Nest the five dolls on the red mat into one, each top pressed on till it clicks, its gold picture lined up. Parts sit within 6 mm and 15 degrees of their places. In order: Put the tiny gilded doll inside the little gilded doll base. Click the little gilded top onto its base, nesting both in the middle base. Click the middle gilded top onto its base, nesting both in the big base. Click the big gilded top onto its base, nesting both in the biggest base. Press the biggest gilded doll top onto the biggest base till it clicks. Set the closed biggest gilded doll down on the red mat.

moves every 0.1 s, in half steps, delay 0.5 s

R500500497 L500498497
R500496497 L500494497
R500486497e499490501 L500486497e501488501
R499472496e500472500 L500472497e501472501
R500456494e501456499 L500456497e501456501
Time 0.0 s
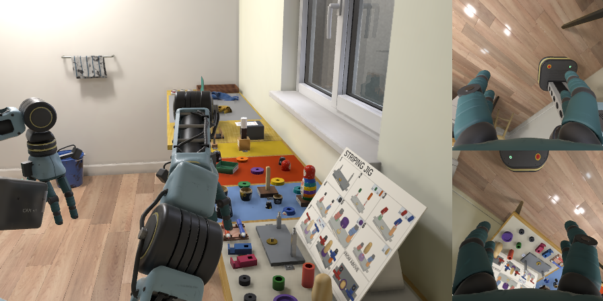C518 R485597444500600500423500564112t519434631i519566631m481566631r481434631e485572373 L399607475500600500577500436112t519566631i519434631m481434631r481566631e341569428

R500442494e497452505 L500442497e503448500
R500434497e491454511 L500432497e504442502
R500434497e491452511 L500432497e503440500
R500438497e495450507 L500436497e503442500
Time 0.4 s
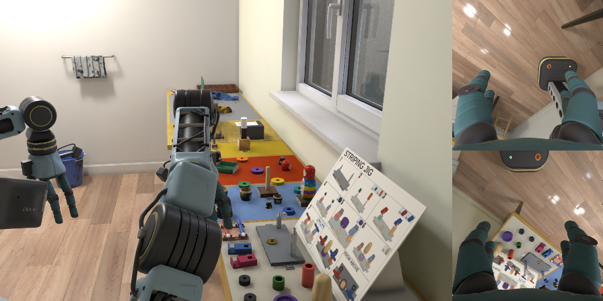C518 R485595444500600500423500564112t519434631i519566631m481566631r481434631e484570373 L399605475500600500577500436112t519566631i519434631m481434631r481566631e341568428

R500442497e498448504 L500442497e501444501
R500444497e500446503 L500442497e501444501
R500444497e499444501 L500444497e501442501
R500440497e499444501 L500440497e501442501
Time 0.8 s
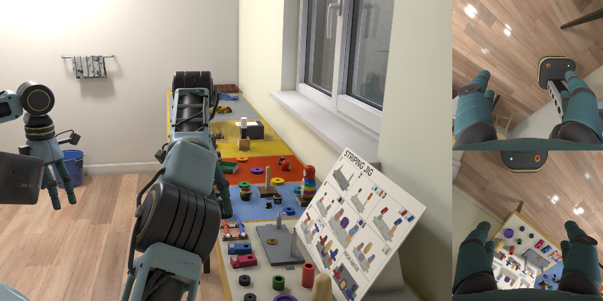C518 R485586444500600500423500564112t519434631i519566631m481566631r481434631e484562374 L399595475500600500577500436112t519566631i519434631m481434631r481566631e341559428

R500438494e499444501 L500438497e501440501
R500442494e500444500 L500442497e501442501
R500444494e500446503 L502442496e501444501
R500446497e500448503 L502444496e501446501
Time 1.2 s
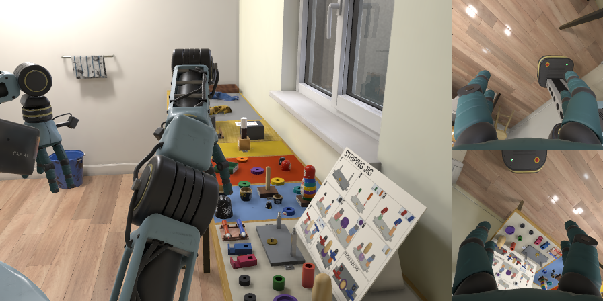C518 R485577444500600500423500564112t519434631i519566631m481566631r481434631e483555374 L399587475500600500577500436112t519566631i519434631m481434631r481566631e341552428

R500446497e500446503 L500444497e500444500
R500452497e504440496 L500450497e499446501
R500462494e509444492 L499462496e497454503
R500476494e507462493
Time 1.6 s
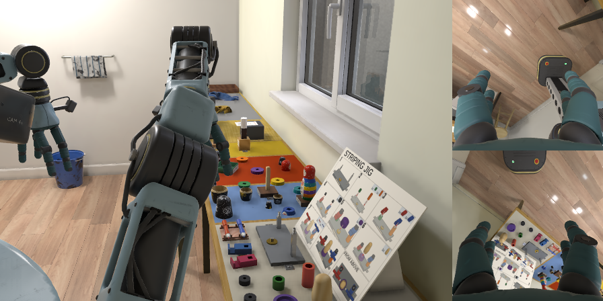C518 R485567444500600500423500564112t519434631i519566631m481566631r481434631e483544374 L399576475500600500577500436112t519566631i519434631m481434631r481566631e341540428

L500488497
hold
R500498497
hold
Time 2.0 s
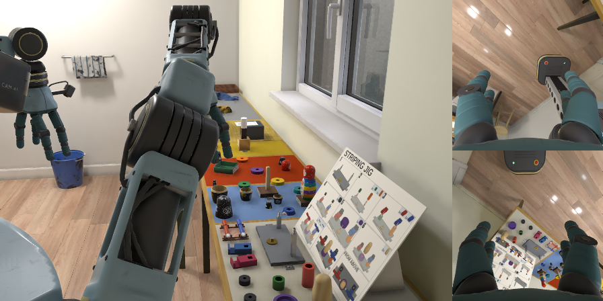C518 R485559444500600500423500564112t519434631i519566631m481566631r481434631e484534373 L399568475500600500577500436112t519566631i519434631m481434631r481566631e341531428

hold
hold
B500501499
B500504497
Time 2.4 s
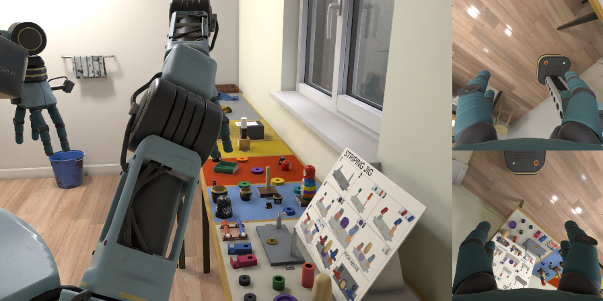C518 R485557444500600500423500564112t519434631i519566631m481566631r481434631e485532373 L399567475500600500577500436112t519566631i519434631m481434631r481566631e341530428

B499507495
B499510493
L497500497 B499513491
B498516489
B498518486
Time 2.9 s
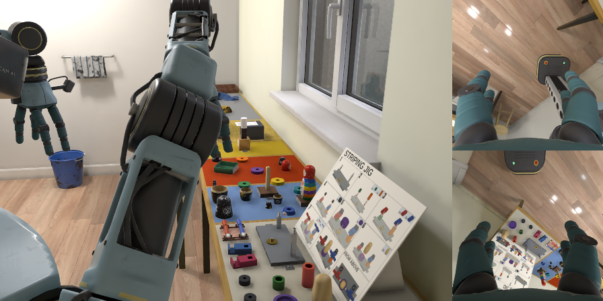C518 R485557444500600500424500565112t519434631i519566631m481566631r481434631e484532373 L399567475500600500576500435112t519566631i519434631m481434631r481566631e340530429

B498521484
B498524483
B498527481
B498530478
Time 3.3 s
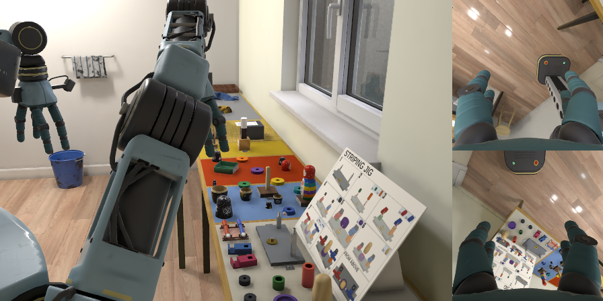C518 R483557445500600500425500567112t519434631i519566631m481566631r481434631e480532374 L397567479500600500575500433112t519566631i519434631m481434631r481566631e338530434

B497532476
B497535475
B497537473
B497540471
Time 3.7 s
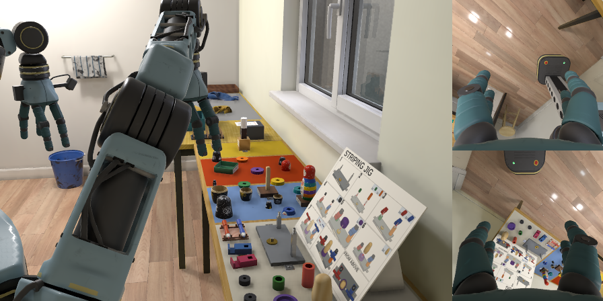C518 R480557447500600500428500570112t519434631i519566631m481566631r481434631e475532376 L396567485500600500572500430112t519566631i519434631m481434631r481566631e335530441

B496542469
B496544468
B496547467
B497549465
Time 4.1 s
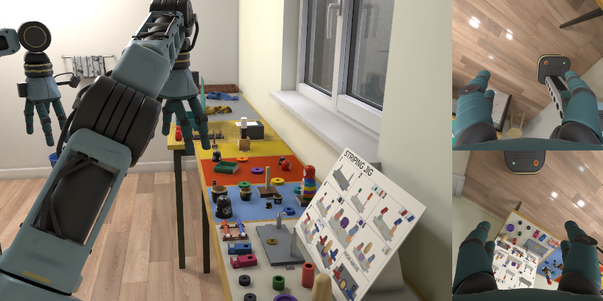C518 R475557450500600500434500575112t519434631i519566631m481566631r481434631e466532380 L395567494500600500566500425112t519566631i519434631m481434631r481566631e331530455

B497551463
B496552462
L500498497 B496554460
B496556459
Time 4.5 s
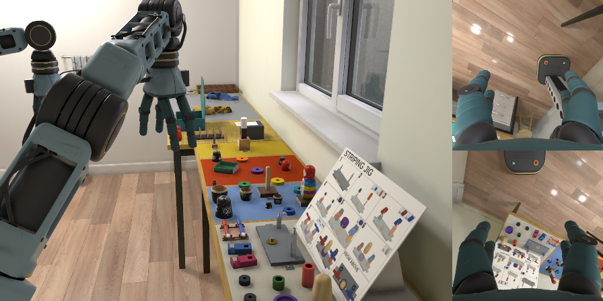C518 R469557456500600500442500582112t519434631i519566631m481566631r481434631e450532388 L393567508500600500558500418112t519566631i519434631m481434631r481566631e325530478

B496558458
B496559457
B496560456
B496562455
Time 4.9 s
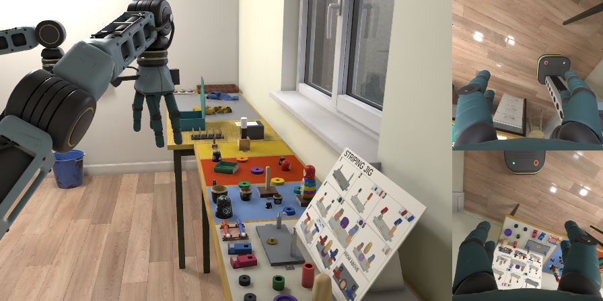C518 R463557463500600500452500588112t519434631i519566631m481566631r481434631e436532397 L394567524500600500548500412112t519566631i519434631m481434631r481566631e323530501

B496563455
B496564454
B496564453
B496565452
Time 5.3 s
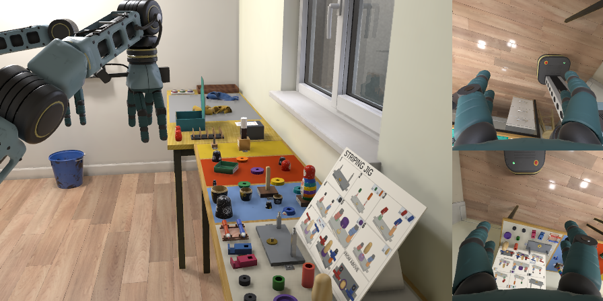C518 R457557470500600500462500593112t519434631i519566631m481566631r481434631e426532406 L396567538500600500538500407112t519566631i519434631m481434631r481566631e323530521

B496566452
B496567452
B496567452
B496567451
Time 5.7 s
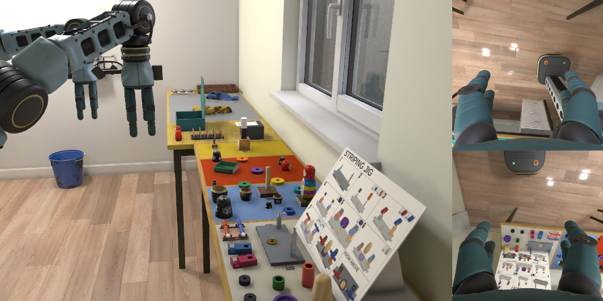C518 R451557481500600500477500597112t519434631i519566631m481566631r481434631e409532425 L401567558500600500523500403112t519566631i519434631m481434631r481566631e327530556

B496567451
B495567451
B495566452
B496566452
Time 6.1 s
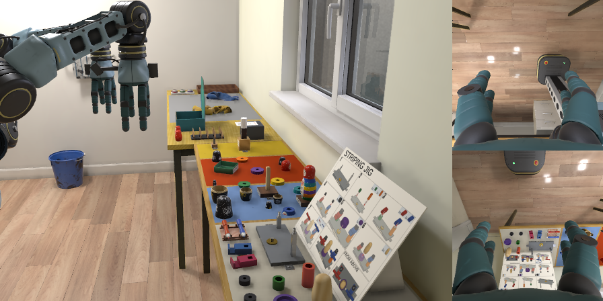C518 R448557492500600500492500600112t519434631i519566631m481566631r481434631e397532443 L410567576500600500508500400112t519566631i519434631m481434631r481566631e336530584

B496566452
B496566452
B496565453
B496564454
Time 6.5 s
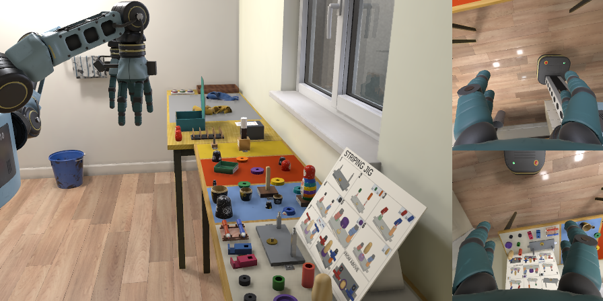C518 R446557504500600500507500600112t519434631i519566631m481566631r481434631e388532462 L420567592500600500493500400112t519566631i519434631m481434631r481566631e348530611

B496562455
B496561455
B496561456
B496560457
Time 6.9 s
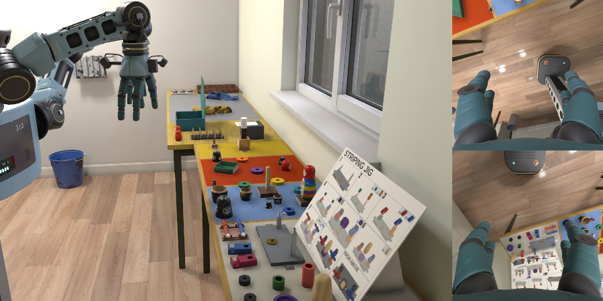C518 R445557516500600500521500598112t519434631i519566631m481566631r481434631e383532483 L433567607500600500479500402112t519566631i519434631m481434631r481566631e365529636

B496558458
B496556459
B496554460
B496552462
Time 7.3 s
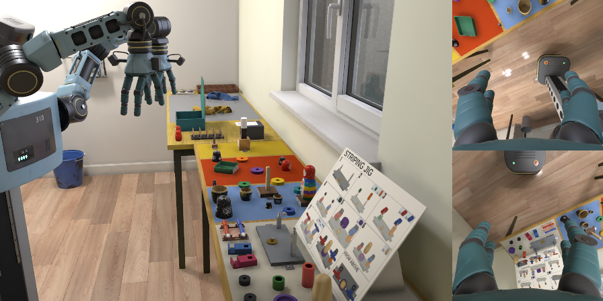C518 R446557526500600500534500594112t519434631i519566631m481566631r481434631e380532502 L447567618500600500466500406112t519566631i519434631m481434631r481566631e383529657

B496551463
B497549465
B497547466
B497544468
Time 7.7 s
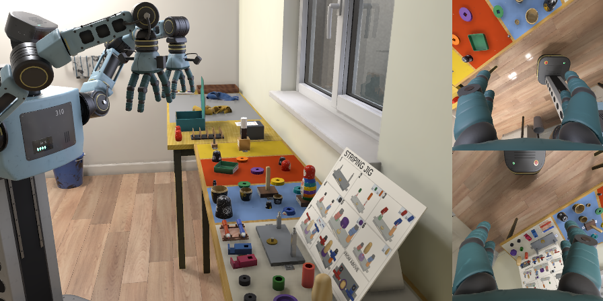C518 R449557536500600500546500589112t519434631i519566631m481566631r481434631e380532521 L461567627500600500454500411112t519566631i519434631m481434631r481566631e402529673

B496542469
B497540471
B497538472
B497535474
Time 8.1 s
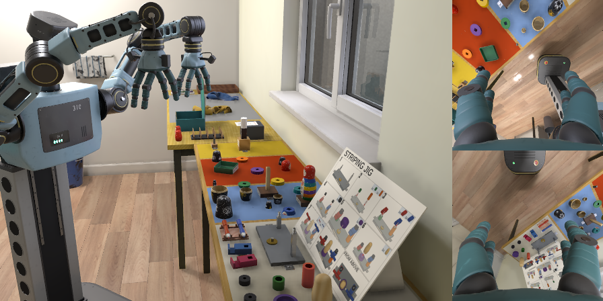C518 R452557544500600500555500583112t519434631i519566631m481566631r481434631e382532536 L474567634500600500445500417112t519566631i519434631m481434631r481566631e421529686

B497532477
B497530479
B498527480
B498524482
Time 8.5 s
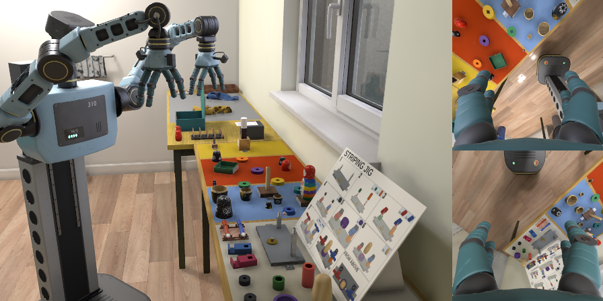C518 R455557550500600500563500578112t519434631i519566631m481566631r481434631e384532549 L485567637500600500437500422112t519566631i519434631m481434631r481566631e437529694

B498522484
B498519486
B498516488
B499513491
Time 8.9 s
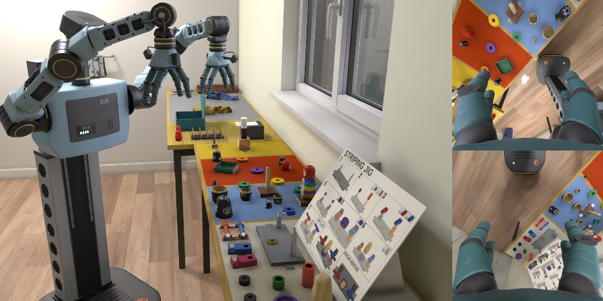C518 R458557555500600500568500574112t519434631i519566631m481566631r481434631e387532558 L493567640500600500432500426112t519566631i519434631m481434631r481566631e449529700

B499510493
B499507495
B499504497
hold
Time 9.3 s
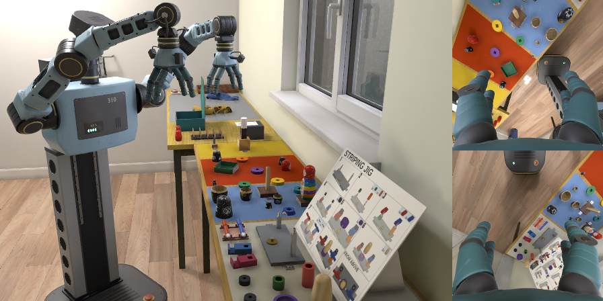C518 R460557558500600500571500571112t519434631i519566631m481566631r481434631e389532564 L499567641500600500429500429112t519566631i519434631m481434631r481566631e457529703

hold
hold
hold
hold
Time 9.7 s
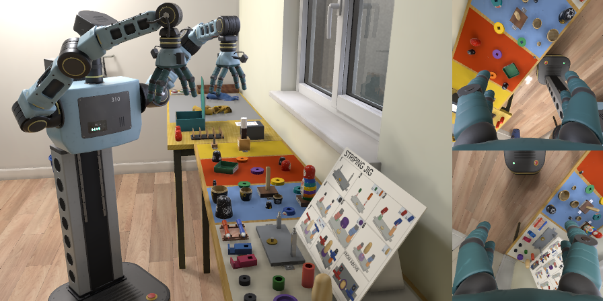C518 R461557559500600500572500569112t519434631i519566631m481566631r481434631e390532567 L501567642500600500428500431112t519566631i519434631m481434631r481566631e460529704

L496506501t500492500i500508500m500508500r500492500
L493514501t500488500i500512500m500512500r500488500
L489530499501502501500t500489500i500512500m500512500r500488500
L486546499503504503500t500489500i500511500m500511500r500489500
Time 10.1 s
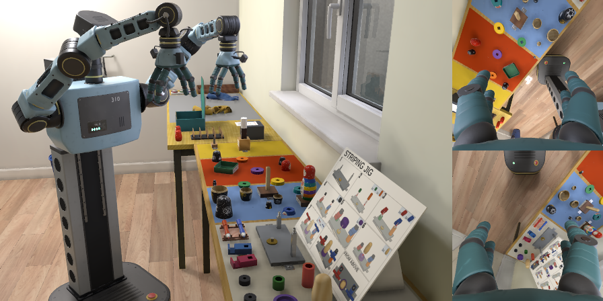C518 R460557559500600500572500569112t519434631i519566631m481566631r481434631e390532567 L501567641500600500428500431112t519566631i519434631m481434631r481566631e460530704

L484566501505504506500t500489500i500511500m500511500r500489500
L480582502507504505500t500489500i500511500m500511500r500489500
L477592502507506505500t500489500i500511500m500511500r500489500
L476598503507506505500t500489500i500511500m500511500r500489500
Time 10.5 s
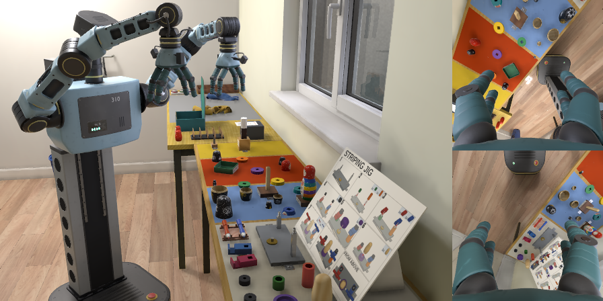C518 R460557559500600500572500569112t519434631i519566631m481566631r481434631e390532567 L500569642500600500428500431095t519555631i519444631m481444631r481556631e460530705

L474600501507506507500t500489500i500511500m500511500r500489500
L476602500507506507500t500488500i500511500m500511500r500489500
L476602500507506507500t500488500i500512500m500512500r500488500
L477602502507506505500t500489500i500512500m500512500r500488500
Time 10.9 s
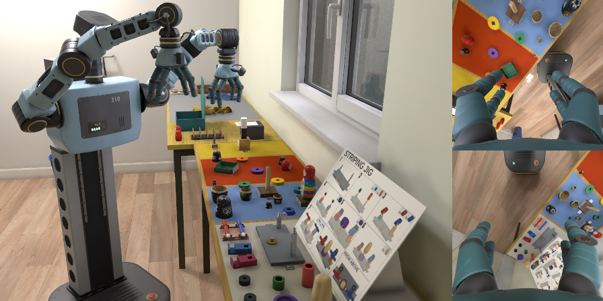C518 R460557559500600500572500569112t519434631i519566631m481566631r481434631e390532567 L498582642497600504426500433071t519543631i519456631m481456631r481544631e463533707

L476600503507506505500t500494500i500506500m500506500r500494500e525512486
L474600501507506505500t500497499i500506499m500506499r500494499
L474600501505506506500t500496499i500505499m500505499r500495499
L474600501505508506500t500493498i500511497m500511497r500489497
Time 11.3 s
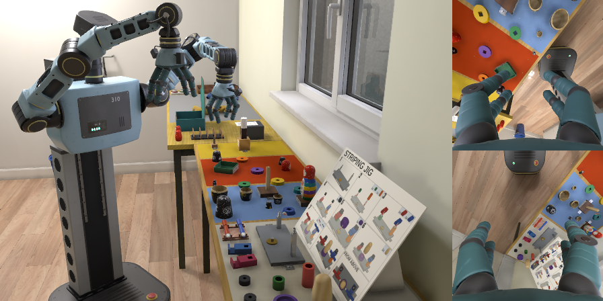C518 R460557559500600500572500569112t519434631i519566631m481566631r481434631e390532567 L494599642493599508424500435044t519528632i519468632m481468632r481532632e466537707

L476602503505506506500t500498499i500503499m500503499r500497499
L476602503507506505500t500502501i500500501m500500501r500500501
L477598502507506505500i500497501m500497501r500503501
L479592500507506505500
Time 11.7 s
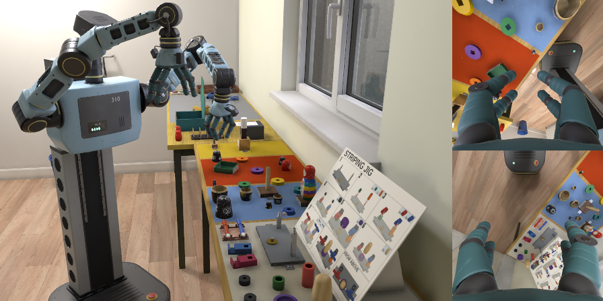C518 R460557559500600500572500569112t519434631i519566631m481566631r481434631e390532567 L491615642490599513422500438029t519521631i519476631m481476631r481524631e471539704

L482582500
L484570501503504503500e530518465
L489552499
L492538500
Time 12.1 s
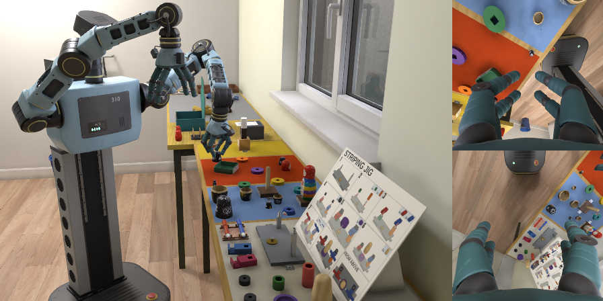C518 R460557559500600500572500569112t519434631i519566631m481566631r481434631e390532567 L487632643488598517420500441025t519520631i519480631m481480631r481520631e478543699

L494524500
L497516500
L499508501
L497506500500500500500
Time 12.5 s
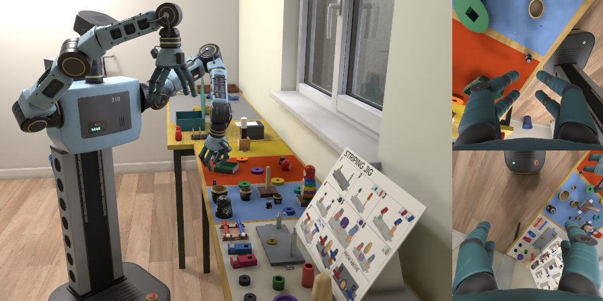C518 R460557559500600500572500569112t519434631i519566631m481566631r481434631e390532567 L485645643486597520418500443026t519521631i519479631m481479631r481521631e483546693

L497502500
hold
hold
hold
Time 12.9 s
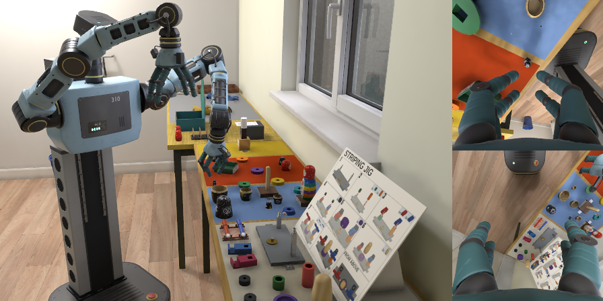C518 R460557559500600500572500569112t519434631i519566631m481566631r481434631e390532567 L485648643486597520418500443026t519521631i519479631m481479631r481521631e485547691

hold
hold
L496496501
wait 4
L497510500
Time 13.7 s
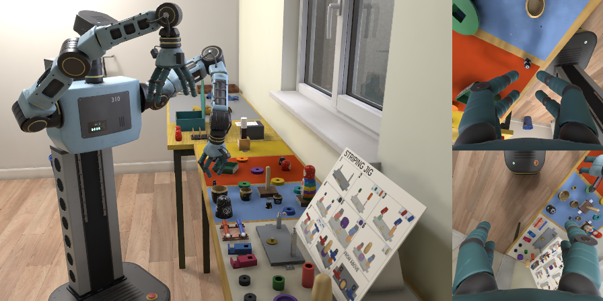C518 R460557559500600500572500569112t519434631i519566631m481566631r481434631e390532567 L485649643486597520418500443026t519521631i519479631m481479631r481521631e485548691

L497522500
L497532500
L497534503
L496526501
L499516501
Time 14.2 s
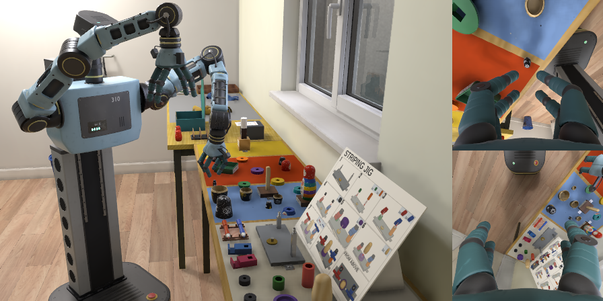C518 R460557559500600500572500569112t519434631i519566631m481566631r481434631e390532567 L485648643486597520418500443026t519521631i519479631m481479631r481521631e485548691

hold
hold
L497500500
hold
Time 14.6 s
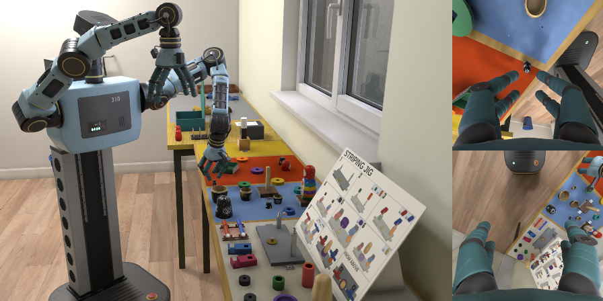C518 R460557559500600500572500569112t519434631i519566631m481566631r481434631e390532567 L484653643485597520418500443026t519521631i519479631m481479631r481521631e486549689

hold
hold
Lt500494499i500511500m500511500r500489500
hold
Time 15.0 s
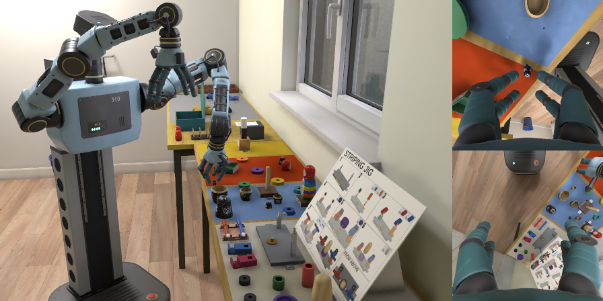C518 R460557559500600500572500569112t519434631i519566631m481566631r481434631e390532567 L484655643486597520418500443026t519521631i519479631m481479631r481521631e487550688

Lt500494500i500507500m500507500r500493500
Lt500496500i500504500m500504500r500496500
Lt500496500i500502500m500502500
L497496500500502500500t500499500
L499488499500506500500t500497499i500506498m500506498r500494498
L502476496500512500500t500498499m500504498r500495498
L511466485500532500500t500497499m500504498
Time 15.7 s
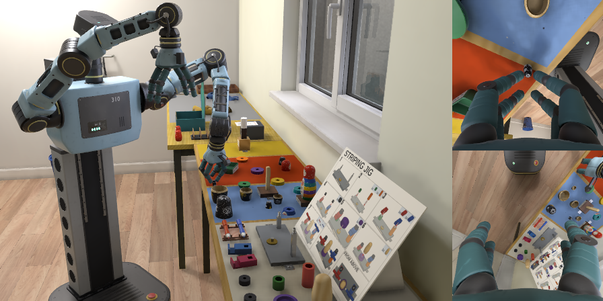C518 R460557559500600500572500569112t519434631i519566631m481566631r481434631e390532567 L484655643486597520418500443011t519515631i519488631m481488631r481512631e487550688

L518462473501556499500
L528466462501580499500
L534470454500598500500
L538474450500610500500m500501500
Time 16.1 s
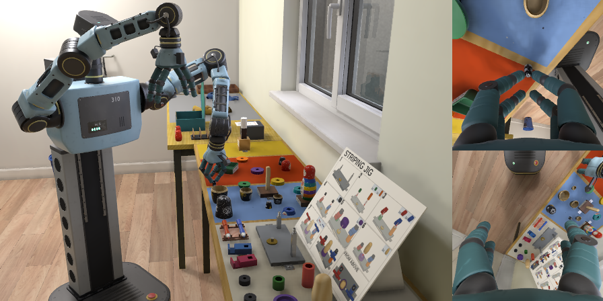C518 R460557559500600500572500569112t519434631i519566631m481566631r481434631e390532567 L485654643486597520417500444008t519513631i519489631m481491630r481509630e487550689

L540478448500614500500
L538480450500610500500
L535484452500604500500
L529492460499586499500t500496499i500505498m500502499r500498499
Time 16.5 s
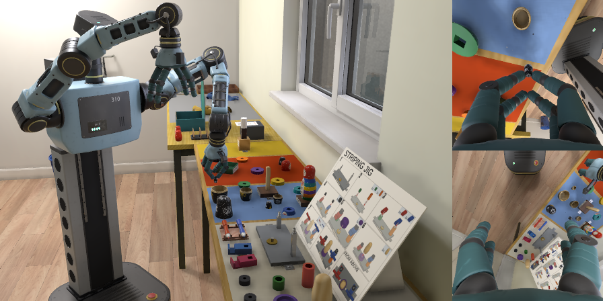C518 R460557559500600500572500569112t519434631i519566631m481566631r481434631e390532567 L488649639493597524404500473008t519513631i519489631m481493629r481507629e487547684

L523502469499568499500
L514510479500544500500
L506514489500526500500t500497499i500506498
L502514496
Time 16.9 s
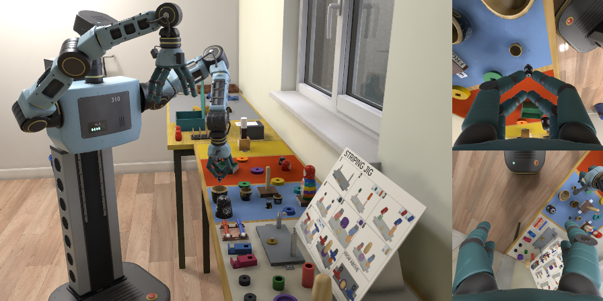C518 R460557559500600500572500569112t519434631i519566631m481566631r481434631e390531567 L495645630508597524406500535008t519513631i519489631m481493630r481507629e488546678

hold
hold
hold
L497500500
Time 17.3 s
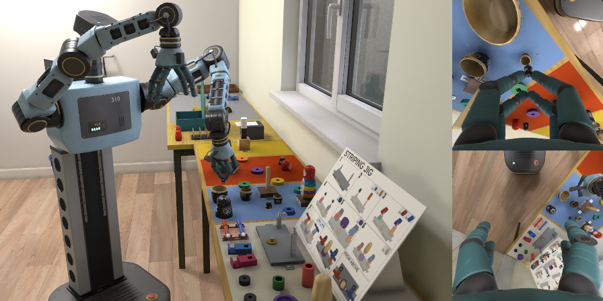C518 R460557559500600500572500569112t519434631i519566631m481566631r481434631e390532567 L499646625516597519425500566007t519513631i519489631m481493629r481507629e488546676

hold
hold
hold
L499508501499498501500
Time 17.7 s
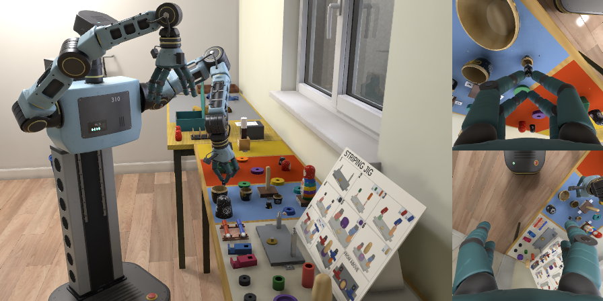C518 R460557559500600500572500569112t519434631i519566631m481566631r481434631e390531567 L500648625517597518427500568007t519513631i519489631m481493629r481507629e489547675

L501516501
L501524501500496503500
L500526500
L499524499
L497520500
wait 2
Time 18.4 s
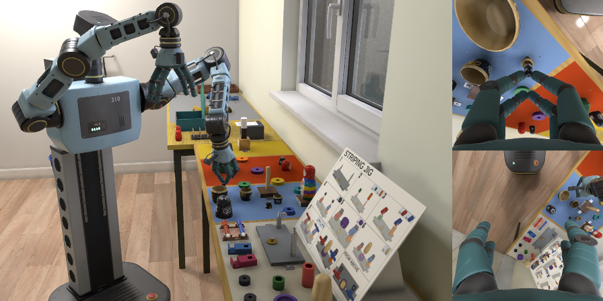C518 R460557559500600500572500569112t519434631i519566631m481566631r481434631e390532567 L500649625516597518427500568007t519513631i519489631m481493629r481507629e489548675

hold
hold
Lt500498499i500504499
L500498500499502499500t500499500i500501500m500501500r500499500
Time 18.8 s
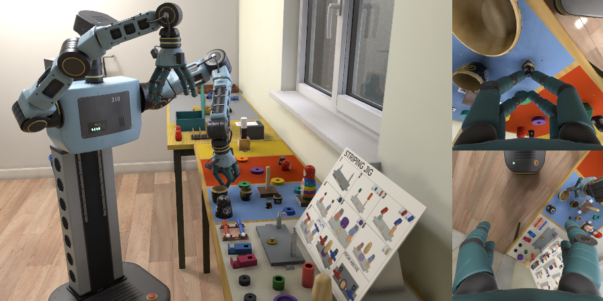C518 R460557559500600500572500569112t519434631i519566631m481566631r481434631e390531567 L500653625515597519426499567007t519513631i519489631m481493629r481507629e490550672

Lt500501500i500499500m500499500r500501500
Lt500503500i500497500m500497500r500503500
L497500500t500505500i500495500m500494500r500506500
L497496500t500512500i500487500m500486501r500514501
L496484501500504500500t500509500i500489500m500486501r500514501
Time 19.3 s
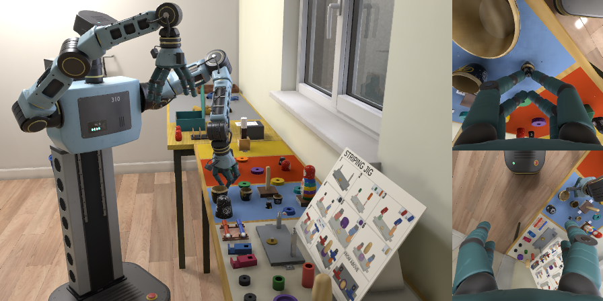C518 R460557559500600500572500569112t519434631i519566631m481566631r481434631e390531567 L500654625515597518426499567008t519513631i519489631m481493629r481507629e490550672

L497470503500510500500m500489501r500511501
L501458510500534500500m500494501
L505454517500562500500e482482551
L510462526501590499500r500502501e481490571
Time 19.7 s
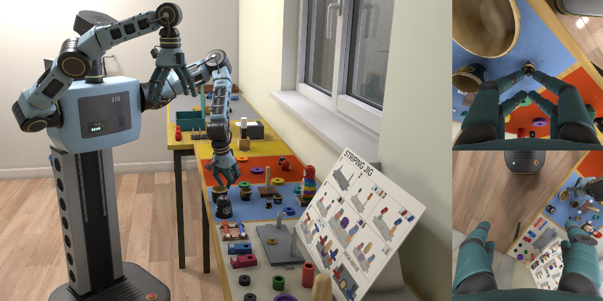C518 R460557559500600500572500569112t519434631i519566631m481566631r481434631e390531567 L500654625516597518426500568015t519517631i519486631m481489629r481511629e490550673

L511474530501610499500m500499500e479502584
L512484532501620499500e475514595
L512488532501624499500e469520595
L511490530501622499500e463514587
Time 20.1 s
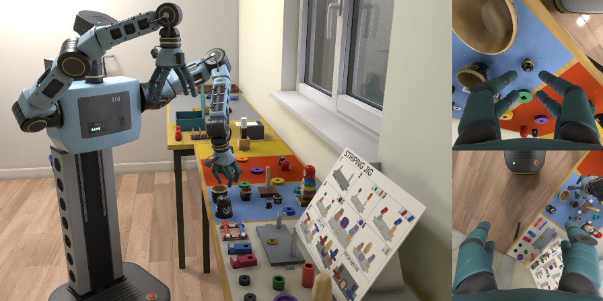C518 R460557559500600500572500569112t519434631i519566631m481566631r481434631e390532567 L501649626517597516434500575032t519525631i519476631m481477631r481523631e488548678

L510490529501620499500e459500571
L510490526501606499500
L509492522501588499500
L508494517501564499500
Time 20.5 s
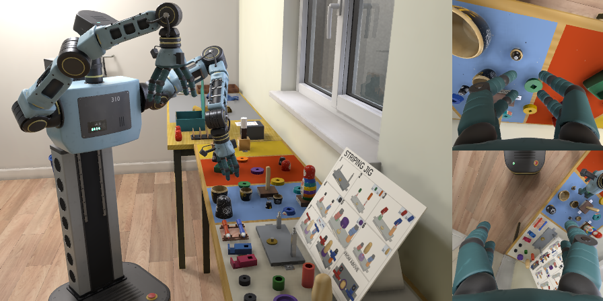C518 R460557559500600500572500569112t519434631i519566631m481566631r481434631e390532567 L503645630523597503488500599033t519525631i519476631m481476631r481525631e484549694

L505496512501544499500
L501496507501526499500
L498496504500514500500
hold
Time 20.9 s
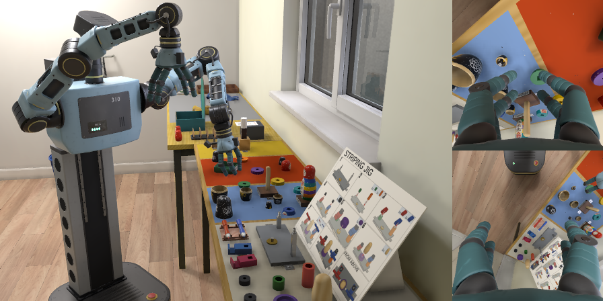C518 R460557559500600500572500569112t519434631i519566631m481566631r481434631e390532567 L505644634521597488550500587033t519525631i519476631m481476631r481525631e478548704

L499498501
hold
hold
hold
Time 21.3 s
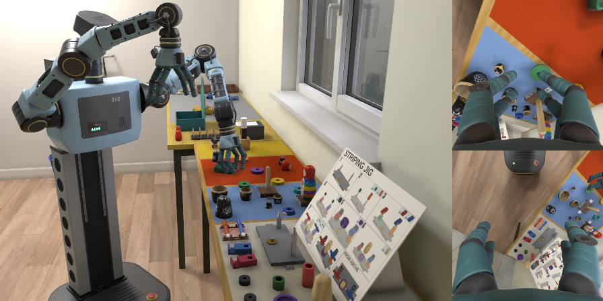C518 R460557559500600500572500569112t519434631i519566631m481566631r481434631e390532567 L506643636518597484569499573033t519525631i519476631m481476631r481525631e476547705

Le502516511
Le503548530
Le503574543
Le503588543
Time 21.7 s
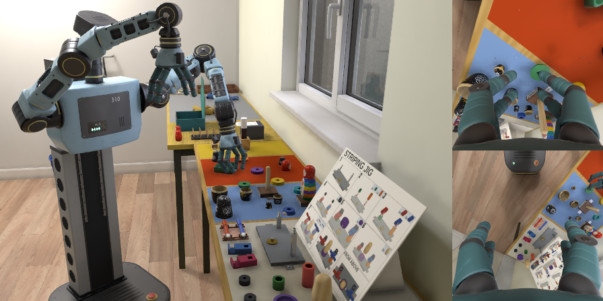C518 R460557559500600500572500569112t519434631i519566631m481566631r481434631e390532567 L506643636517597483571500571033t519525631i519476631m481476631r481525631e476547706

Le502586536
Le500576530
Le500564518
Le499552514
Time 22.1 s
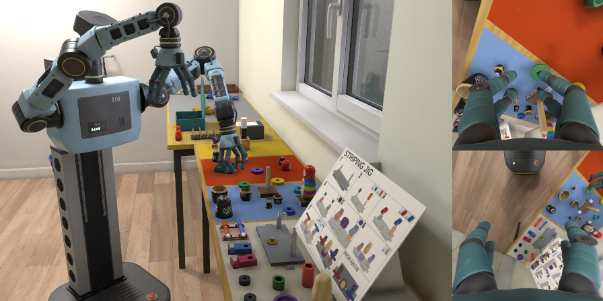C518 R460557559500600500572500569112t519434631i519566631m481566631r481434631e390532567 L506643636517597483571500571033t519525631i519476631m481476631r481525631e476553709

Le499546511
Le500542508
Le500538508
hold
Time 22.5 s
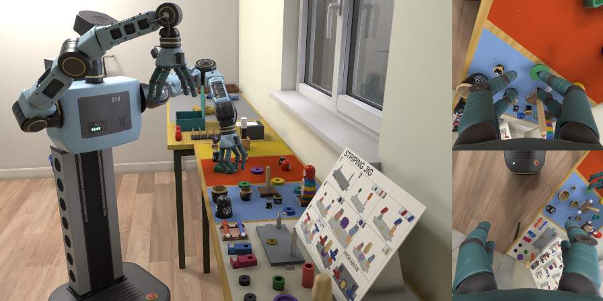C518 R460557559500600500572500569112t519434631i519566631m481566631r481434631e390532567 L507643636517597483571500571033t519525631i519476631m481476631r481525631e476565715

Re503504500 Le498528504
Le501528504
hold
L497498500e501518501
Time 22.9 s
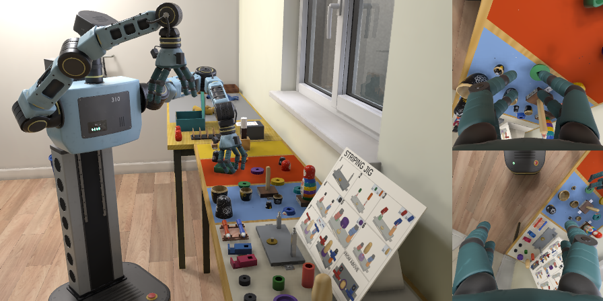C518 R460557559500600500572500569112t519434631i519566631m481566631r481434631e390532567 L506643636517597483571500571033t519525631i519476631m481476631r481525631e475572717

Le501510501
hold
hold
hold
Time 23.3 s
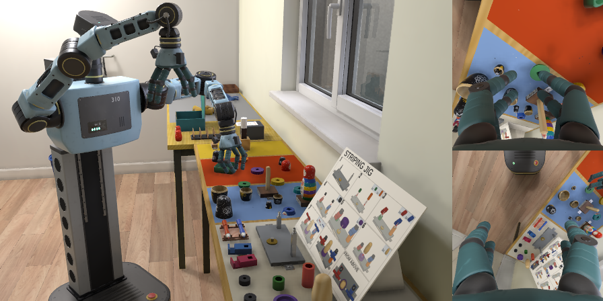C518 R460557559500600500572500569112t519434631i519566631m481566631r481434631e390532567 L506643636517597483571500571033t519525631i519476631m481476631r481525631e475576717

hold
L500498492500506500500
L504500478500516500500
L511500455500530500500
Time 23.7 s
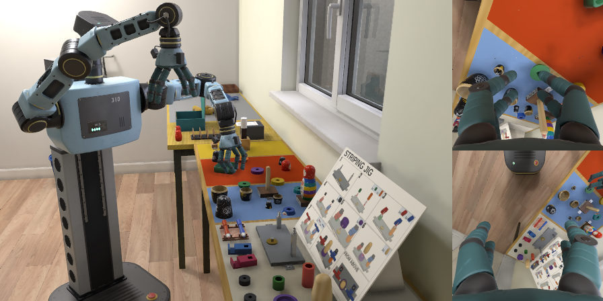C518 R460557559500600500572500569112t519434631i519566631m481566631r481434631e390532567 L506643636517597483571500571033t519525631i519476631m481476631r481525631e475577718

L519500432499544499500
L528500408499558499500
L536502390499570499500
L545502379499580499500e568516393
L556502377499584499500e562516380
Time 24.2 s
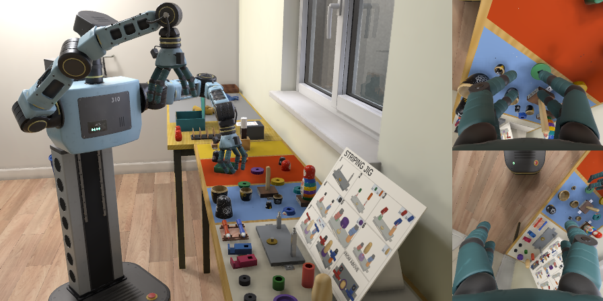C518 R460557559500600500572500569112t519434631i519566631m481566631r481434631e390532567 L507643634516597483574500567033t519525631i519476631m481476631r481525631e477578715

L569500379499586499500
L578500387499586499500
L579502397496580498500
L574504409496572498500
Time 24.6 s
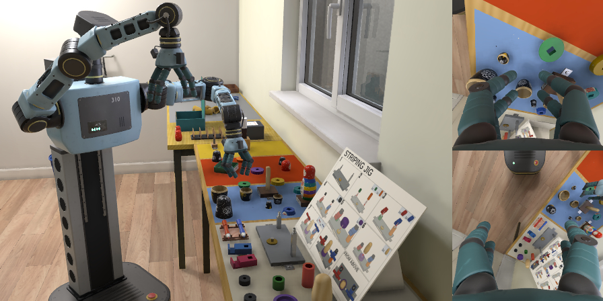C518 R460557559500600500572500569112t519434631i519566631m481566631r481434631e390532567 L512644620509597478592500540033t519525631i519476631m481476631r481525631e487581702

L559510428497558497500
L545516446497544497500
L527520467499528499500
L514518482499516499500
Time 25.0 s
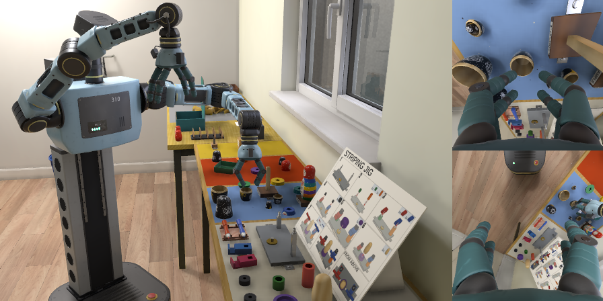C518 R461557559500600500572500569112t519434631i519566631m481566631r481434631e390532567 L523645600497597477600501493033t519525631i519476631m481476631r481525631e495584681

L505514493
L501510499
L500504500500500497500
hold
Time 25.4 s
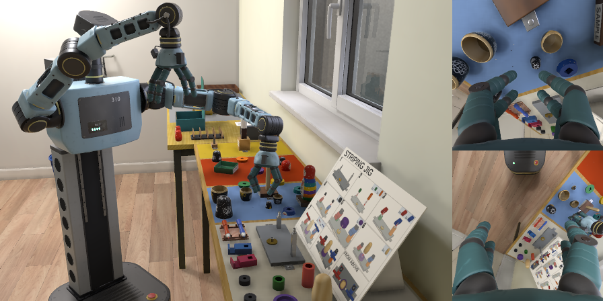C518 R461557559500600500572500569112t519434631i519566631m481566631r481434631e390531567 L533647589490597477592501462033t519525631i519476631m481476631r481525631e496586664

hold
L497498500
hold
hold
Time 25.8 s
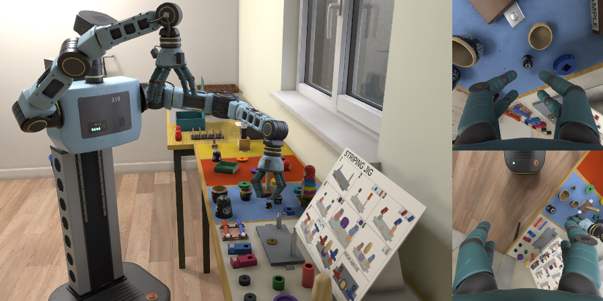C518 R460557559500600500572500569112t519434631i519566631m481566631r481434631e390531567 L534649587489597477590501457033t519525631i519476631m481476631r481525631e496587662

L496514501
L496530501
L496540501
L497538500
L497526500
hold
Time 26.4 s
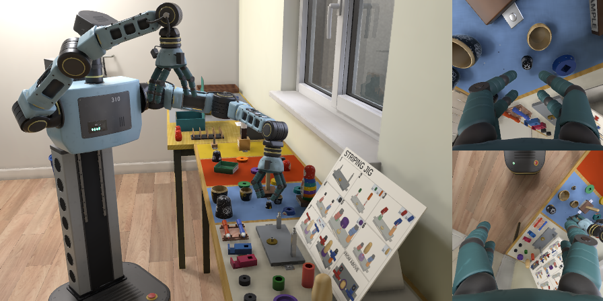C518 R460557559500600500572500569112t519434631i519566631m481566631r481434631e390531567 L534650587490597478590500457033t519525631i519476631m481476631r481525631e496587662

hold
hold
hold
Lt500488500i500513500m500512500r500487500
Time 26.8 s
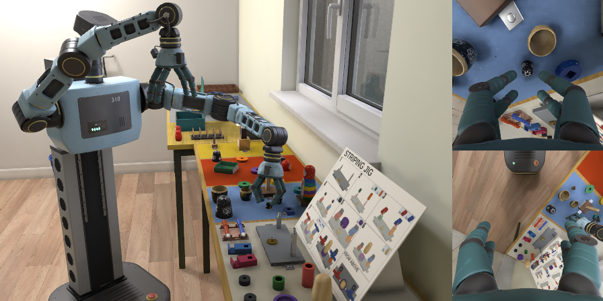C518 R461557559500600500572500569112t519434631i519566631m481566631r481434631e390532567 L534655587489597478590500457033t519525631i519476631m481476631r481525631e495590661

L497498500500498500500
Lt500491500i500509500m500509500r500491500
Lt500497498i500506497m500506498r500494497
Lt500494497i500511495m500508497r500492496
L497496503m500507497
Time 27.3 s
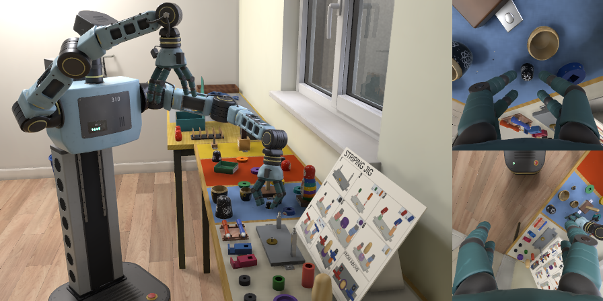C518 R460557559500600500572500569112t519434631i519566631m481566631r481434631e390531567 L534657587490597478590500457029t519523631i519477631m481477631r481523632e495590661

L497486503t500493498i500511496m500506498r500493498
L497472503500498500500r500496499e503484503
L493448504500492500500e503476516
L487428509500480500500e505466533
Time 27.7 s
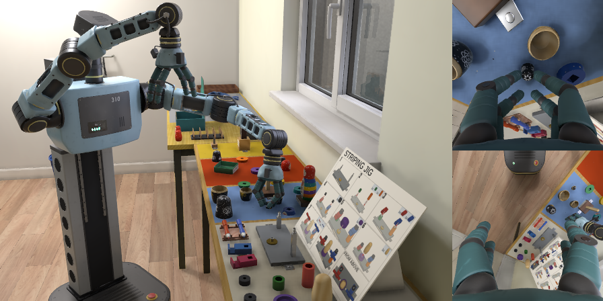C518 R460557559500600500572500569112t519434631i519566631m481566631r481434631e390532567 L534657587490597478591500458015t519516631i519485631m481488630r481511630e495590661

L476424524500452500500
L464434538500424500500
L452458548500402500500
L446480551499390501500
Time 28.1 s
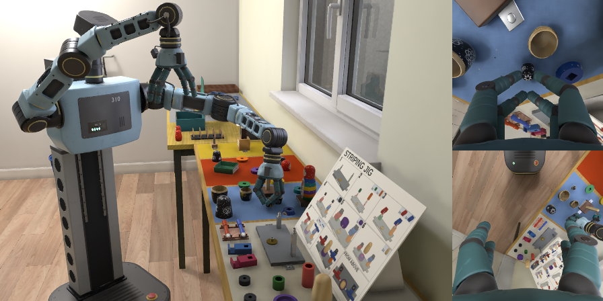C518 R461557559500600500572500569112t519434631i519566631m481566631r481434631e390532567 L534653587490597477591500459014t519515631i519485631m481492628r481506628e495588662

L445494552499386501500
L445500552499384501500
L445500552500384503500
L445500552500384503500e491492535
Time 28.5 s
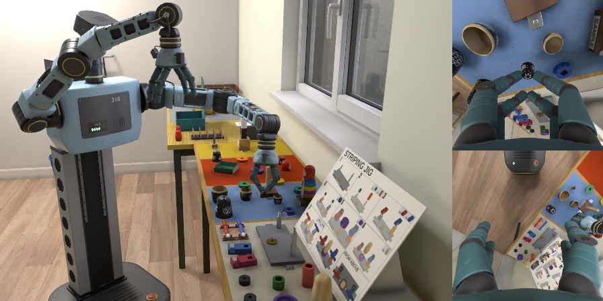C518 R460557559500600500572500569112t519434631i519566631m481566631r481434631e390532567 L531643591497597476599499486014t519515631i519485631m481492629r481506628e496584670

L445502552501384501500e493492525
L446502551500384500500
L446502551500384500500
L446502551500384500500
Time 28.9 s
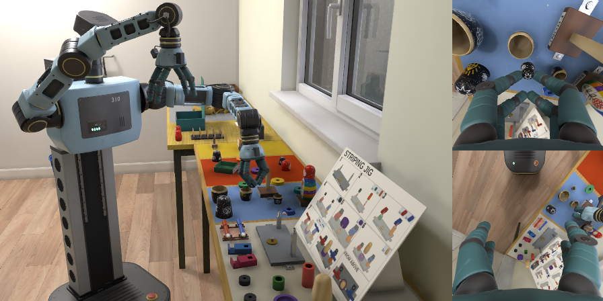C518 R460557559500600500572500569112t519434631i519566631m481566631r481434631e390532567 L522642601514597479584500554014t519515631i519485631m481493629r481506628e494582686

L448500552501384501500
L449500551501384501500
L451502550501388501500
L454506547503394500500
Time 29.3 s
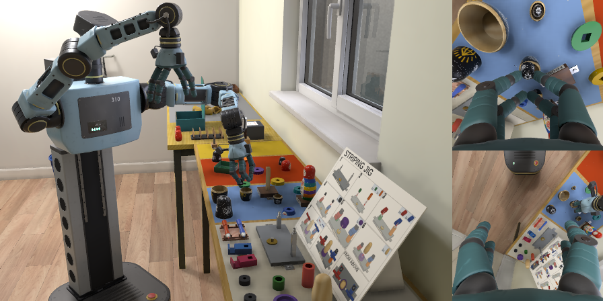C518 R460557559500600500572500569112t519434631i519566631m481566631r481434631e390532567 L515642608523597489542500591014t519515631i519485631m481493629r481506628e493581689

L462510539501410499500e502498496
L470514530501430499500e501498499
L481518520500454500500e500500497
L487520512e500504500
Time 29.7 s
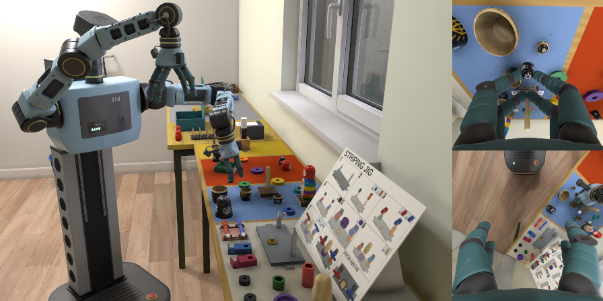C518 R460557559500600500572500569112t519434631i519566631m481566631r481434631e390532567 L506643617524597505479501598014t519515631i519485631m481493629r481506628e492582690

L494516505e500504497
L496510501500496500500e500506497
hold
L497502500
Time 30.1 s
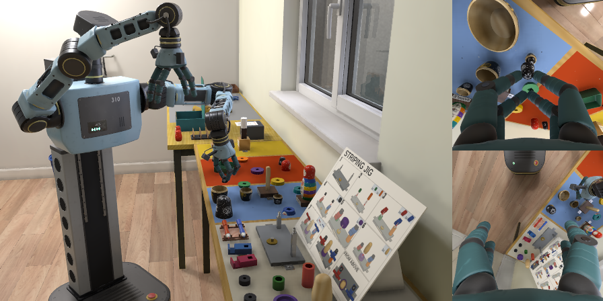C518 R460557559500600500572500569112t519434631i519566631m481566631r481434631e390532567 L500645624519597516433500575014t519515631i519485631m481493629r481506628e492582690

hold
hold
hold
L500508503500500503500
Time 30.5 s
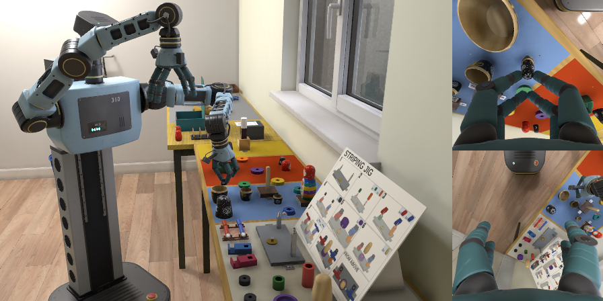C518 R460557559500600500572500569112t519434631i519566631m481566631r481434631e390532567 L500647624518597517430500572014t519515631i519485631m481493629r481506628e492583691

L501516504500502506500
L503522503500502506500
L501522501
L499520501500500503500
L499518501
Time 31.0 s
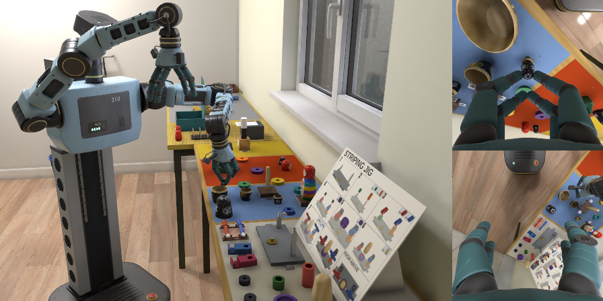C518 R460557559500600500572500569112t519434631i519566631m481566631r481434631e390532567 L500648624518597517430500571014t519515631i519485631m481493629r481506628e492583691

L497518500
L497516500
hold
L499510501
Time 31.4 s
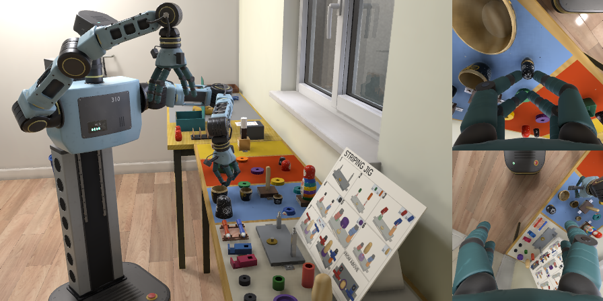C518 R460557559500600500572500569112t519434631i519566631m481566631r481434631e390532567 L500651625515597517431498572014t519515631i519485631m481493629r481506628e492584691

hold
L499508501
hold
hold
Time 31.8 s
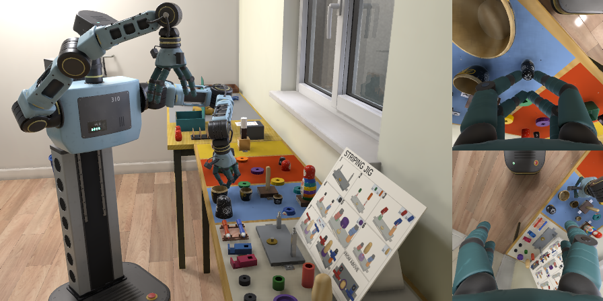C518 R460557559500600500572500569112t519434631i519566631m481566631r481434631e390532567 L500653625514598517430498572013t518515631i519485631m481493629r481506628e492585690

L499494501
L499476499
L506444489
L518416473501502499500
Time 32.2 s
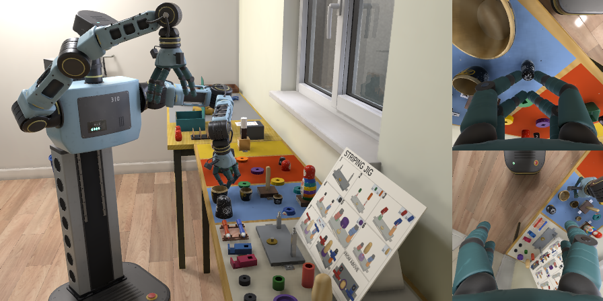C518 R460557559500600500572500569112t519434631i519566631m481566631r481434631e390532567 L500654625514598516430498572013t518515631i519486630m481493629r481506628e492585691

L538416444501504499500
L557432417501508499500
L578460401501508499500e522488399
L593480400500510497500
L612492418500510497500
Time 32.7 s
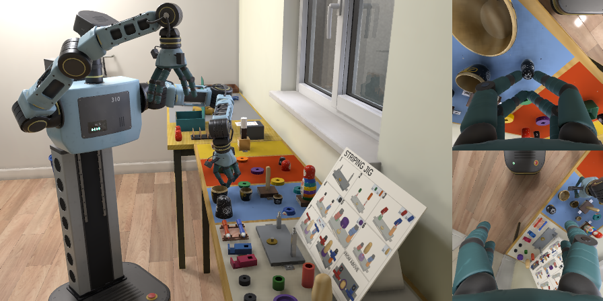C518 R461558559500600500572500569112t519434631i519566631m481566631r481434631e390532567 L501649624514598517430498572014t519515631i519485631m481493629r481506628e493583690

L625498442500510497500
L635500470500510497500
L635504492499510496500
L622510504500508494500
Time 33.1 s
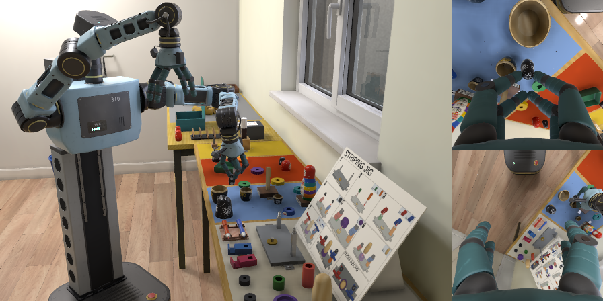C518 R460557559500600500572500569112t519434631i519566631m481566631r481434631e390532567 L511639611514597517433497574014t519515631i519485631m481493629r481506628e496582676

L602516508500508494500
L568520506
L538520506
L517516504
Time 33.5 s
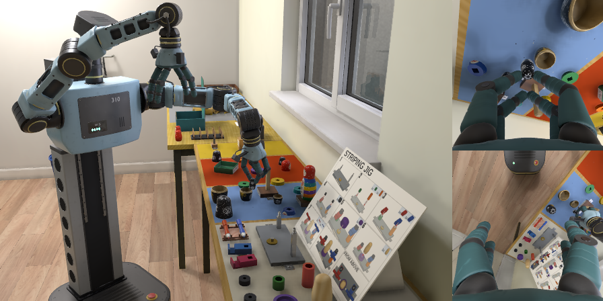C518 R460557559500600500572500569112t519434631i519566631m481566631r481434631e390532567 L531639602515597517437496577014t519515631i519485631m481493629r481506628e496582663

L505510503
hold
L499502501
hold
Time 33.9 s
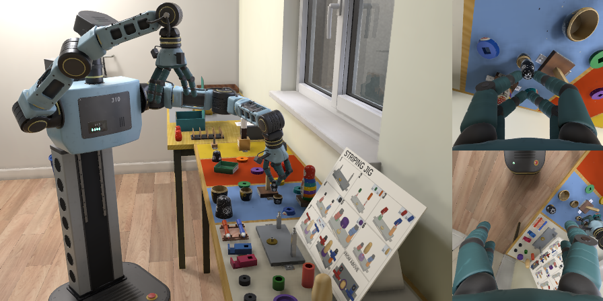C518 R461557559500600500572500569112t519434631i519566631m481566631r481434631e390532567 L547641602517597517440497580014t519515631i519485631m481493629r481506628e495583657

hold
hold
L496510501499500501500
L497522503
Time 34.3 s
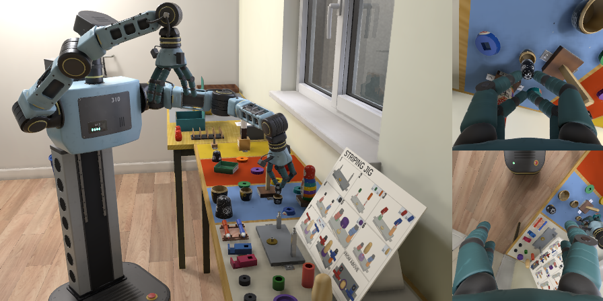C518 R460557559500600500572500569112t519434631i519566631m481566631r481434631e390532567 L549643603518597517440497580014t519515631i519485631m481493629r481506628e495584657

L497532503i500509497
L497536503
L497530500
L497524500
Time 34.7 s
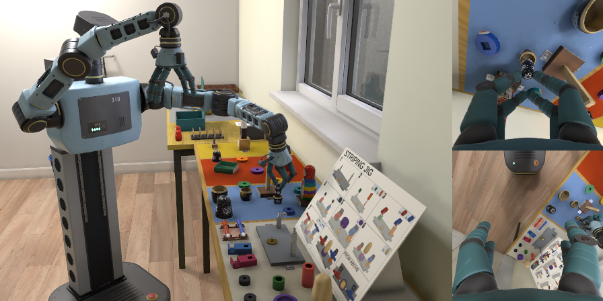C518 R460557559500600500572500569112t519434631i519566631m481566631r481434631e390532567 L549644603518597516440497580014t519515631i519485631m481493629r481506628e495584657

L497514500500500500500
hold
hold
hold
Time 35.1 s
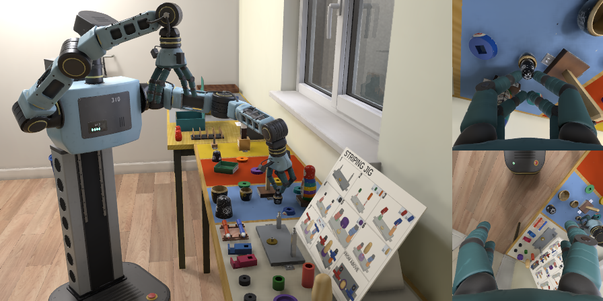C518 R461557559500600500572500569112t519434631i519566631m481566631r481434631e390532567 L549649603517597516440497580014t519515631i519485631m481493629r481506628e495586657

Lt500495498i500507498m500501499r500499499
L496498501500498500500t500498500i500502500m500501500r500499500
Lt500501500i500499500m500499500r500501500
Lt500504500i500497499m500497500r500503500
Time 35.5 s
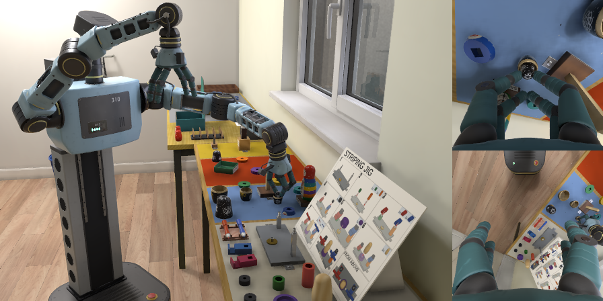C518 R460557559500600500572500569112t519434631i519566631m481566631r481434631e390532567 L549651603517597516440497580014t519515631i519485631m481493629r481506628e495587656

L497498500t500505499i500495499m500495500r500505500
L497496500t500514500i500487500m500483502r500518502
L497486500t500510500i500489500m500483502r500518502
L497470500m500486502r500515502
L499442501t500502500i500497500m500492501r500509501e504470499
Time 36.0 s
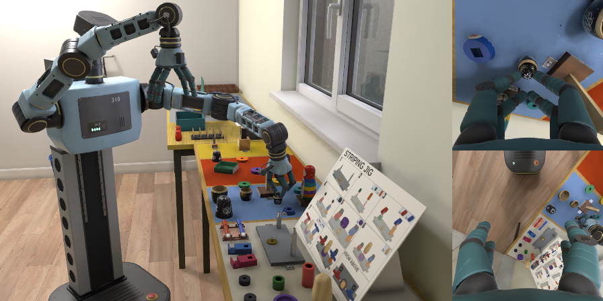C518 R460557559500600500572500569112t519434631i519566631m481566631r481434631e390532567 L549651603517597516439497580016t519516631i519483631m481492629r481507628e495587656

L497414503e504462504
L499388514e505456514
L501380531500498500500e507456529
L506400567500496500500m500499500e507464553
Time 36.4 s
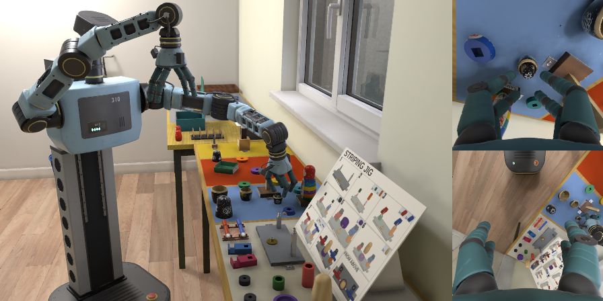C518 R461557559500600500572500569112t519434631i519566631m481566631r481434631e390532567 L549650603517597516439497579039t519528631i519472631m481476630r481524630e495587656

L510434601500494500500e504476582
L514474627500492500500
L517502638500492500500
L517516641500490500500
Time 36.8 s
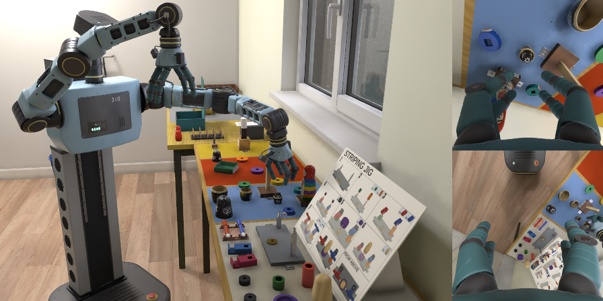C518 R460557559500600500572500569112t519434631i519566631m481566631r481434631e390531567 L549634605517597516439498579041t519528631i519471631m481473631r481528631e496580659

L517522641501490499500
L517524641501490499500
L517524641501492499500
L518524643501490499500
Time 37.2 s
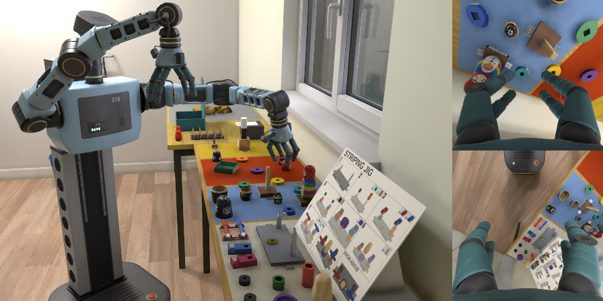C518 R461557559500600500572500569112t519434631i519566631m481566631r481434631e390532567 L552627622517597516436498577041t519528631i519471631m481472631r481528631e496577675

L518524643500490500500
L518524643500490500500
L518524643501492499500
L517524641501492499500
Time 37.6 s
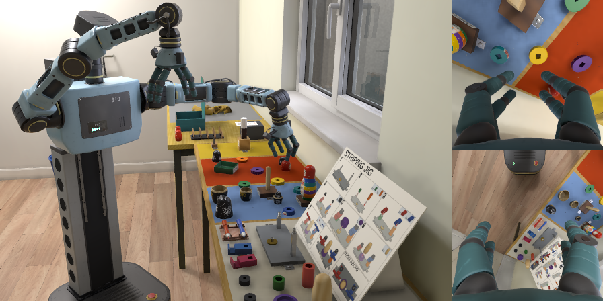C518 R460557559500600500572500569112t519434631i519566631m481566631r481434631e390532567 L555631645517597517432499574041t519528631i519471631m481472631r481528631e492579691

L517524641500492497500
L517524641500490497500
L517524635500490497500
L514528617
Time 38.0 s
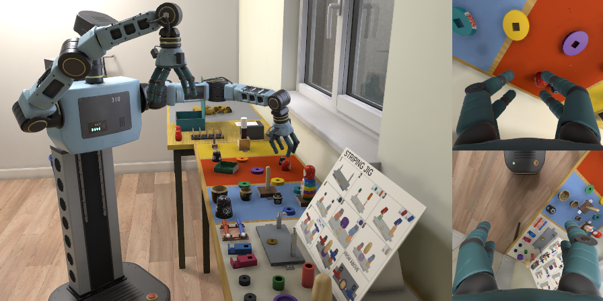C518 R460557559500600500572500569112t519434631i519566631m481566631r481434631e390532567 L559636668516597518429499570041t519528631i519471631m481472631r481528631e487579703

L510528595501494499500
L505528563
L501524537
L499518517
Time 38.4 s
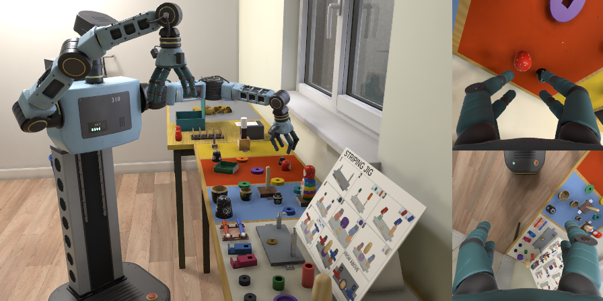C518 R460557559500600500572500569112t519434631i519566631m481566631r481434631e390532566 L562640691516597518425500566041t519528631i519471631m481472631r481528631e482579710

L497510505
L497504500
hold
L497500500
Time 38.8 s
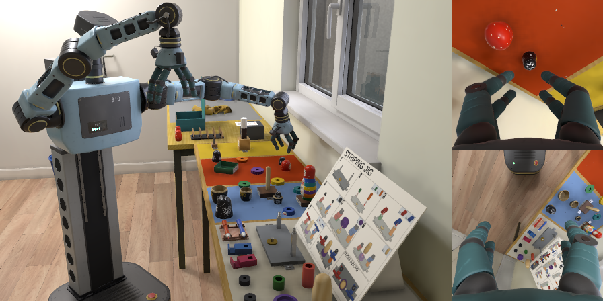C518 R461557559500600500572500569112t519434631i519566631m481566631r481434631e390532566 L564644703515597519424499565041t519528631i519471631m481472631r481528631e481579711

hold
hold
hold
L497506500
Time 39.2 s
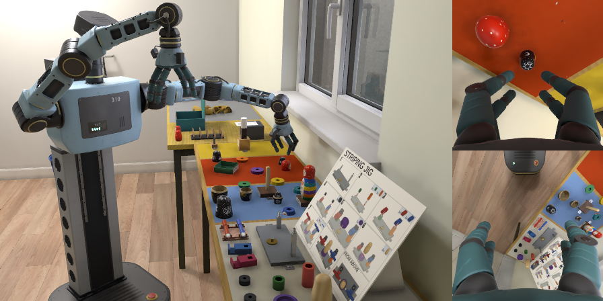C518 R460557559500600500572500569112t519434631i519566631m481566631r481434631e390532566 L564647704515597519424499564041t519528631i519471631m481472631r481528631e481579711

L496518498
L496530498
L496538498
L497536500
L497528500499500499500
L497516500
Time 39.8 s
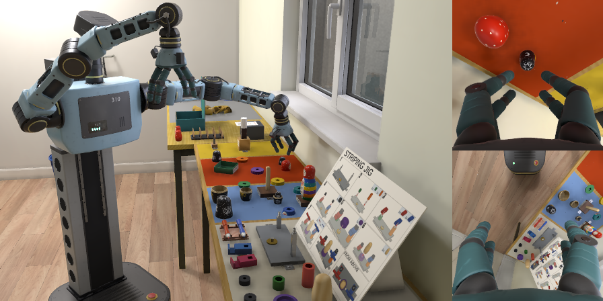C518 R460557559500600500572500569112t519434631i519566631m481566631r481434631e390532566 L564647704515597519424499564041t519528631i519471631m481472631r481528631e481579711

hold
hold
hold
hold
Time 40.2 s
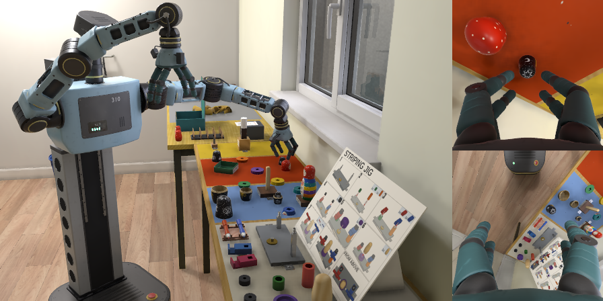C518 R461557559500600500572500569112t519434631i519566631m481566631r481434631e390532566 L564654704515597519424499564041t519528631i519471631m481472631r481528631e482580709

Lt500489500i500512500m500512500r500489500
hold
L497498500500502500500t500489500i500512500m500512500r500488500
Lt500499500i500503499m500503499r500497499
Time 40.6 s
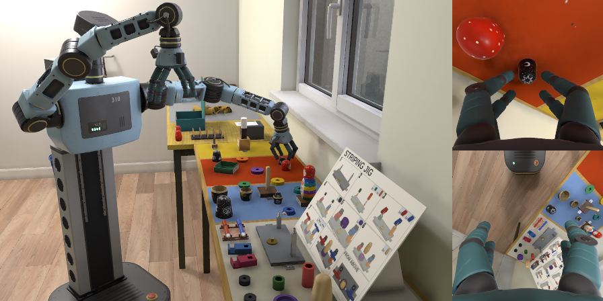C518 R460557559500600500572500569112t519434631i519566631m481566631r481434631e390532566 L564655704516597519424500564041t519528631i519471631m481472631r481528631e482581709

Lt500496499i500508497m500506498r500494498
L497496500t500493497i500514495m500510496r500490496
L497486500t500491497i500514495m500510496r500490496
L497472500t500489496i500516494m500510496r500490496
L497444497i500516495r500494498
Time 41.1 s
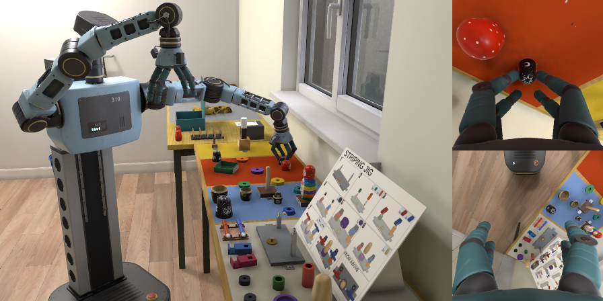C518 R460557559500600500572500569112t519434631i519566631m481566631r481434631e390532566 L564655704516597519424500565024t519520631i519479632m481483631r481517631e482581709

L498418489500502500500
L496402460500510500500t500490497
L495404432500518500500
L494426398501528499500
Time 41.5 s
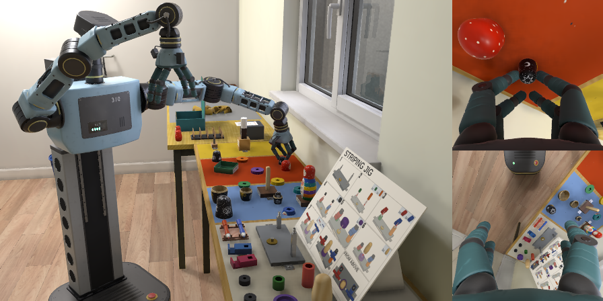C518 R461557559500600500572500569112t519434631i519566631m481566631r481434631e390532566 L564654704516597518424500565022t519519631i519481631m481493627r481508627e482580710

L495454375500534500500
L495476362500538500500
L493488358500540500500
Re504502502 L494492355500542500500e532500449
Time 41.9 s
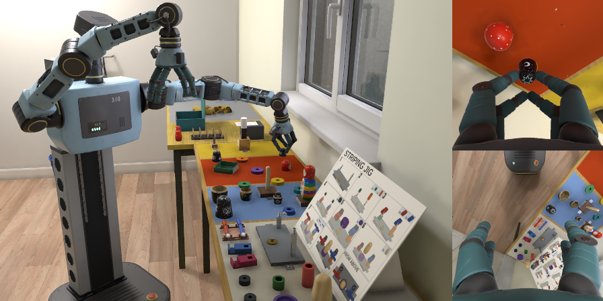C518 R460557559500600500572500569112t519434631i519566631m481566631r481434631e390532566 L564642701516597518426500567022t519519630i519481631m481494627r481507627e481579711

L491494355500540500500
L488494355500540500500
L484494356500540500500
L477494357499542499500
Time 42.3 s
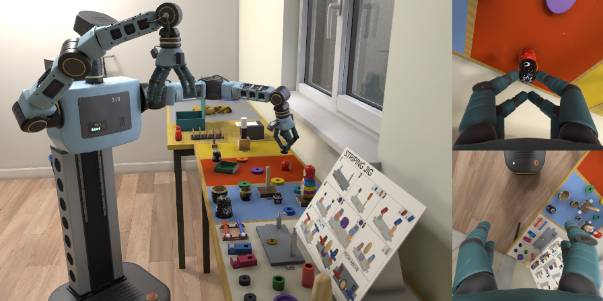C518 R461557559500600500572500569112t519434631i519566631m481566631r481434631e390532566 L563634678520597514442500581022t519519630i519481631m481494627r481507627e484579707

L471494360497540500500
L465494359497540500500
L462494362499540501500
L461494361500540500500e521498425
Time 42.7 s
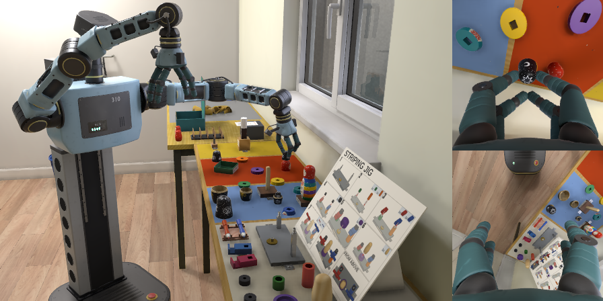C518 R460557559500600500572500569112t519434631i519566631m481566631r481434631e390532566 L562634655523597510462499592022t519519630i519481631m481494627r481507627e490579697

L461494361500540500500
L461500363499540499500
L463510372499538499500
L470526398499530499500
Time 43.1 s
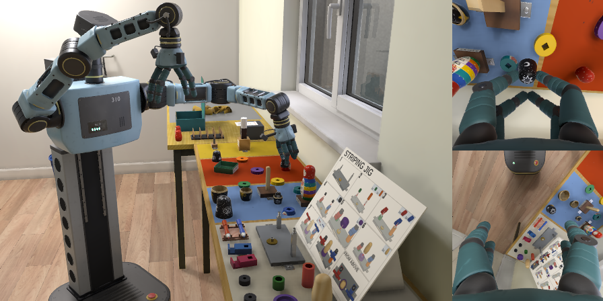C518 R460557559500600500572500569112t519434631i519566631m481566631r481434631e390532567 L558633634524597505481500598022t519519630i519480631m481494627r481507627e493579690

L477540427500522500500
L485542460
L491534481
L495522494
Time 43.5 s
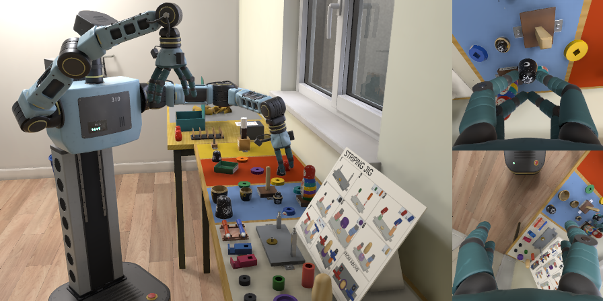C518 R460557559500600500572500569112t519434631i519566631m481566631r481434631e390532567 L551634609525597499506500600022t519518630i519480631m481494627r481507627e496580674

L496512498
L497506500
hold
hold
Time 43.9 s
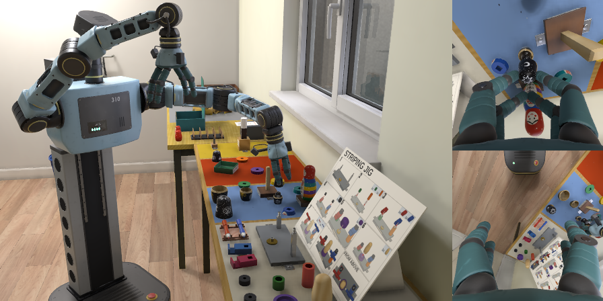C518 R461557559500600500572500569112t519434631i519566631m481566631r481434631e390532567 L549640600524597497515499599022t519518630i519480631m481494627r481507627e496582668

hold
hold
L497510500496504501500
L497524500491508502500
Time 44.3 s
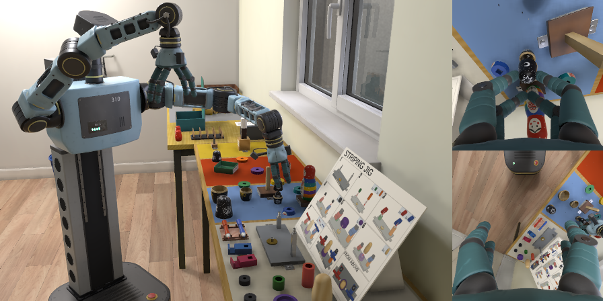C518 R460557559500600500572500569112t519434631i519566631m481566631r481434631e390532567 L549642599524597497516500599022t519518630i519480631m481494627r481507627e496583667

L499532501494510503500
L499532501496506501500i500517493
L497528500
L494524500
L497520500
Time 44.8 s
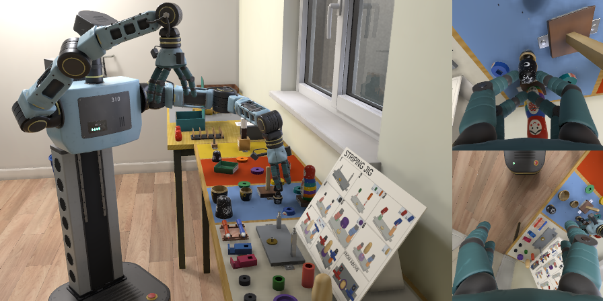C518 R460557559500600500572500569112t519434631i519566631m481566631r481434631e390532567 L549644599524597495517501599022t519518630i519480631m481494627r481507627e496584668

L497518500
hold
hold
L499512501
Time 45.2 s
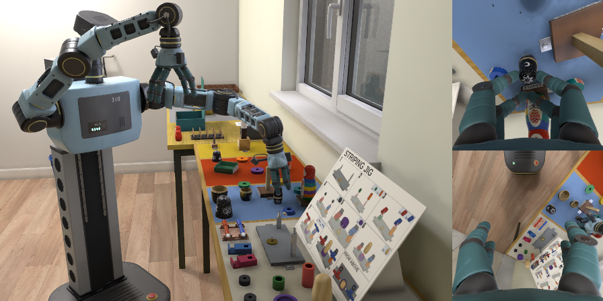C518 R461557559500600500572500569112t519434631i519566631m481566631r481434631e390532567 L549648599523597492520503598022t519519631i519481631m481494627r481507627e496585669

hold
hold
L499500501
L499484501e501488501
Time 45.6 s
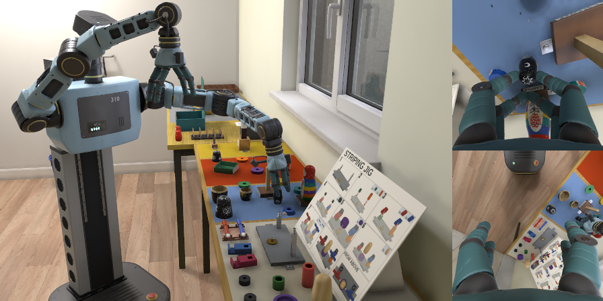C518 R460557559500600500572500569112t519434631i519566631m481566631r481434631e390532567 L549650599523597492520504598022t518519630i519481631m481494627r481507627e496586668

L494456503500490500500
L487430504500476500500
L471420507499448499500
L457430512501422499500
L447452513501400499500
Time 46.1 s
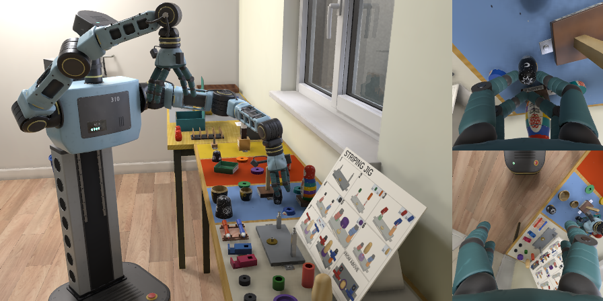C518 R460557559500600500572500569112t519434631i519566631m481566631r481434631e390532567 L549649599522597492520503598022t518519630i519481631m481494627r481507627e496586668

L444472515501388499500e501490483
L442484517501384499500e501492480
L442490517500382500500e501494477
L442490517500384500500
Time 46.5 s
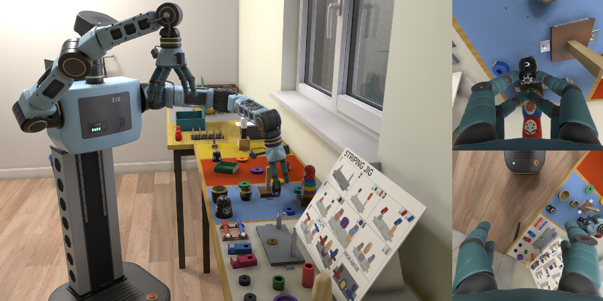C518 R460557559500600500572500569112t519434631i519566631m481566631r481434631e390532567 L545639601524597497497504600022t518519630i519481630m481494627r481507627e496582670

L442490517501384501500
L442490517501384501500
L442492517501382501500
L444492518503382500500
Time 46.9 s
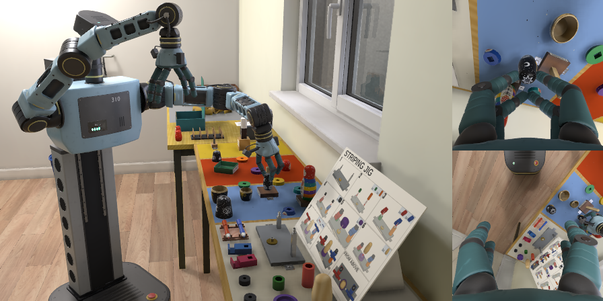C518 R461557559500600500572500569112t519434631i519566631m481566631r481434631e390532567 L537635603521597512439504579022t518519630i519481630m481494627r481507627e496580668

L444492518503384500500e500502506
L445494520501388501500
L448496517501394501500
L455502516501408501500
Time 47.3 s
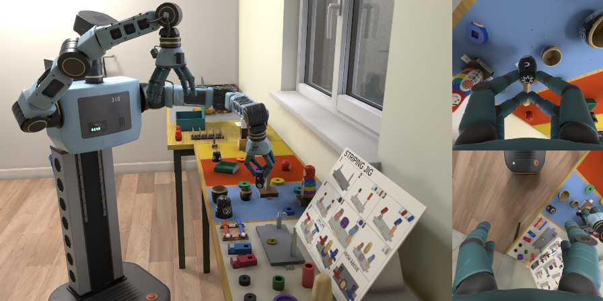C518 R460557559500600500572500569112t519434631i519566631m481566631r481434631e390532567 L528634606509597522403503525022t518519630i519481630m481494627r481507627e496581666

L465508512501428501500
L475514509501452501500
L486518505500474500500
L491514502500488500500
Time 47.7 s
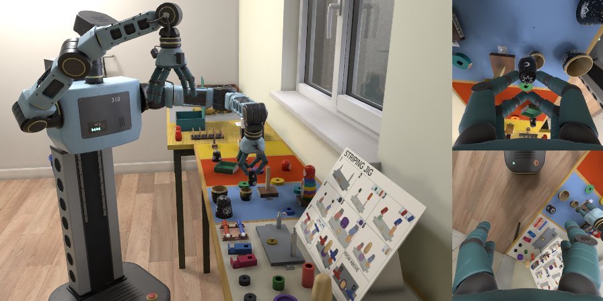C518 R460557559500600500572500569112t519434631i519566631m481566631r481434631e390532567 L519633609494597524407503463022t518519630i519481630m481494627r481507627e496582669

L496510501
hold
hold
hold
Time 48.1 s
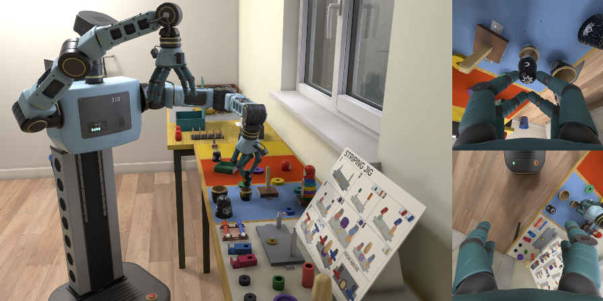C518 R460557559500600500572500569112t519434631i519566631m481566631r481434631e390532567 L514635611486597521424502435022t518519630i519481630m481494627r481507627e496583672

hold
L497514500497502500500
L497530503494504500500
L497546503
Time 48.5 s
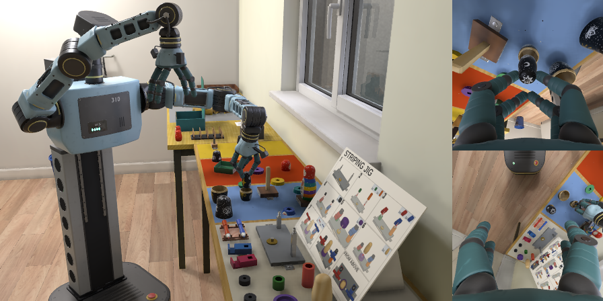C518 R460557559500600500572500569112t519434631i519566631m481566631r481434631e390532567 L514637611485597520425502434022t518519630i519481630m481494627r481507627e496584672

L497554503
L497548500
L497536500
L497520500
hold
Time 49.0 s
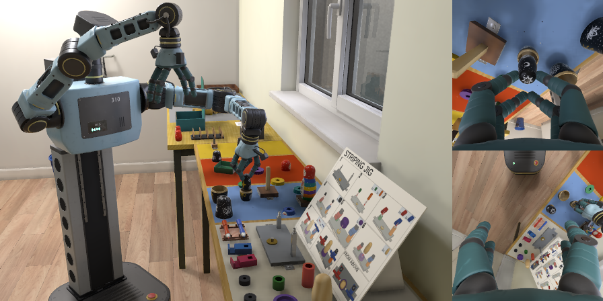C518 R460557559500600500572500569112t519434631i519566631m481566631r481434631e390532567 L514641611485597519424501435022t518519630i519481630m481494627r481507627e496585673

L497502500499500499500
hold
hold
hold
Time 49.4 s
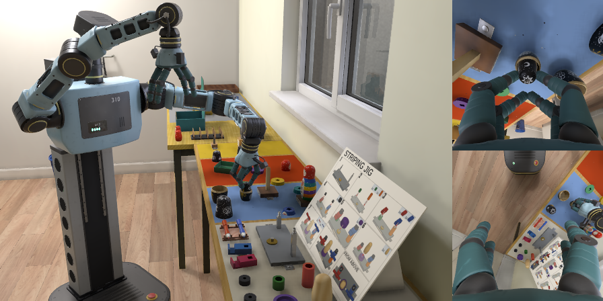C518 R461557559500600500572500569112t519434631i519566631m481566631r481434631e390532567 L514648611485597518424501435022t518519630i519481630m481494627r481507627e496588673

Lt500495499i500508498m500501500r500499500
Lt501500500i500500499m500501500r500501500
Lt500502500i500498500m500498500r500502500
Lt500504500i500496500m500496500r500504500
Lt500511500i500490500m500484502r500515502
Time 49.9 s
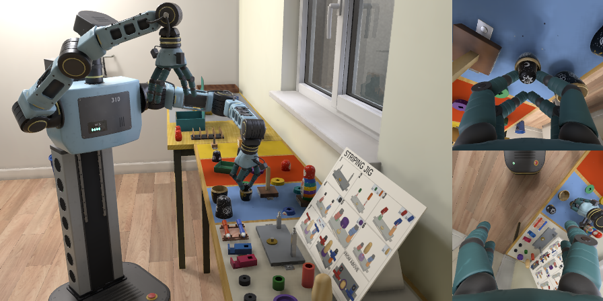C518 R460557559500600500572500569112t519434631i519566631m481566631r481434631e390532567 L514648611486597518424501435022t518519630i519481630m481494627r481507627e496588673

Lt500515500i500485500m500478503r500521503
L497486503t500510500i500490500m500480503r500520503
L495474507i500495500m500486502r500514502
L489456529m500492501
L481446557
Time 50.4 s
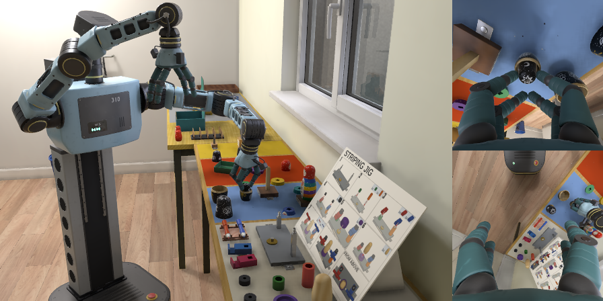C518 R460557559500600500572500569112t519434631i519566631m481566631r481434631e390532567 L514648611486597518424501435027t519521631i519478631m481492627r481509627e496588673

L472454592r500502500
L465468617501502501500
L460484635m500499500
L457492641r500501500
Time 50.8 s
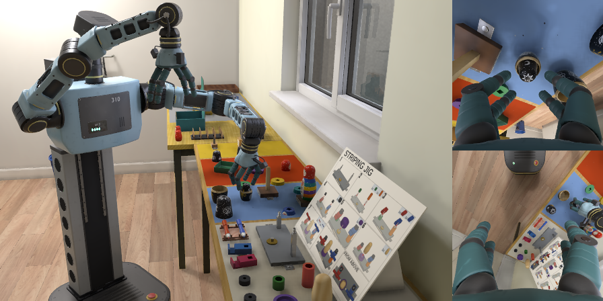C518 R461557559500600500572500569112t519434631i519566631m481566631r481434631e390532567 L514646612486597518424501435051t519534631i519467631m481470631r481530631e496587675

L458496642
L458496642
L456498642503500503500
L456498642e405464604
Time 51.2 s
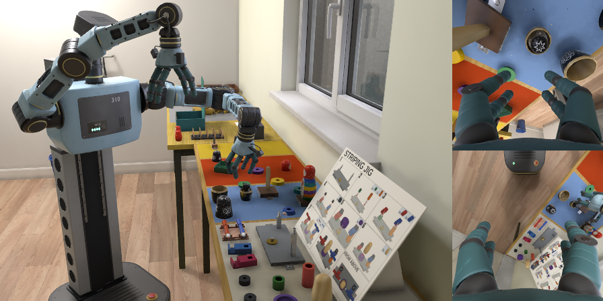C518 R460557559500600500572500569112t519434631i519566631m481566631r481434631e390532567 L511640623486598517424501435051t519534631i519467631m481467631r481533631e494584687

L456498642e393466596
L457498644
L456500642
L457498644
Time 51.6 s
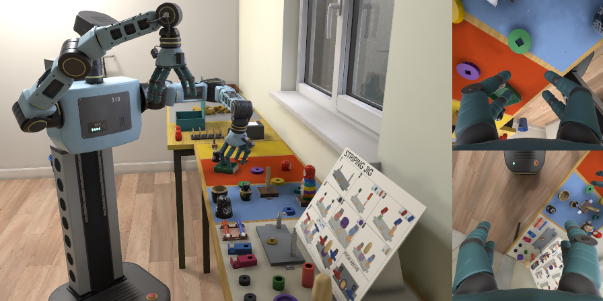C518 R460557559500600500572500569112t519434631i519566631m481566631r481434631e390532567 L504639649486597518423501436051t519534631i519467631m481467631r481533631e480578712

L457498644e373472547
L457498644503500503500
L457500641
L459502637
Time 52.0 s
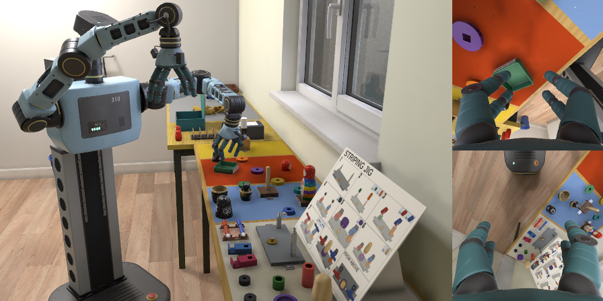C518 R460557559500600500572500569112t519434631i519566631m481566631r481434631e390532566 L498639669486597518423501436051t519534631i519467631m481467631r481533631e467573724

L462506620
L469512597e429490502
L478516565
L487520539
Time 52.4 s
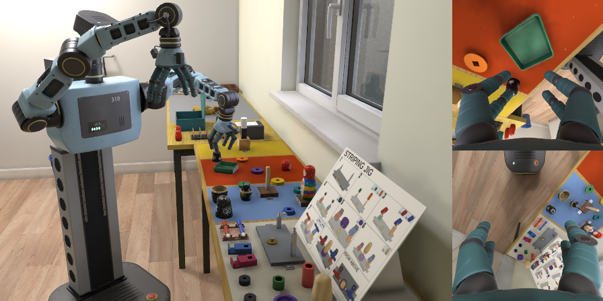C518 R460557559500600500572500569112t519434631i519566631m481566631r481434631e390532566 L492639692485597518423500436051t519534631i519467631m481467631r481533631e446568733

L493516519
L495512507
hold
hold
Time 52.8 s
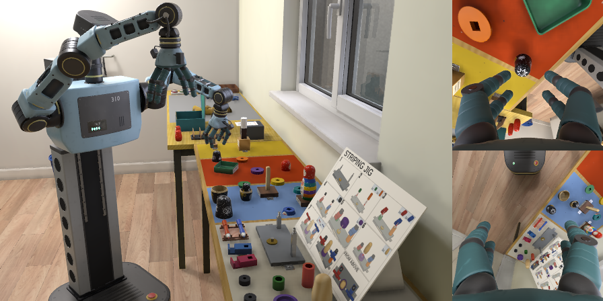C518 R460557559500600500572500569112t519434631i519566631m481566631r481434631e390532566 L486640712484597519423500436051t519534631i519467631m481467631r481533631e429564735

hold
L497510500
L499524499
L499538499
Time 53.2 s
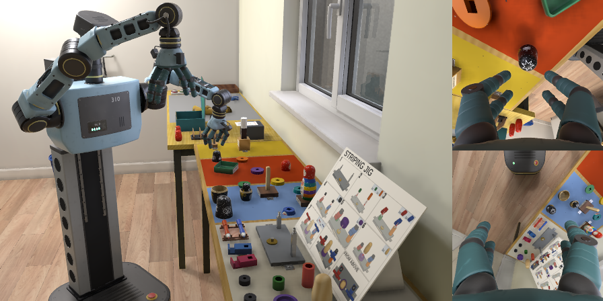C518 R460557559500600500572500569112t519434631i519566631m481566631r481434631e390532567 L485643717484597519423500436051t519534631i519467631m481467631r481533631e427565735

L499546499
L499544499
L497536500
L497522500
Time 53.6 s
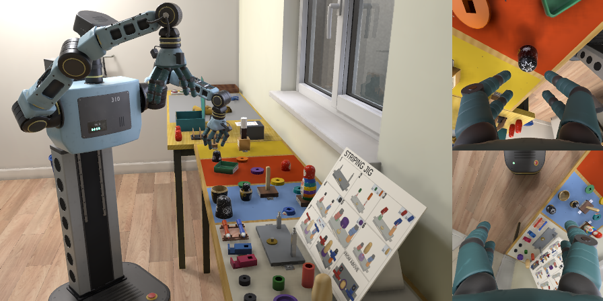C518 R460557559500600500572500569112t519434631i519566631m481566631r481434631e390532567 L485645717484597519423500436051t519534631i519467631m481467631r481533631e427565735

hold
hold
hold
hold
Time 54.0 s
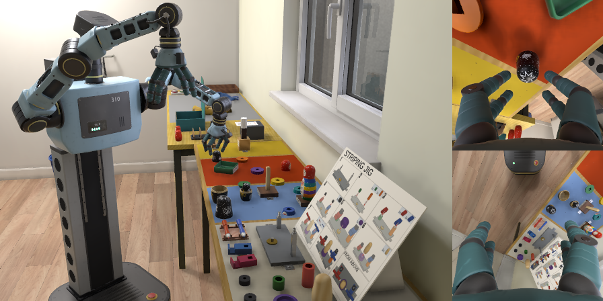C518 R460557559500600500572500569112t519434631i519566631m481566631r481434631e390532567 L485652717484597519423500436051t519534631i519467631m481467631r481533631e431566735

Lt500488500i500512500m500512500r500488500
L497498500500502500500
Lt500488500i500512500m500512500r500488500
Lt500498500i500502500m500501500r500499500
Lt500496498i500508497m500505498r500495498
L499498501t500491496i500517494m500512495r500488495
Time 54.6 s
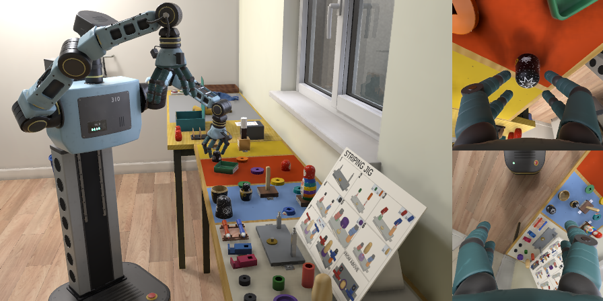C518 R460557559500600500572500569112t519434631i519566631m481566631r481434631e390532567 L485653717484597519423500436051t519533631i519467631m481467631r481533631e431566735

L500488500t500487495i500522492m500518493r500482493e496506501
L500474497500502500500i500520493m500514495r500486495
L505454482500514500500t500485496i500522493m500510497r500490497
L512440462500530500500t500486496m500504499r500496499
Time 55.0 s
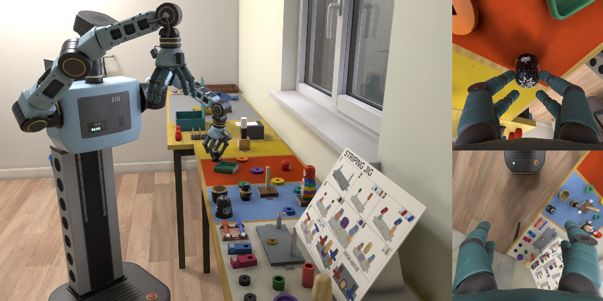C518 R460557559500600500572500569112t519434631i519566631m481566631r481434631e390532567 L485653717484597519423500436035t519524631i519474632m481478631r481522631e431566735

L525442429500556500500
L538454401500580500500e558504496
L548468379500598500500e584512492
L552476370500606500500e600520486
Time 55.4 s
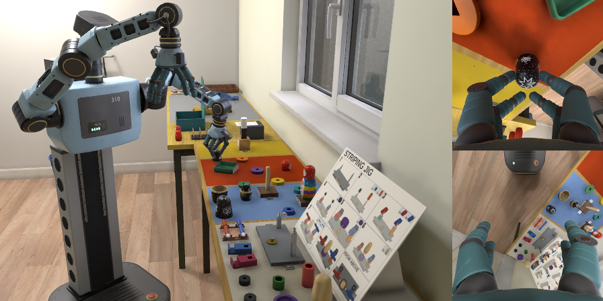C518 R460557559500600500572500569112t519434631i519566631m481566631r481434631e390532567 L485651717484597519422500437032t519523630i519475630m481493625r481507625e430566735

L554480366500610500500e608520476
L554482363499612499500e609524466
L551484363497612500500e605528462
L551484363497612500500
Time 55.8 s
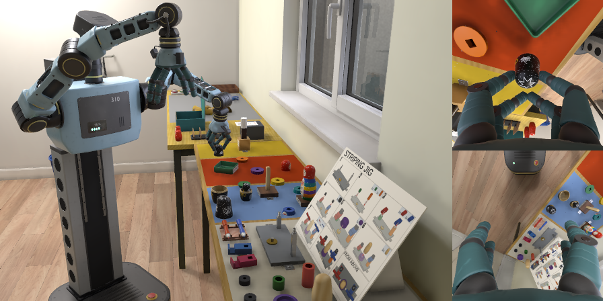C518 R460557559500600500572500569112t519434631i519566631m481566631r481434631e390532567 L490643705491597524406500465032t519523630i519475631m481493626r481507626e438566735

L550482361499612499500
L546482359499614499500
L539484358499614499500
L532484356499614499500
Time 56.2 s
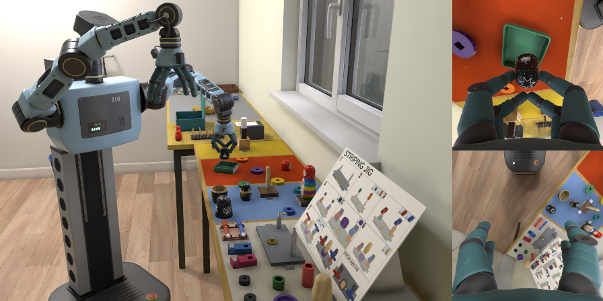C518 R460557559500600500572500569112t519434631i519566631m481566631r481434631e390532567 L500639683506597525403500526032t519523630i519475631m481493626r481507626e455570730

L529482356499612499500
L526482356499612499500
L526482356499612499500
L527484357497612500500
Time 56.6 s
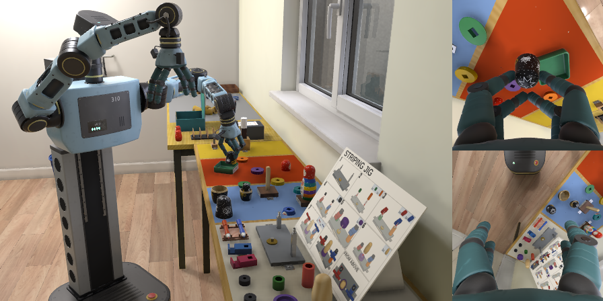C518 R460557559500600500572500569112t519434631i519566631m481566631r481434631e390531566 L508637661519597516437499578032t519523630i519475631m481493626r481507626e471574721

L526484364497608500500
L524486374499600499500
L520494393499584499500
L517502415499566499500e526510439
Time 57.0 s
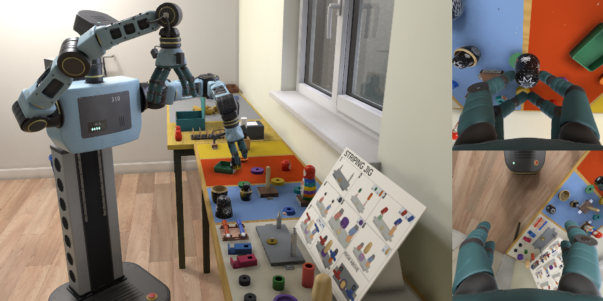C518 R460557559500600500572500569112t519434631i519566631m481566631r481434631e390531566 L513634637525597502496499600032t519523630i519475631m481493626r481507626e483578709

L512512444499544499500
L507516469499526499500
L502516487
L499512496
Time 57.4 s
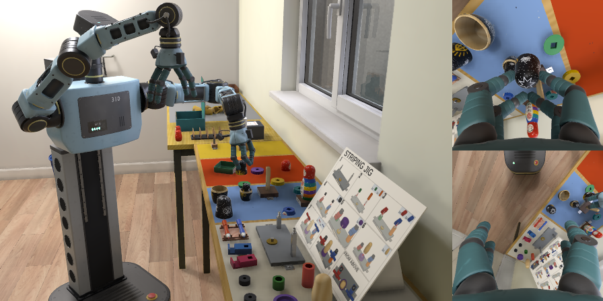C518 R461557559500600500572500569112t519434631i519566631m481566631r481434631e390531566 L518632615521597488552500585032t519523630i519475631m481493626r481507626e491582695

hold
hold
hold
hold
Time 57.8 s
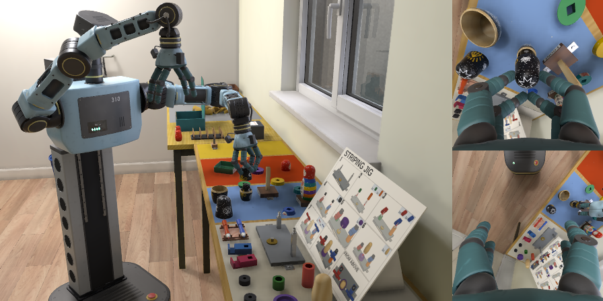C518 R460557559500600500572500569112t519434631i519566631m481566631r481434631e390532567 L519634605517597483572500569032t519523630i519475631m481493626r481507626e493583689

L499512501499502501500
L499526501497504503500
L499538501
L497542500496502501500t500487497i500523492
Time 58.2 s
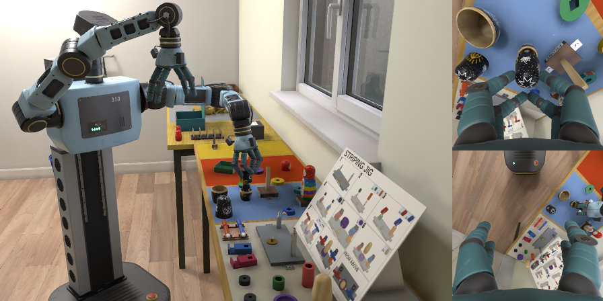C518 R460557559500600500572500569112t519434631i519566631m481566631r481434631e390532567 L520635605517597482573500569032t519523630i519475631m481493626r481507626e493583689

L497536500
L497528500
L497520500
L496518501
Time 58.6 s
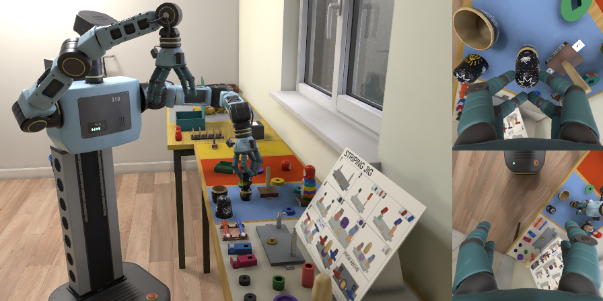C518 R460557559500600500572500569112t519434631i519566631m481566631r481434631e390532567 L520639605515597481574501568032t519523630i519475631m481493626r481507626e492584690

L497518500
L499518501
L499518501
hold
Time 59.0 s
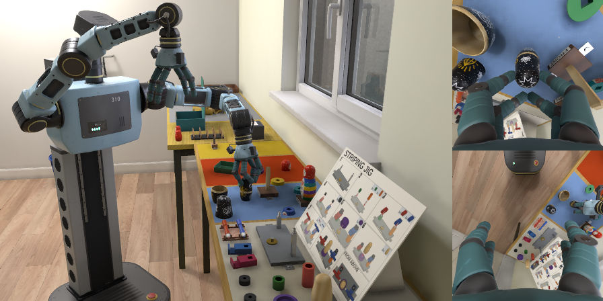C518 R460557559500600500572500569112t519434631i519566631m481566631r481434631e390532567 L520644605515597480574503567032t519523631i519476631m481493626r481507626e492586690

hold
L499498501
L497480500500502500500
L490444498500508500500
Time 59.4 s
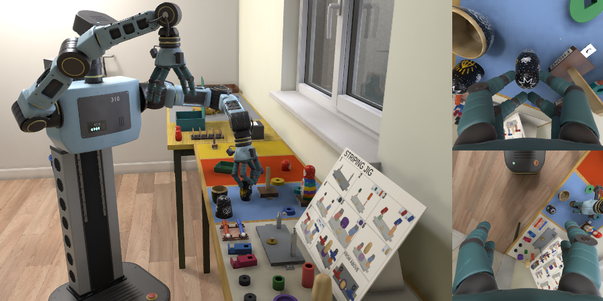C518 R460557559500600500572500569112t519434631i519566631m481566631r481434631e390532567 L520646605515597479574502567032t519523631i519475631m481493626r481507626e492586690

L476410494500518500500t500486496i500522493
L444396488500542500500
L415408483500568500500
L394434477500586500500
L389460476501592501500e505490488
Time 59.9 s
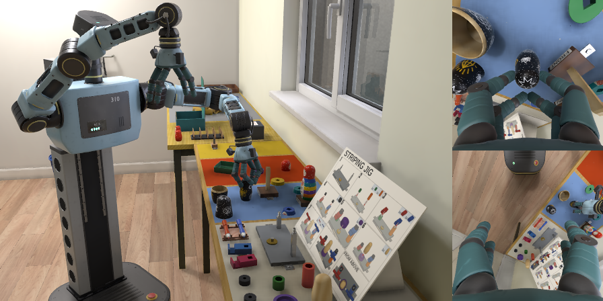C518 R461558559500600500572500569112t519434631i519566631m481566631r481434631e390532567 L520644605515597480574502567032t519523631i519476631m481493626r481507626e492586690

L401484479501582501500e505496485
L419498481501568501500e507496483
L444510488500546500500e504502486
L466514493500526500500
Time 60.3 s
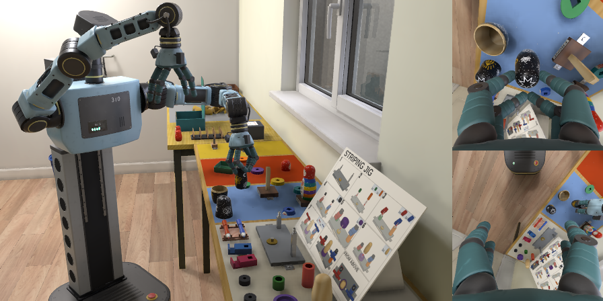C518 R460557559500600500572500569112t519434631i519566631m481566631r481434631e390532567 L513631603511597477585502552032t519523631i519475631m481493626r481507626e492583691

L485514498
L492510500
hold
L497502500
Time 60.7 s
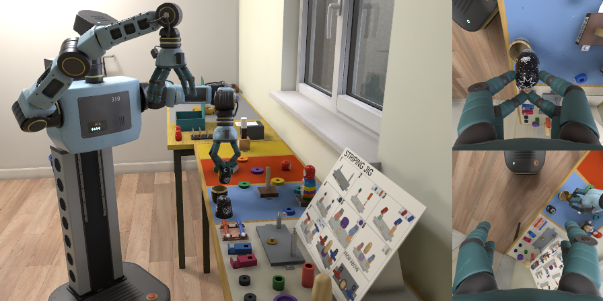C518 R460557559500600500572500569112t519434631i519566631m481566631r481434631e390532567 L496627599499597475600502505032t519523631i519475631m481493626r481507626e493582689

hold
hold
hold
L497512500503502500500
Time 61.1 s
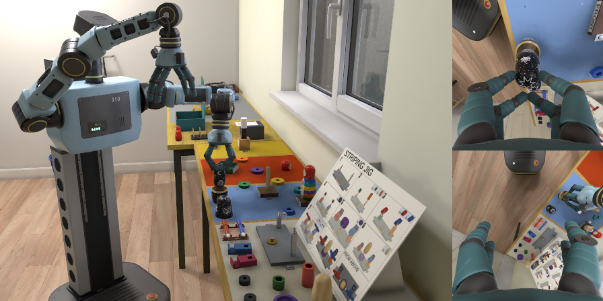C518 R460557559500600500572500569112t519434631i519566631m481566631r481434631e390532567 L493629599497597476600502497032t519523631i519475631m481493626r481507626e493582689

L497526500504502499500
L497542500
L497554500
L497556500501500499500
L497550500
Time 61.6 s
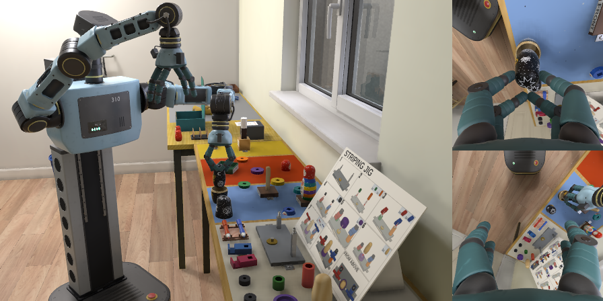C518 R460557559500600500572500569112t519434631i519566631m481566631r481434631e390532567 L493630599497597476600502497032t519523631i519475631m481493626r481507626e493583688

L496538501
L497528500
L496518501
hold
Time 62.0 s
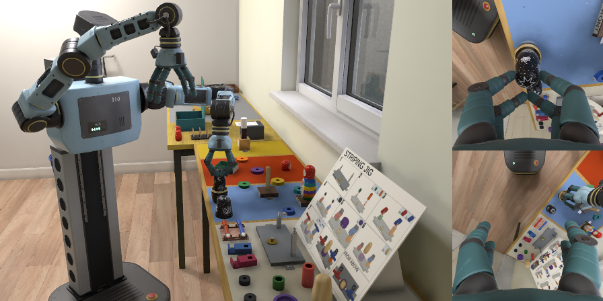C518 R460557559500600500572500569112t519434631i519566631m481566631r481434631e390532567 L493637599497597478600502496032t519523631i519475631m481493626r481507626e493585688

hold
hold
hold
Lt500493498i500512497m500501500r500499500
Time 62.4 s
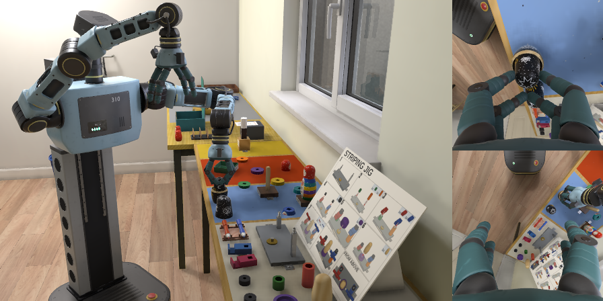C518 R460557559500600500572500569112t519434631i519566631m481566631r481434631e390532567 L493643599497597478600502496032t519523631i519475631m481493626r481507626e493586687

L500498500500498500500t500501500i500501500m500501500r500501500
Lt500502500i500498500m500498500r500502500
Lt500504500i500496500m500496500r500504500
L497500500t500510500i500490500m500483503r500516503
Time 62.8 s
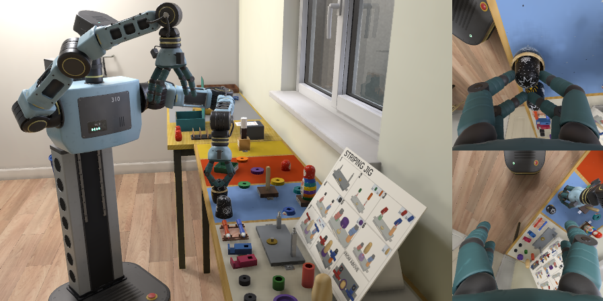C518 R460557559500600500572500569112t519434631i519566631m481566631r481434631e390532567 L493644599497597478600502496032t519523631i519475631m481493626r481507626e493587688

L497496500t500511500i500488500m500479504r500521504
L497484500t500506500i500494500m500480504r500520504
L497468494501500499500i500499500m500486503r500514503
L503450473507500499500
L507442445516498499500m500495501r500504501
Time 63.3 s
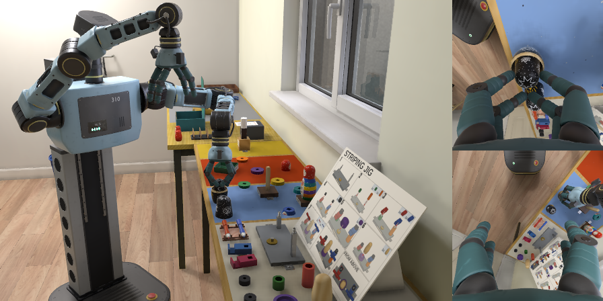C518 R460557559500600500572500569112t519434631i519566631m481566631r481434631e390532567 L493644599497597478600502497041t519528631i519471631m481489626r481512626e493587688

L513454413524498497500
L516478395530496497500r500502500e513492341
L514502399529496496500
L510516418523496496500
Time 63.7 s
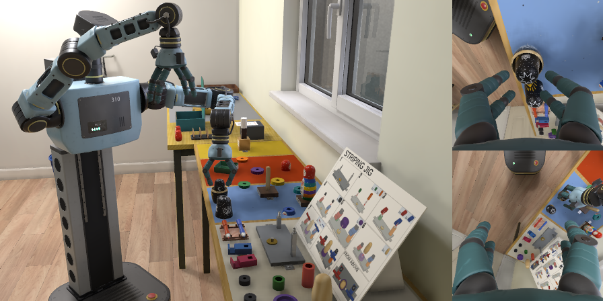C518 R460557559500600500572500569112t519434631i519566631m481566631r481434631e390532567 L493640598498598479600502497053t519534631i519465631m481469631r481531631e493586686

L506520449514498495500
L503520473
L501516489
L499512496
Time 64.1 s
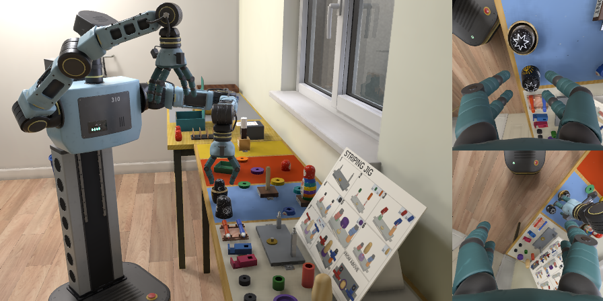C518 R461557559500600500572500569112t519434631i519566631m481566631r481434631e390532567 L496635583498600493600502499053t519534631i519465631m481467631r481533631e496585663

L496506498500500500500
L497502500
hold
hold
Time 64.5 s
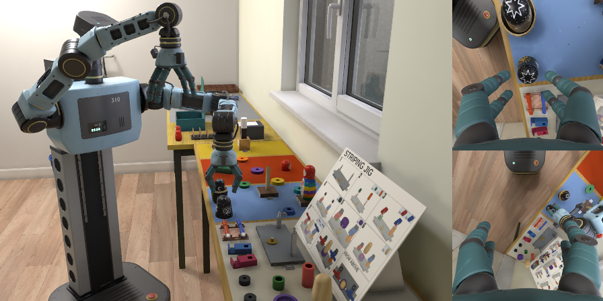C518 R460557559500600500572500569112t519434631i519566631m481566631r481434631e390532567 L497638577500600500600500500053t519534631i519465631m481466631r481534631e495586654

L497514503
L497528503
L496546501
L497554500
L497552500
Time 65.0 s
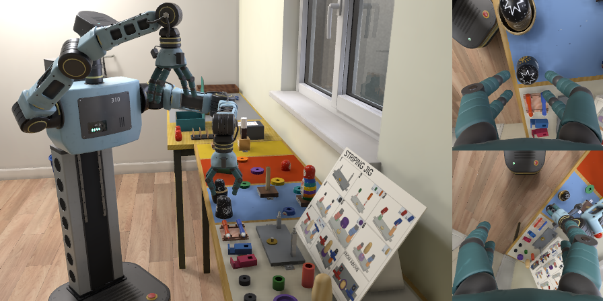C518 R460557559500600500572500569112t519434631i519566631m481566631r481434631e390532567 L497639577500600500600500500053t519534631i519465631m481466631r481534631e494586653

L497542500
L497526503
L499512501
hold
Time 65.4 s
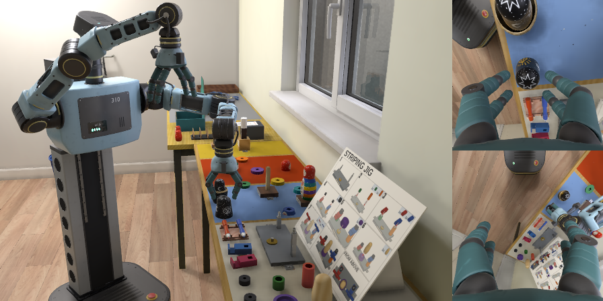C518 R460557559500600500572500569112t519434631i519566631m481566631r481434631e390532567 L497646577500600500600500500053t519534631i519465631m481466631r481534631e494589653

hold
hold
Lt500488500i500512500m500512500r500488500
hold
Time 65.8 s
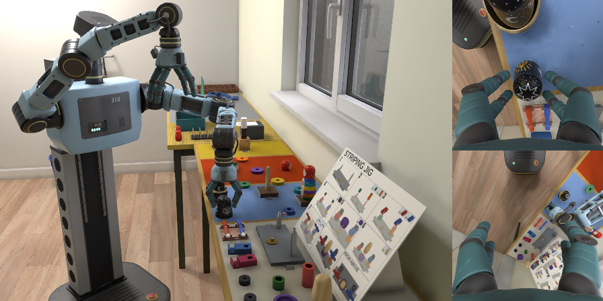C518 R460557559500600500572500569112t519434631i519566631m481566631r481434631e390532567 L497651577500600500600500500053t519534631i519465631m481466631r481534631e494591653

Lt500488500i500512500m500512500r500488500
Lt500498500i500503500m500502500r500498500
Lt500489496i500519493m500519493r500482494
Lt500477490i500536482m500536482r500466483
Lt500469484i500545472m500545471r500456472
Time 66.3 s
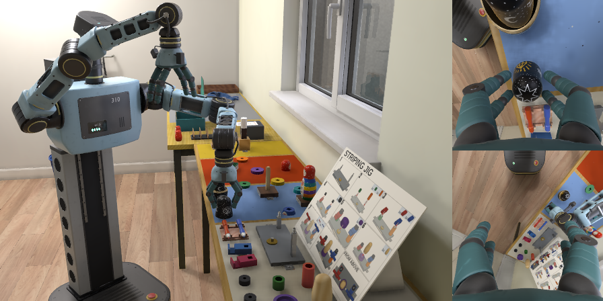C518 R460557559500600500572500569112t519434631i519566631m481566631r481434631e390532567 L497651577500600500600500500043t519529631i519470631m481471631r481530631e494591653

L497496500i500543474m500543473r500457474
L497484500t499472486r500458474
L496466501500496500500t499473487m500543473
L497434508500488500500i500543473
L496408520500474500500
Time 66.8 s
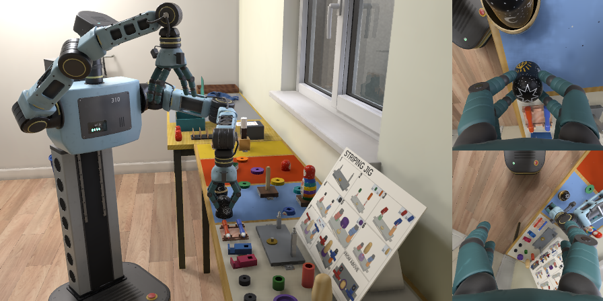C518 R460557559500600500572500569112t519434631i519566631m481566631r481434631e390532567 L497651577500600500600500500029t519522630i519477631m481477631r481522630e494591653

L494396541500446500500
L491398562501418499500e511460552
L489410577501394499500
L488420586501384501500
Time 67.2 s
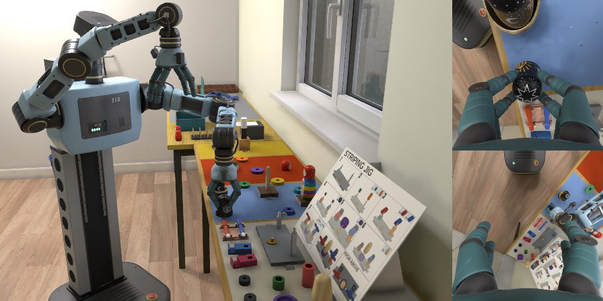C518 R460557559500600500572500569112t519434631i519566631m481566631r481434631e390532567 L497649577500600500600500500028t520521629i519477631m481478630r481522630e494590653

L488434586501382501500
L490450582501388501500
L491480567501406501500
L492508551501430501500
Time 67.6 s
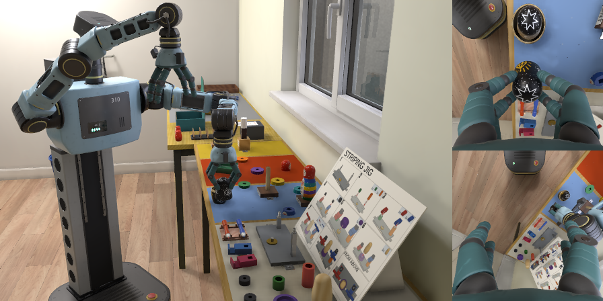C518 R460557559500600500572500569112t519434631i519566631m481566631r481434631e390532567 L496633584500600499595500532028t520521629i519477630m481478630r481522630e496583662

L493526531501458501500
L495528515
L497522505
L499514501
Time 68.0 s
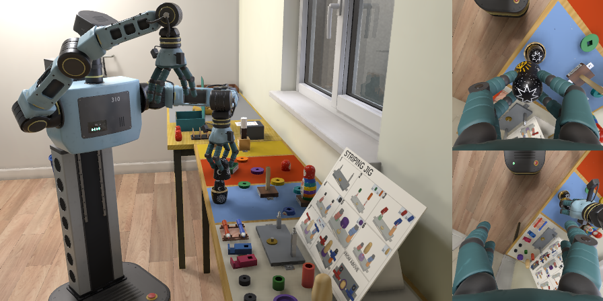C518 R460557559500600500572500569112t519434631i519566631m481566631r481434631e390532567 L495622597501600499557500582028t520521629i519477630m481478630r481522630e496581674

hold
hold
hold
hold
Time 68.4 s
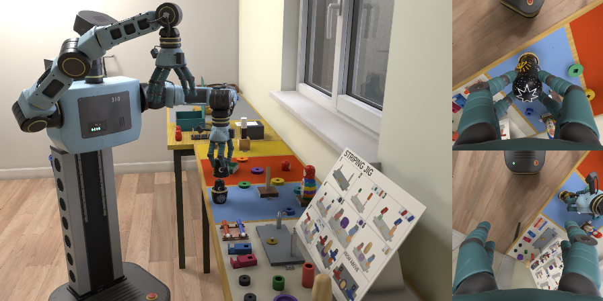C518 R460557559500600500572500569112t519434631i519566631m481566631r481434631e390532567 L494625602500600500536500593028t520521629i519477630m481478630r481522630e496582678

L491514502499502499500
L487528506499504499500
L485546508499506499500
L488554505e498508513
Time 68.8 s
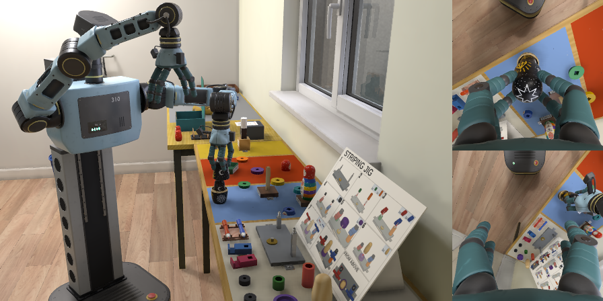C518 R460557559500600500572500569112t519434631i519566631m481566631r481434631e390532567 L495627602500600500536500593028t520521629i519477630m481478630r481522630e495583678

L491550502e498510507
L496538501i501543474m501543473r501459475e498510504
L496528501t498473488i501543473m501543473r501459475e499510501
L497522500499500499500i501543473m501543473r501459475e500504503
L497520500i501543473m501543473r501459475e500502500
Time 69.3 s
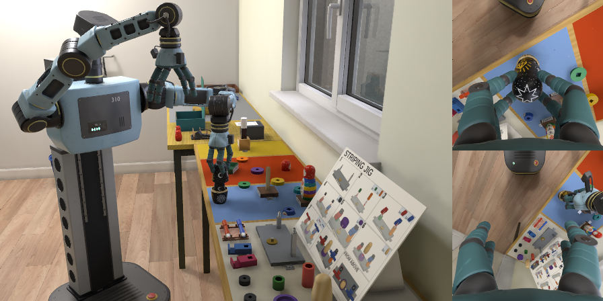C518 R460557559500600500572500569112t519434631i519566631m481566631r481434631e390532567 L493631603500600499537500593028t520521629i519477630m481478630r481522630e495584679

L497520500t499473487i501543473m501543472r501459474e500504500
Li501543473m501543473r501459474e499510499
Li501543473m501543473r501459474
hold
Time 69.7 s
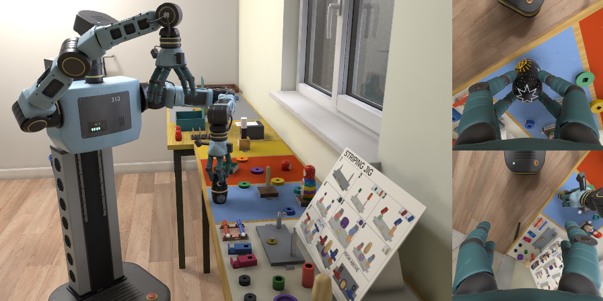C518 R460557559500600500572500569112t519434631i519566631m481566631r481434631e390531566 L493639603500600499538501592028t520521629i519477630m481478630r481522630e495585680

hold
hold
L498504504
L499490511
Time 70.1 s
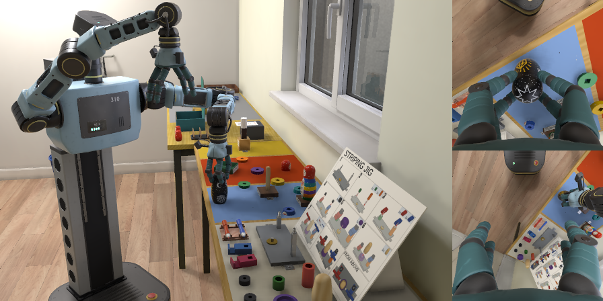C518 R460557559500600500572500569112t519434631i519566631m481566631r481434631e390532567 L493640603501600498538501592028t519522629i519477630m481478630r481522630e495586680

L502474538
L503462570
L503460602
L506470624
L508482635500500500500
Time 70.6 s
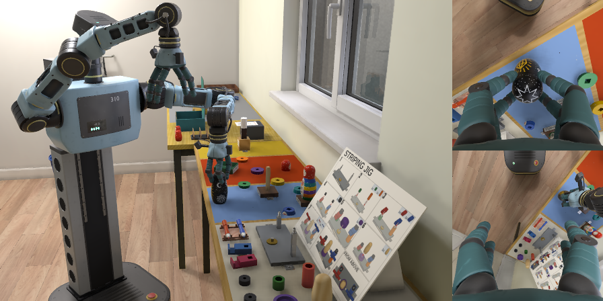C518 R460557559500600500572500569112t519434631i519566631m481566631r481434631e390532567 L493640603501600498538501592028t520522629i519477630m481478630r481522630e495586680

L511490638
L510494636
L508496632
L505502614e416474586
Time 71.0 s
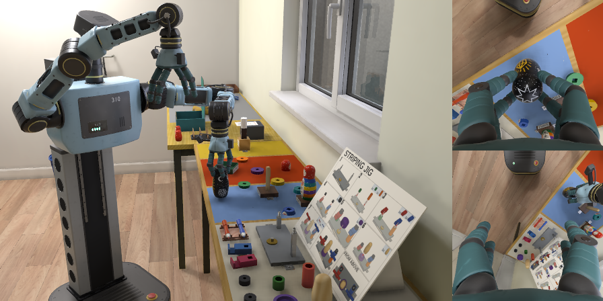C518 R461557559500600500572500569112t519434631i519566631m481566631r481434631e390531567 L494636612501600498538501592028t520522629i519477630m481478630r481522630e493583689

L504510591
L503516557
L501518531500500500500
L499514514
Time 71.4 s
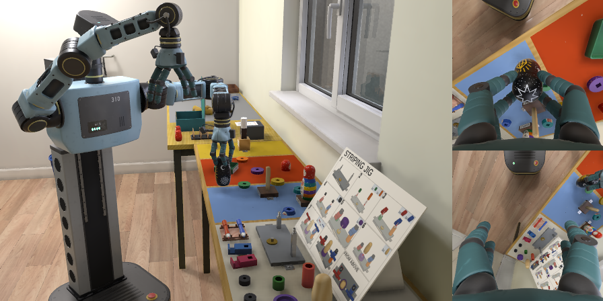C518 R461557559500600500572500569112t519434631i519566631m481566631r481434631e390532566 L496634636501600497538502592028t520522629i519477630m481478630r481522630e478576715

L497510505
hold
hold
hold
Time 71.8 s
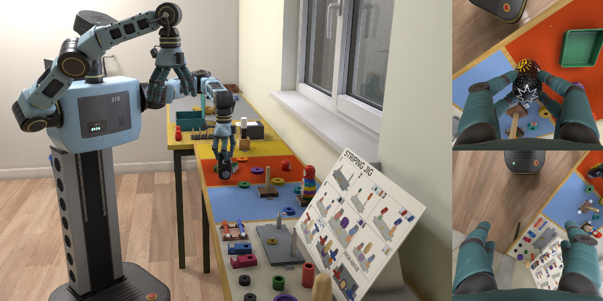C518 R460557559500600500572500569112t519434631i519566631m481566631r481434631e390532566 L497635650501600498538502592028t520522629i519477630m481478630r481522630e469574723

L499502499
L500506500503500500500
L500510500
L499512501503500503500
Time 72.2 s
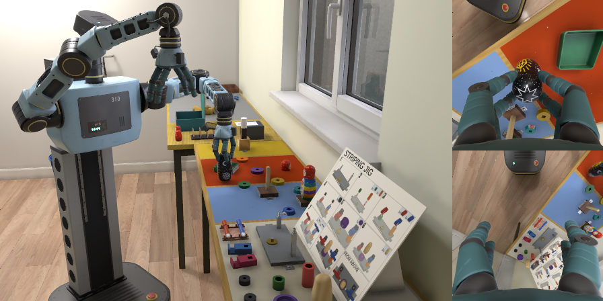C518 R460557559500600500572500569112t519434631i519566631m481566631r481434631e390532566 L497637651501600497538502592028t520522629i519477630m481478630r481522630e468573723

L497508500
L497504500
hold
hold
Lt499479491i500534483m500534483r500467483
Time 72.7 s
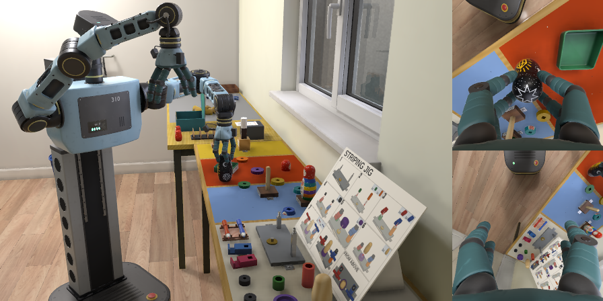C518 R460557559500600500572500569112t519434631i519566631m481566631r481434631e390532566 L497639651501600499538501592028t520522629i519477630m481478630r481522630e469574722

L497500500500498500500t500492498i500513496m500513496r500488496
Lt500501500i500499500m500499500r500501500
Lt500503500i500497500m500497500r500503500
Lt500505500i500496500m500495500r500504500
L499496501t499510501i500491500m500490500r500510500
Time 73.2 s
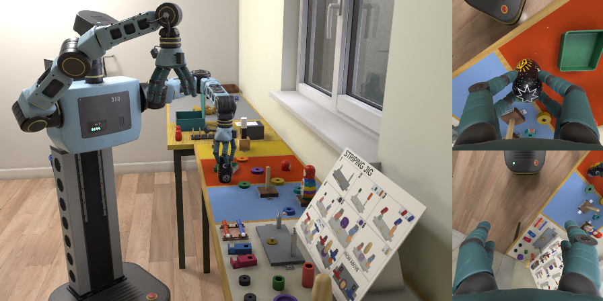C518 R460557559500600500572500569112t519434631i519566631m481566631r481434631e390532566 L497640651500600499538501592029t520522629i519477630m481478630r481522630e469574722

L499486501t499512501i500490500m500489500r500512500
L497470500t499506501i500493500m500493500r500508501
L497446500i500497500m500497500r500503500
L497424500
L497412500r500499500
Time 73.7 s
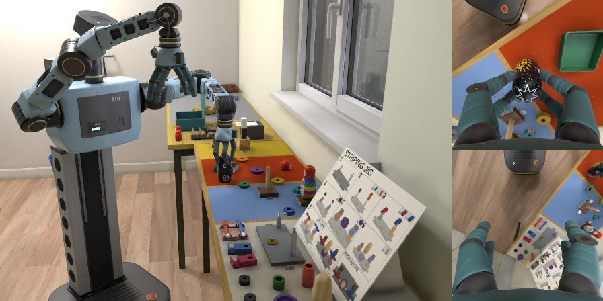C518 R460557559500600500572500569112t519434631i519566631m481566631r481434631e390532566 L497640651499600499538501593037t520526630i519473631m481474631r481526630e469574722

L497412500
L497426500500502500500
L497446500
L497466500
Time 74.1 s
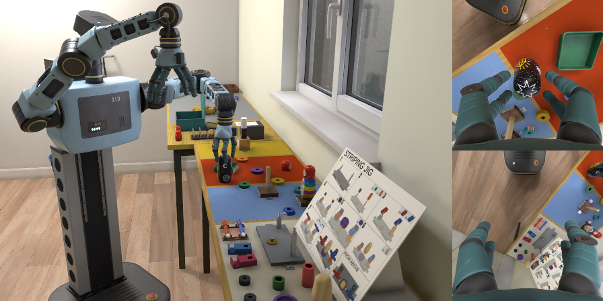C518 R460557559500600500572500569112t519434631i519566631m481566631r481434631e390532566 L497634651499600499538501593052t519534631i519466631m481466631r481535631e469573723

hold
hold
hold
hold
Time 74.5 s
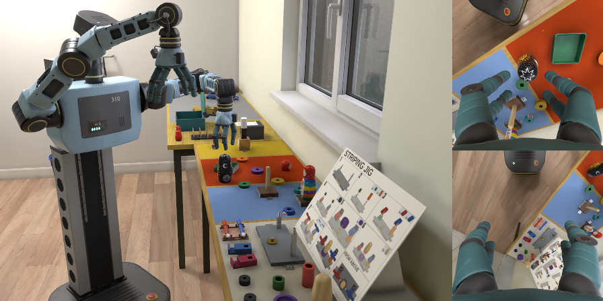C518 R460557559500600500572500569112t519434631i519566631m481566631r481434631e390532566 L497621651500600499538501593052t519534631i519466631m481466631r481534631e469573722

hold
hold
hold
hold
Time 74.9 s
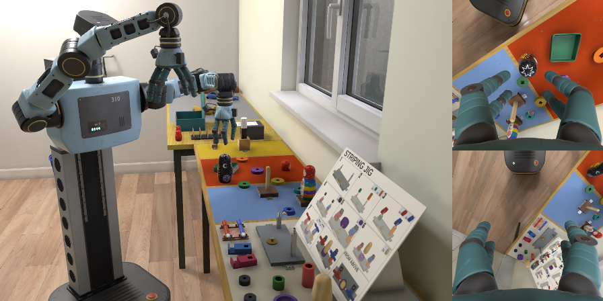C518 R460557559500600500572500569112t519434631i519566631m481566631r481434631e390532566 L497618651500600499538501592052t519534631i519466631m481466631r481534631e469573722

hold
hold
hold
hold
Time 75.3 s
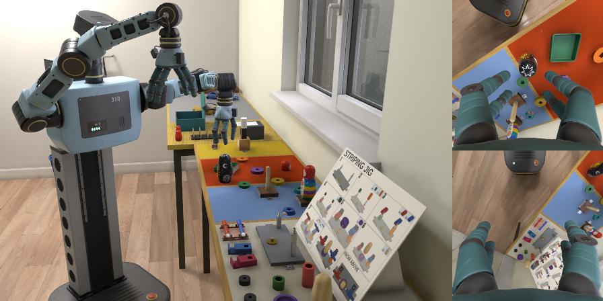C518 R460557559500600500572500569112t519434631i519566631m481566631r481434631e390532566 L497618651500600499538501592052t519534631i519466631m481466631r481534631e469573722

hold
hold
hold
hold
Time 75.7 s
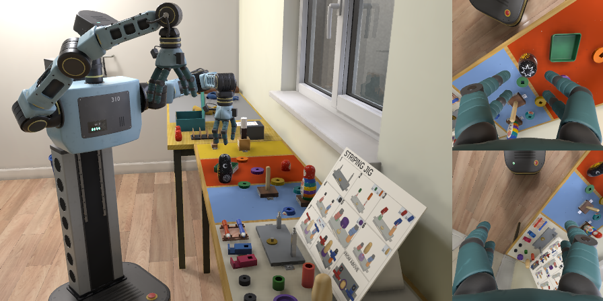C518 R460557559500600500572500569112t519434631i519566631m481566631r481434631e390532566 L497618651500600499538501592052t519534631i519466631m481466631r481534631e469573722

done
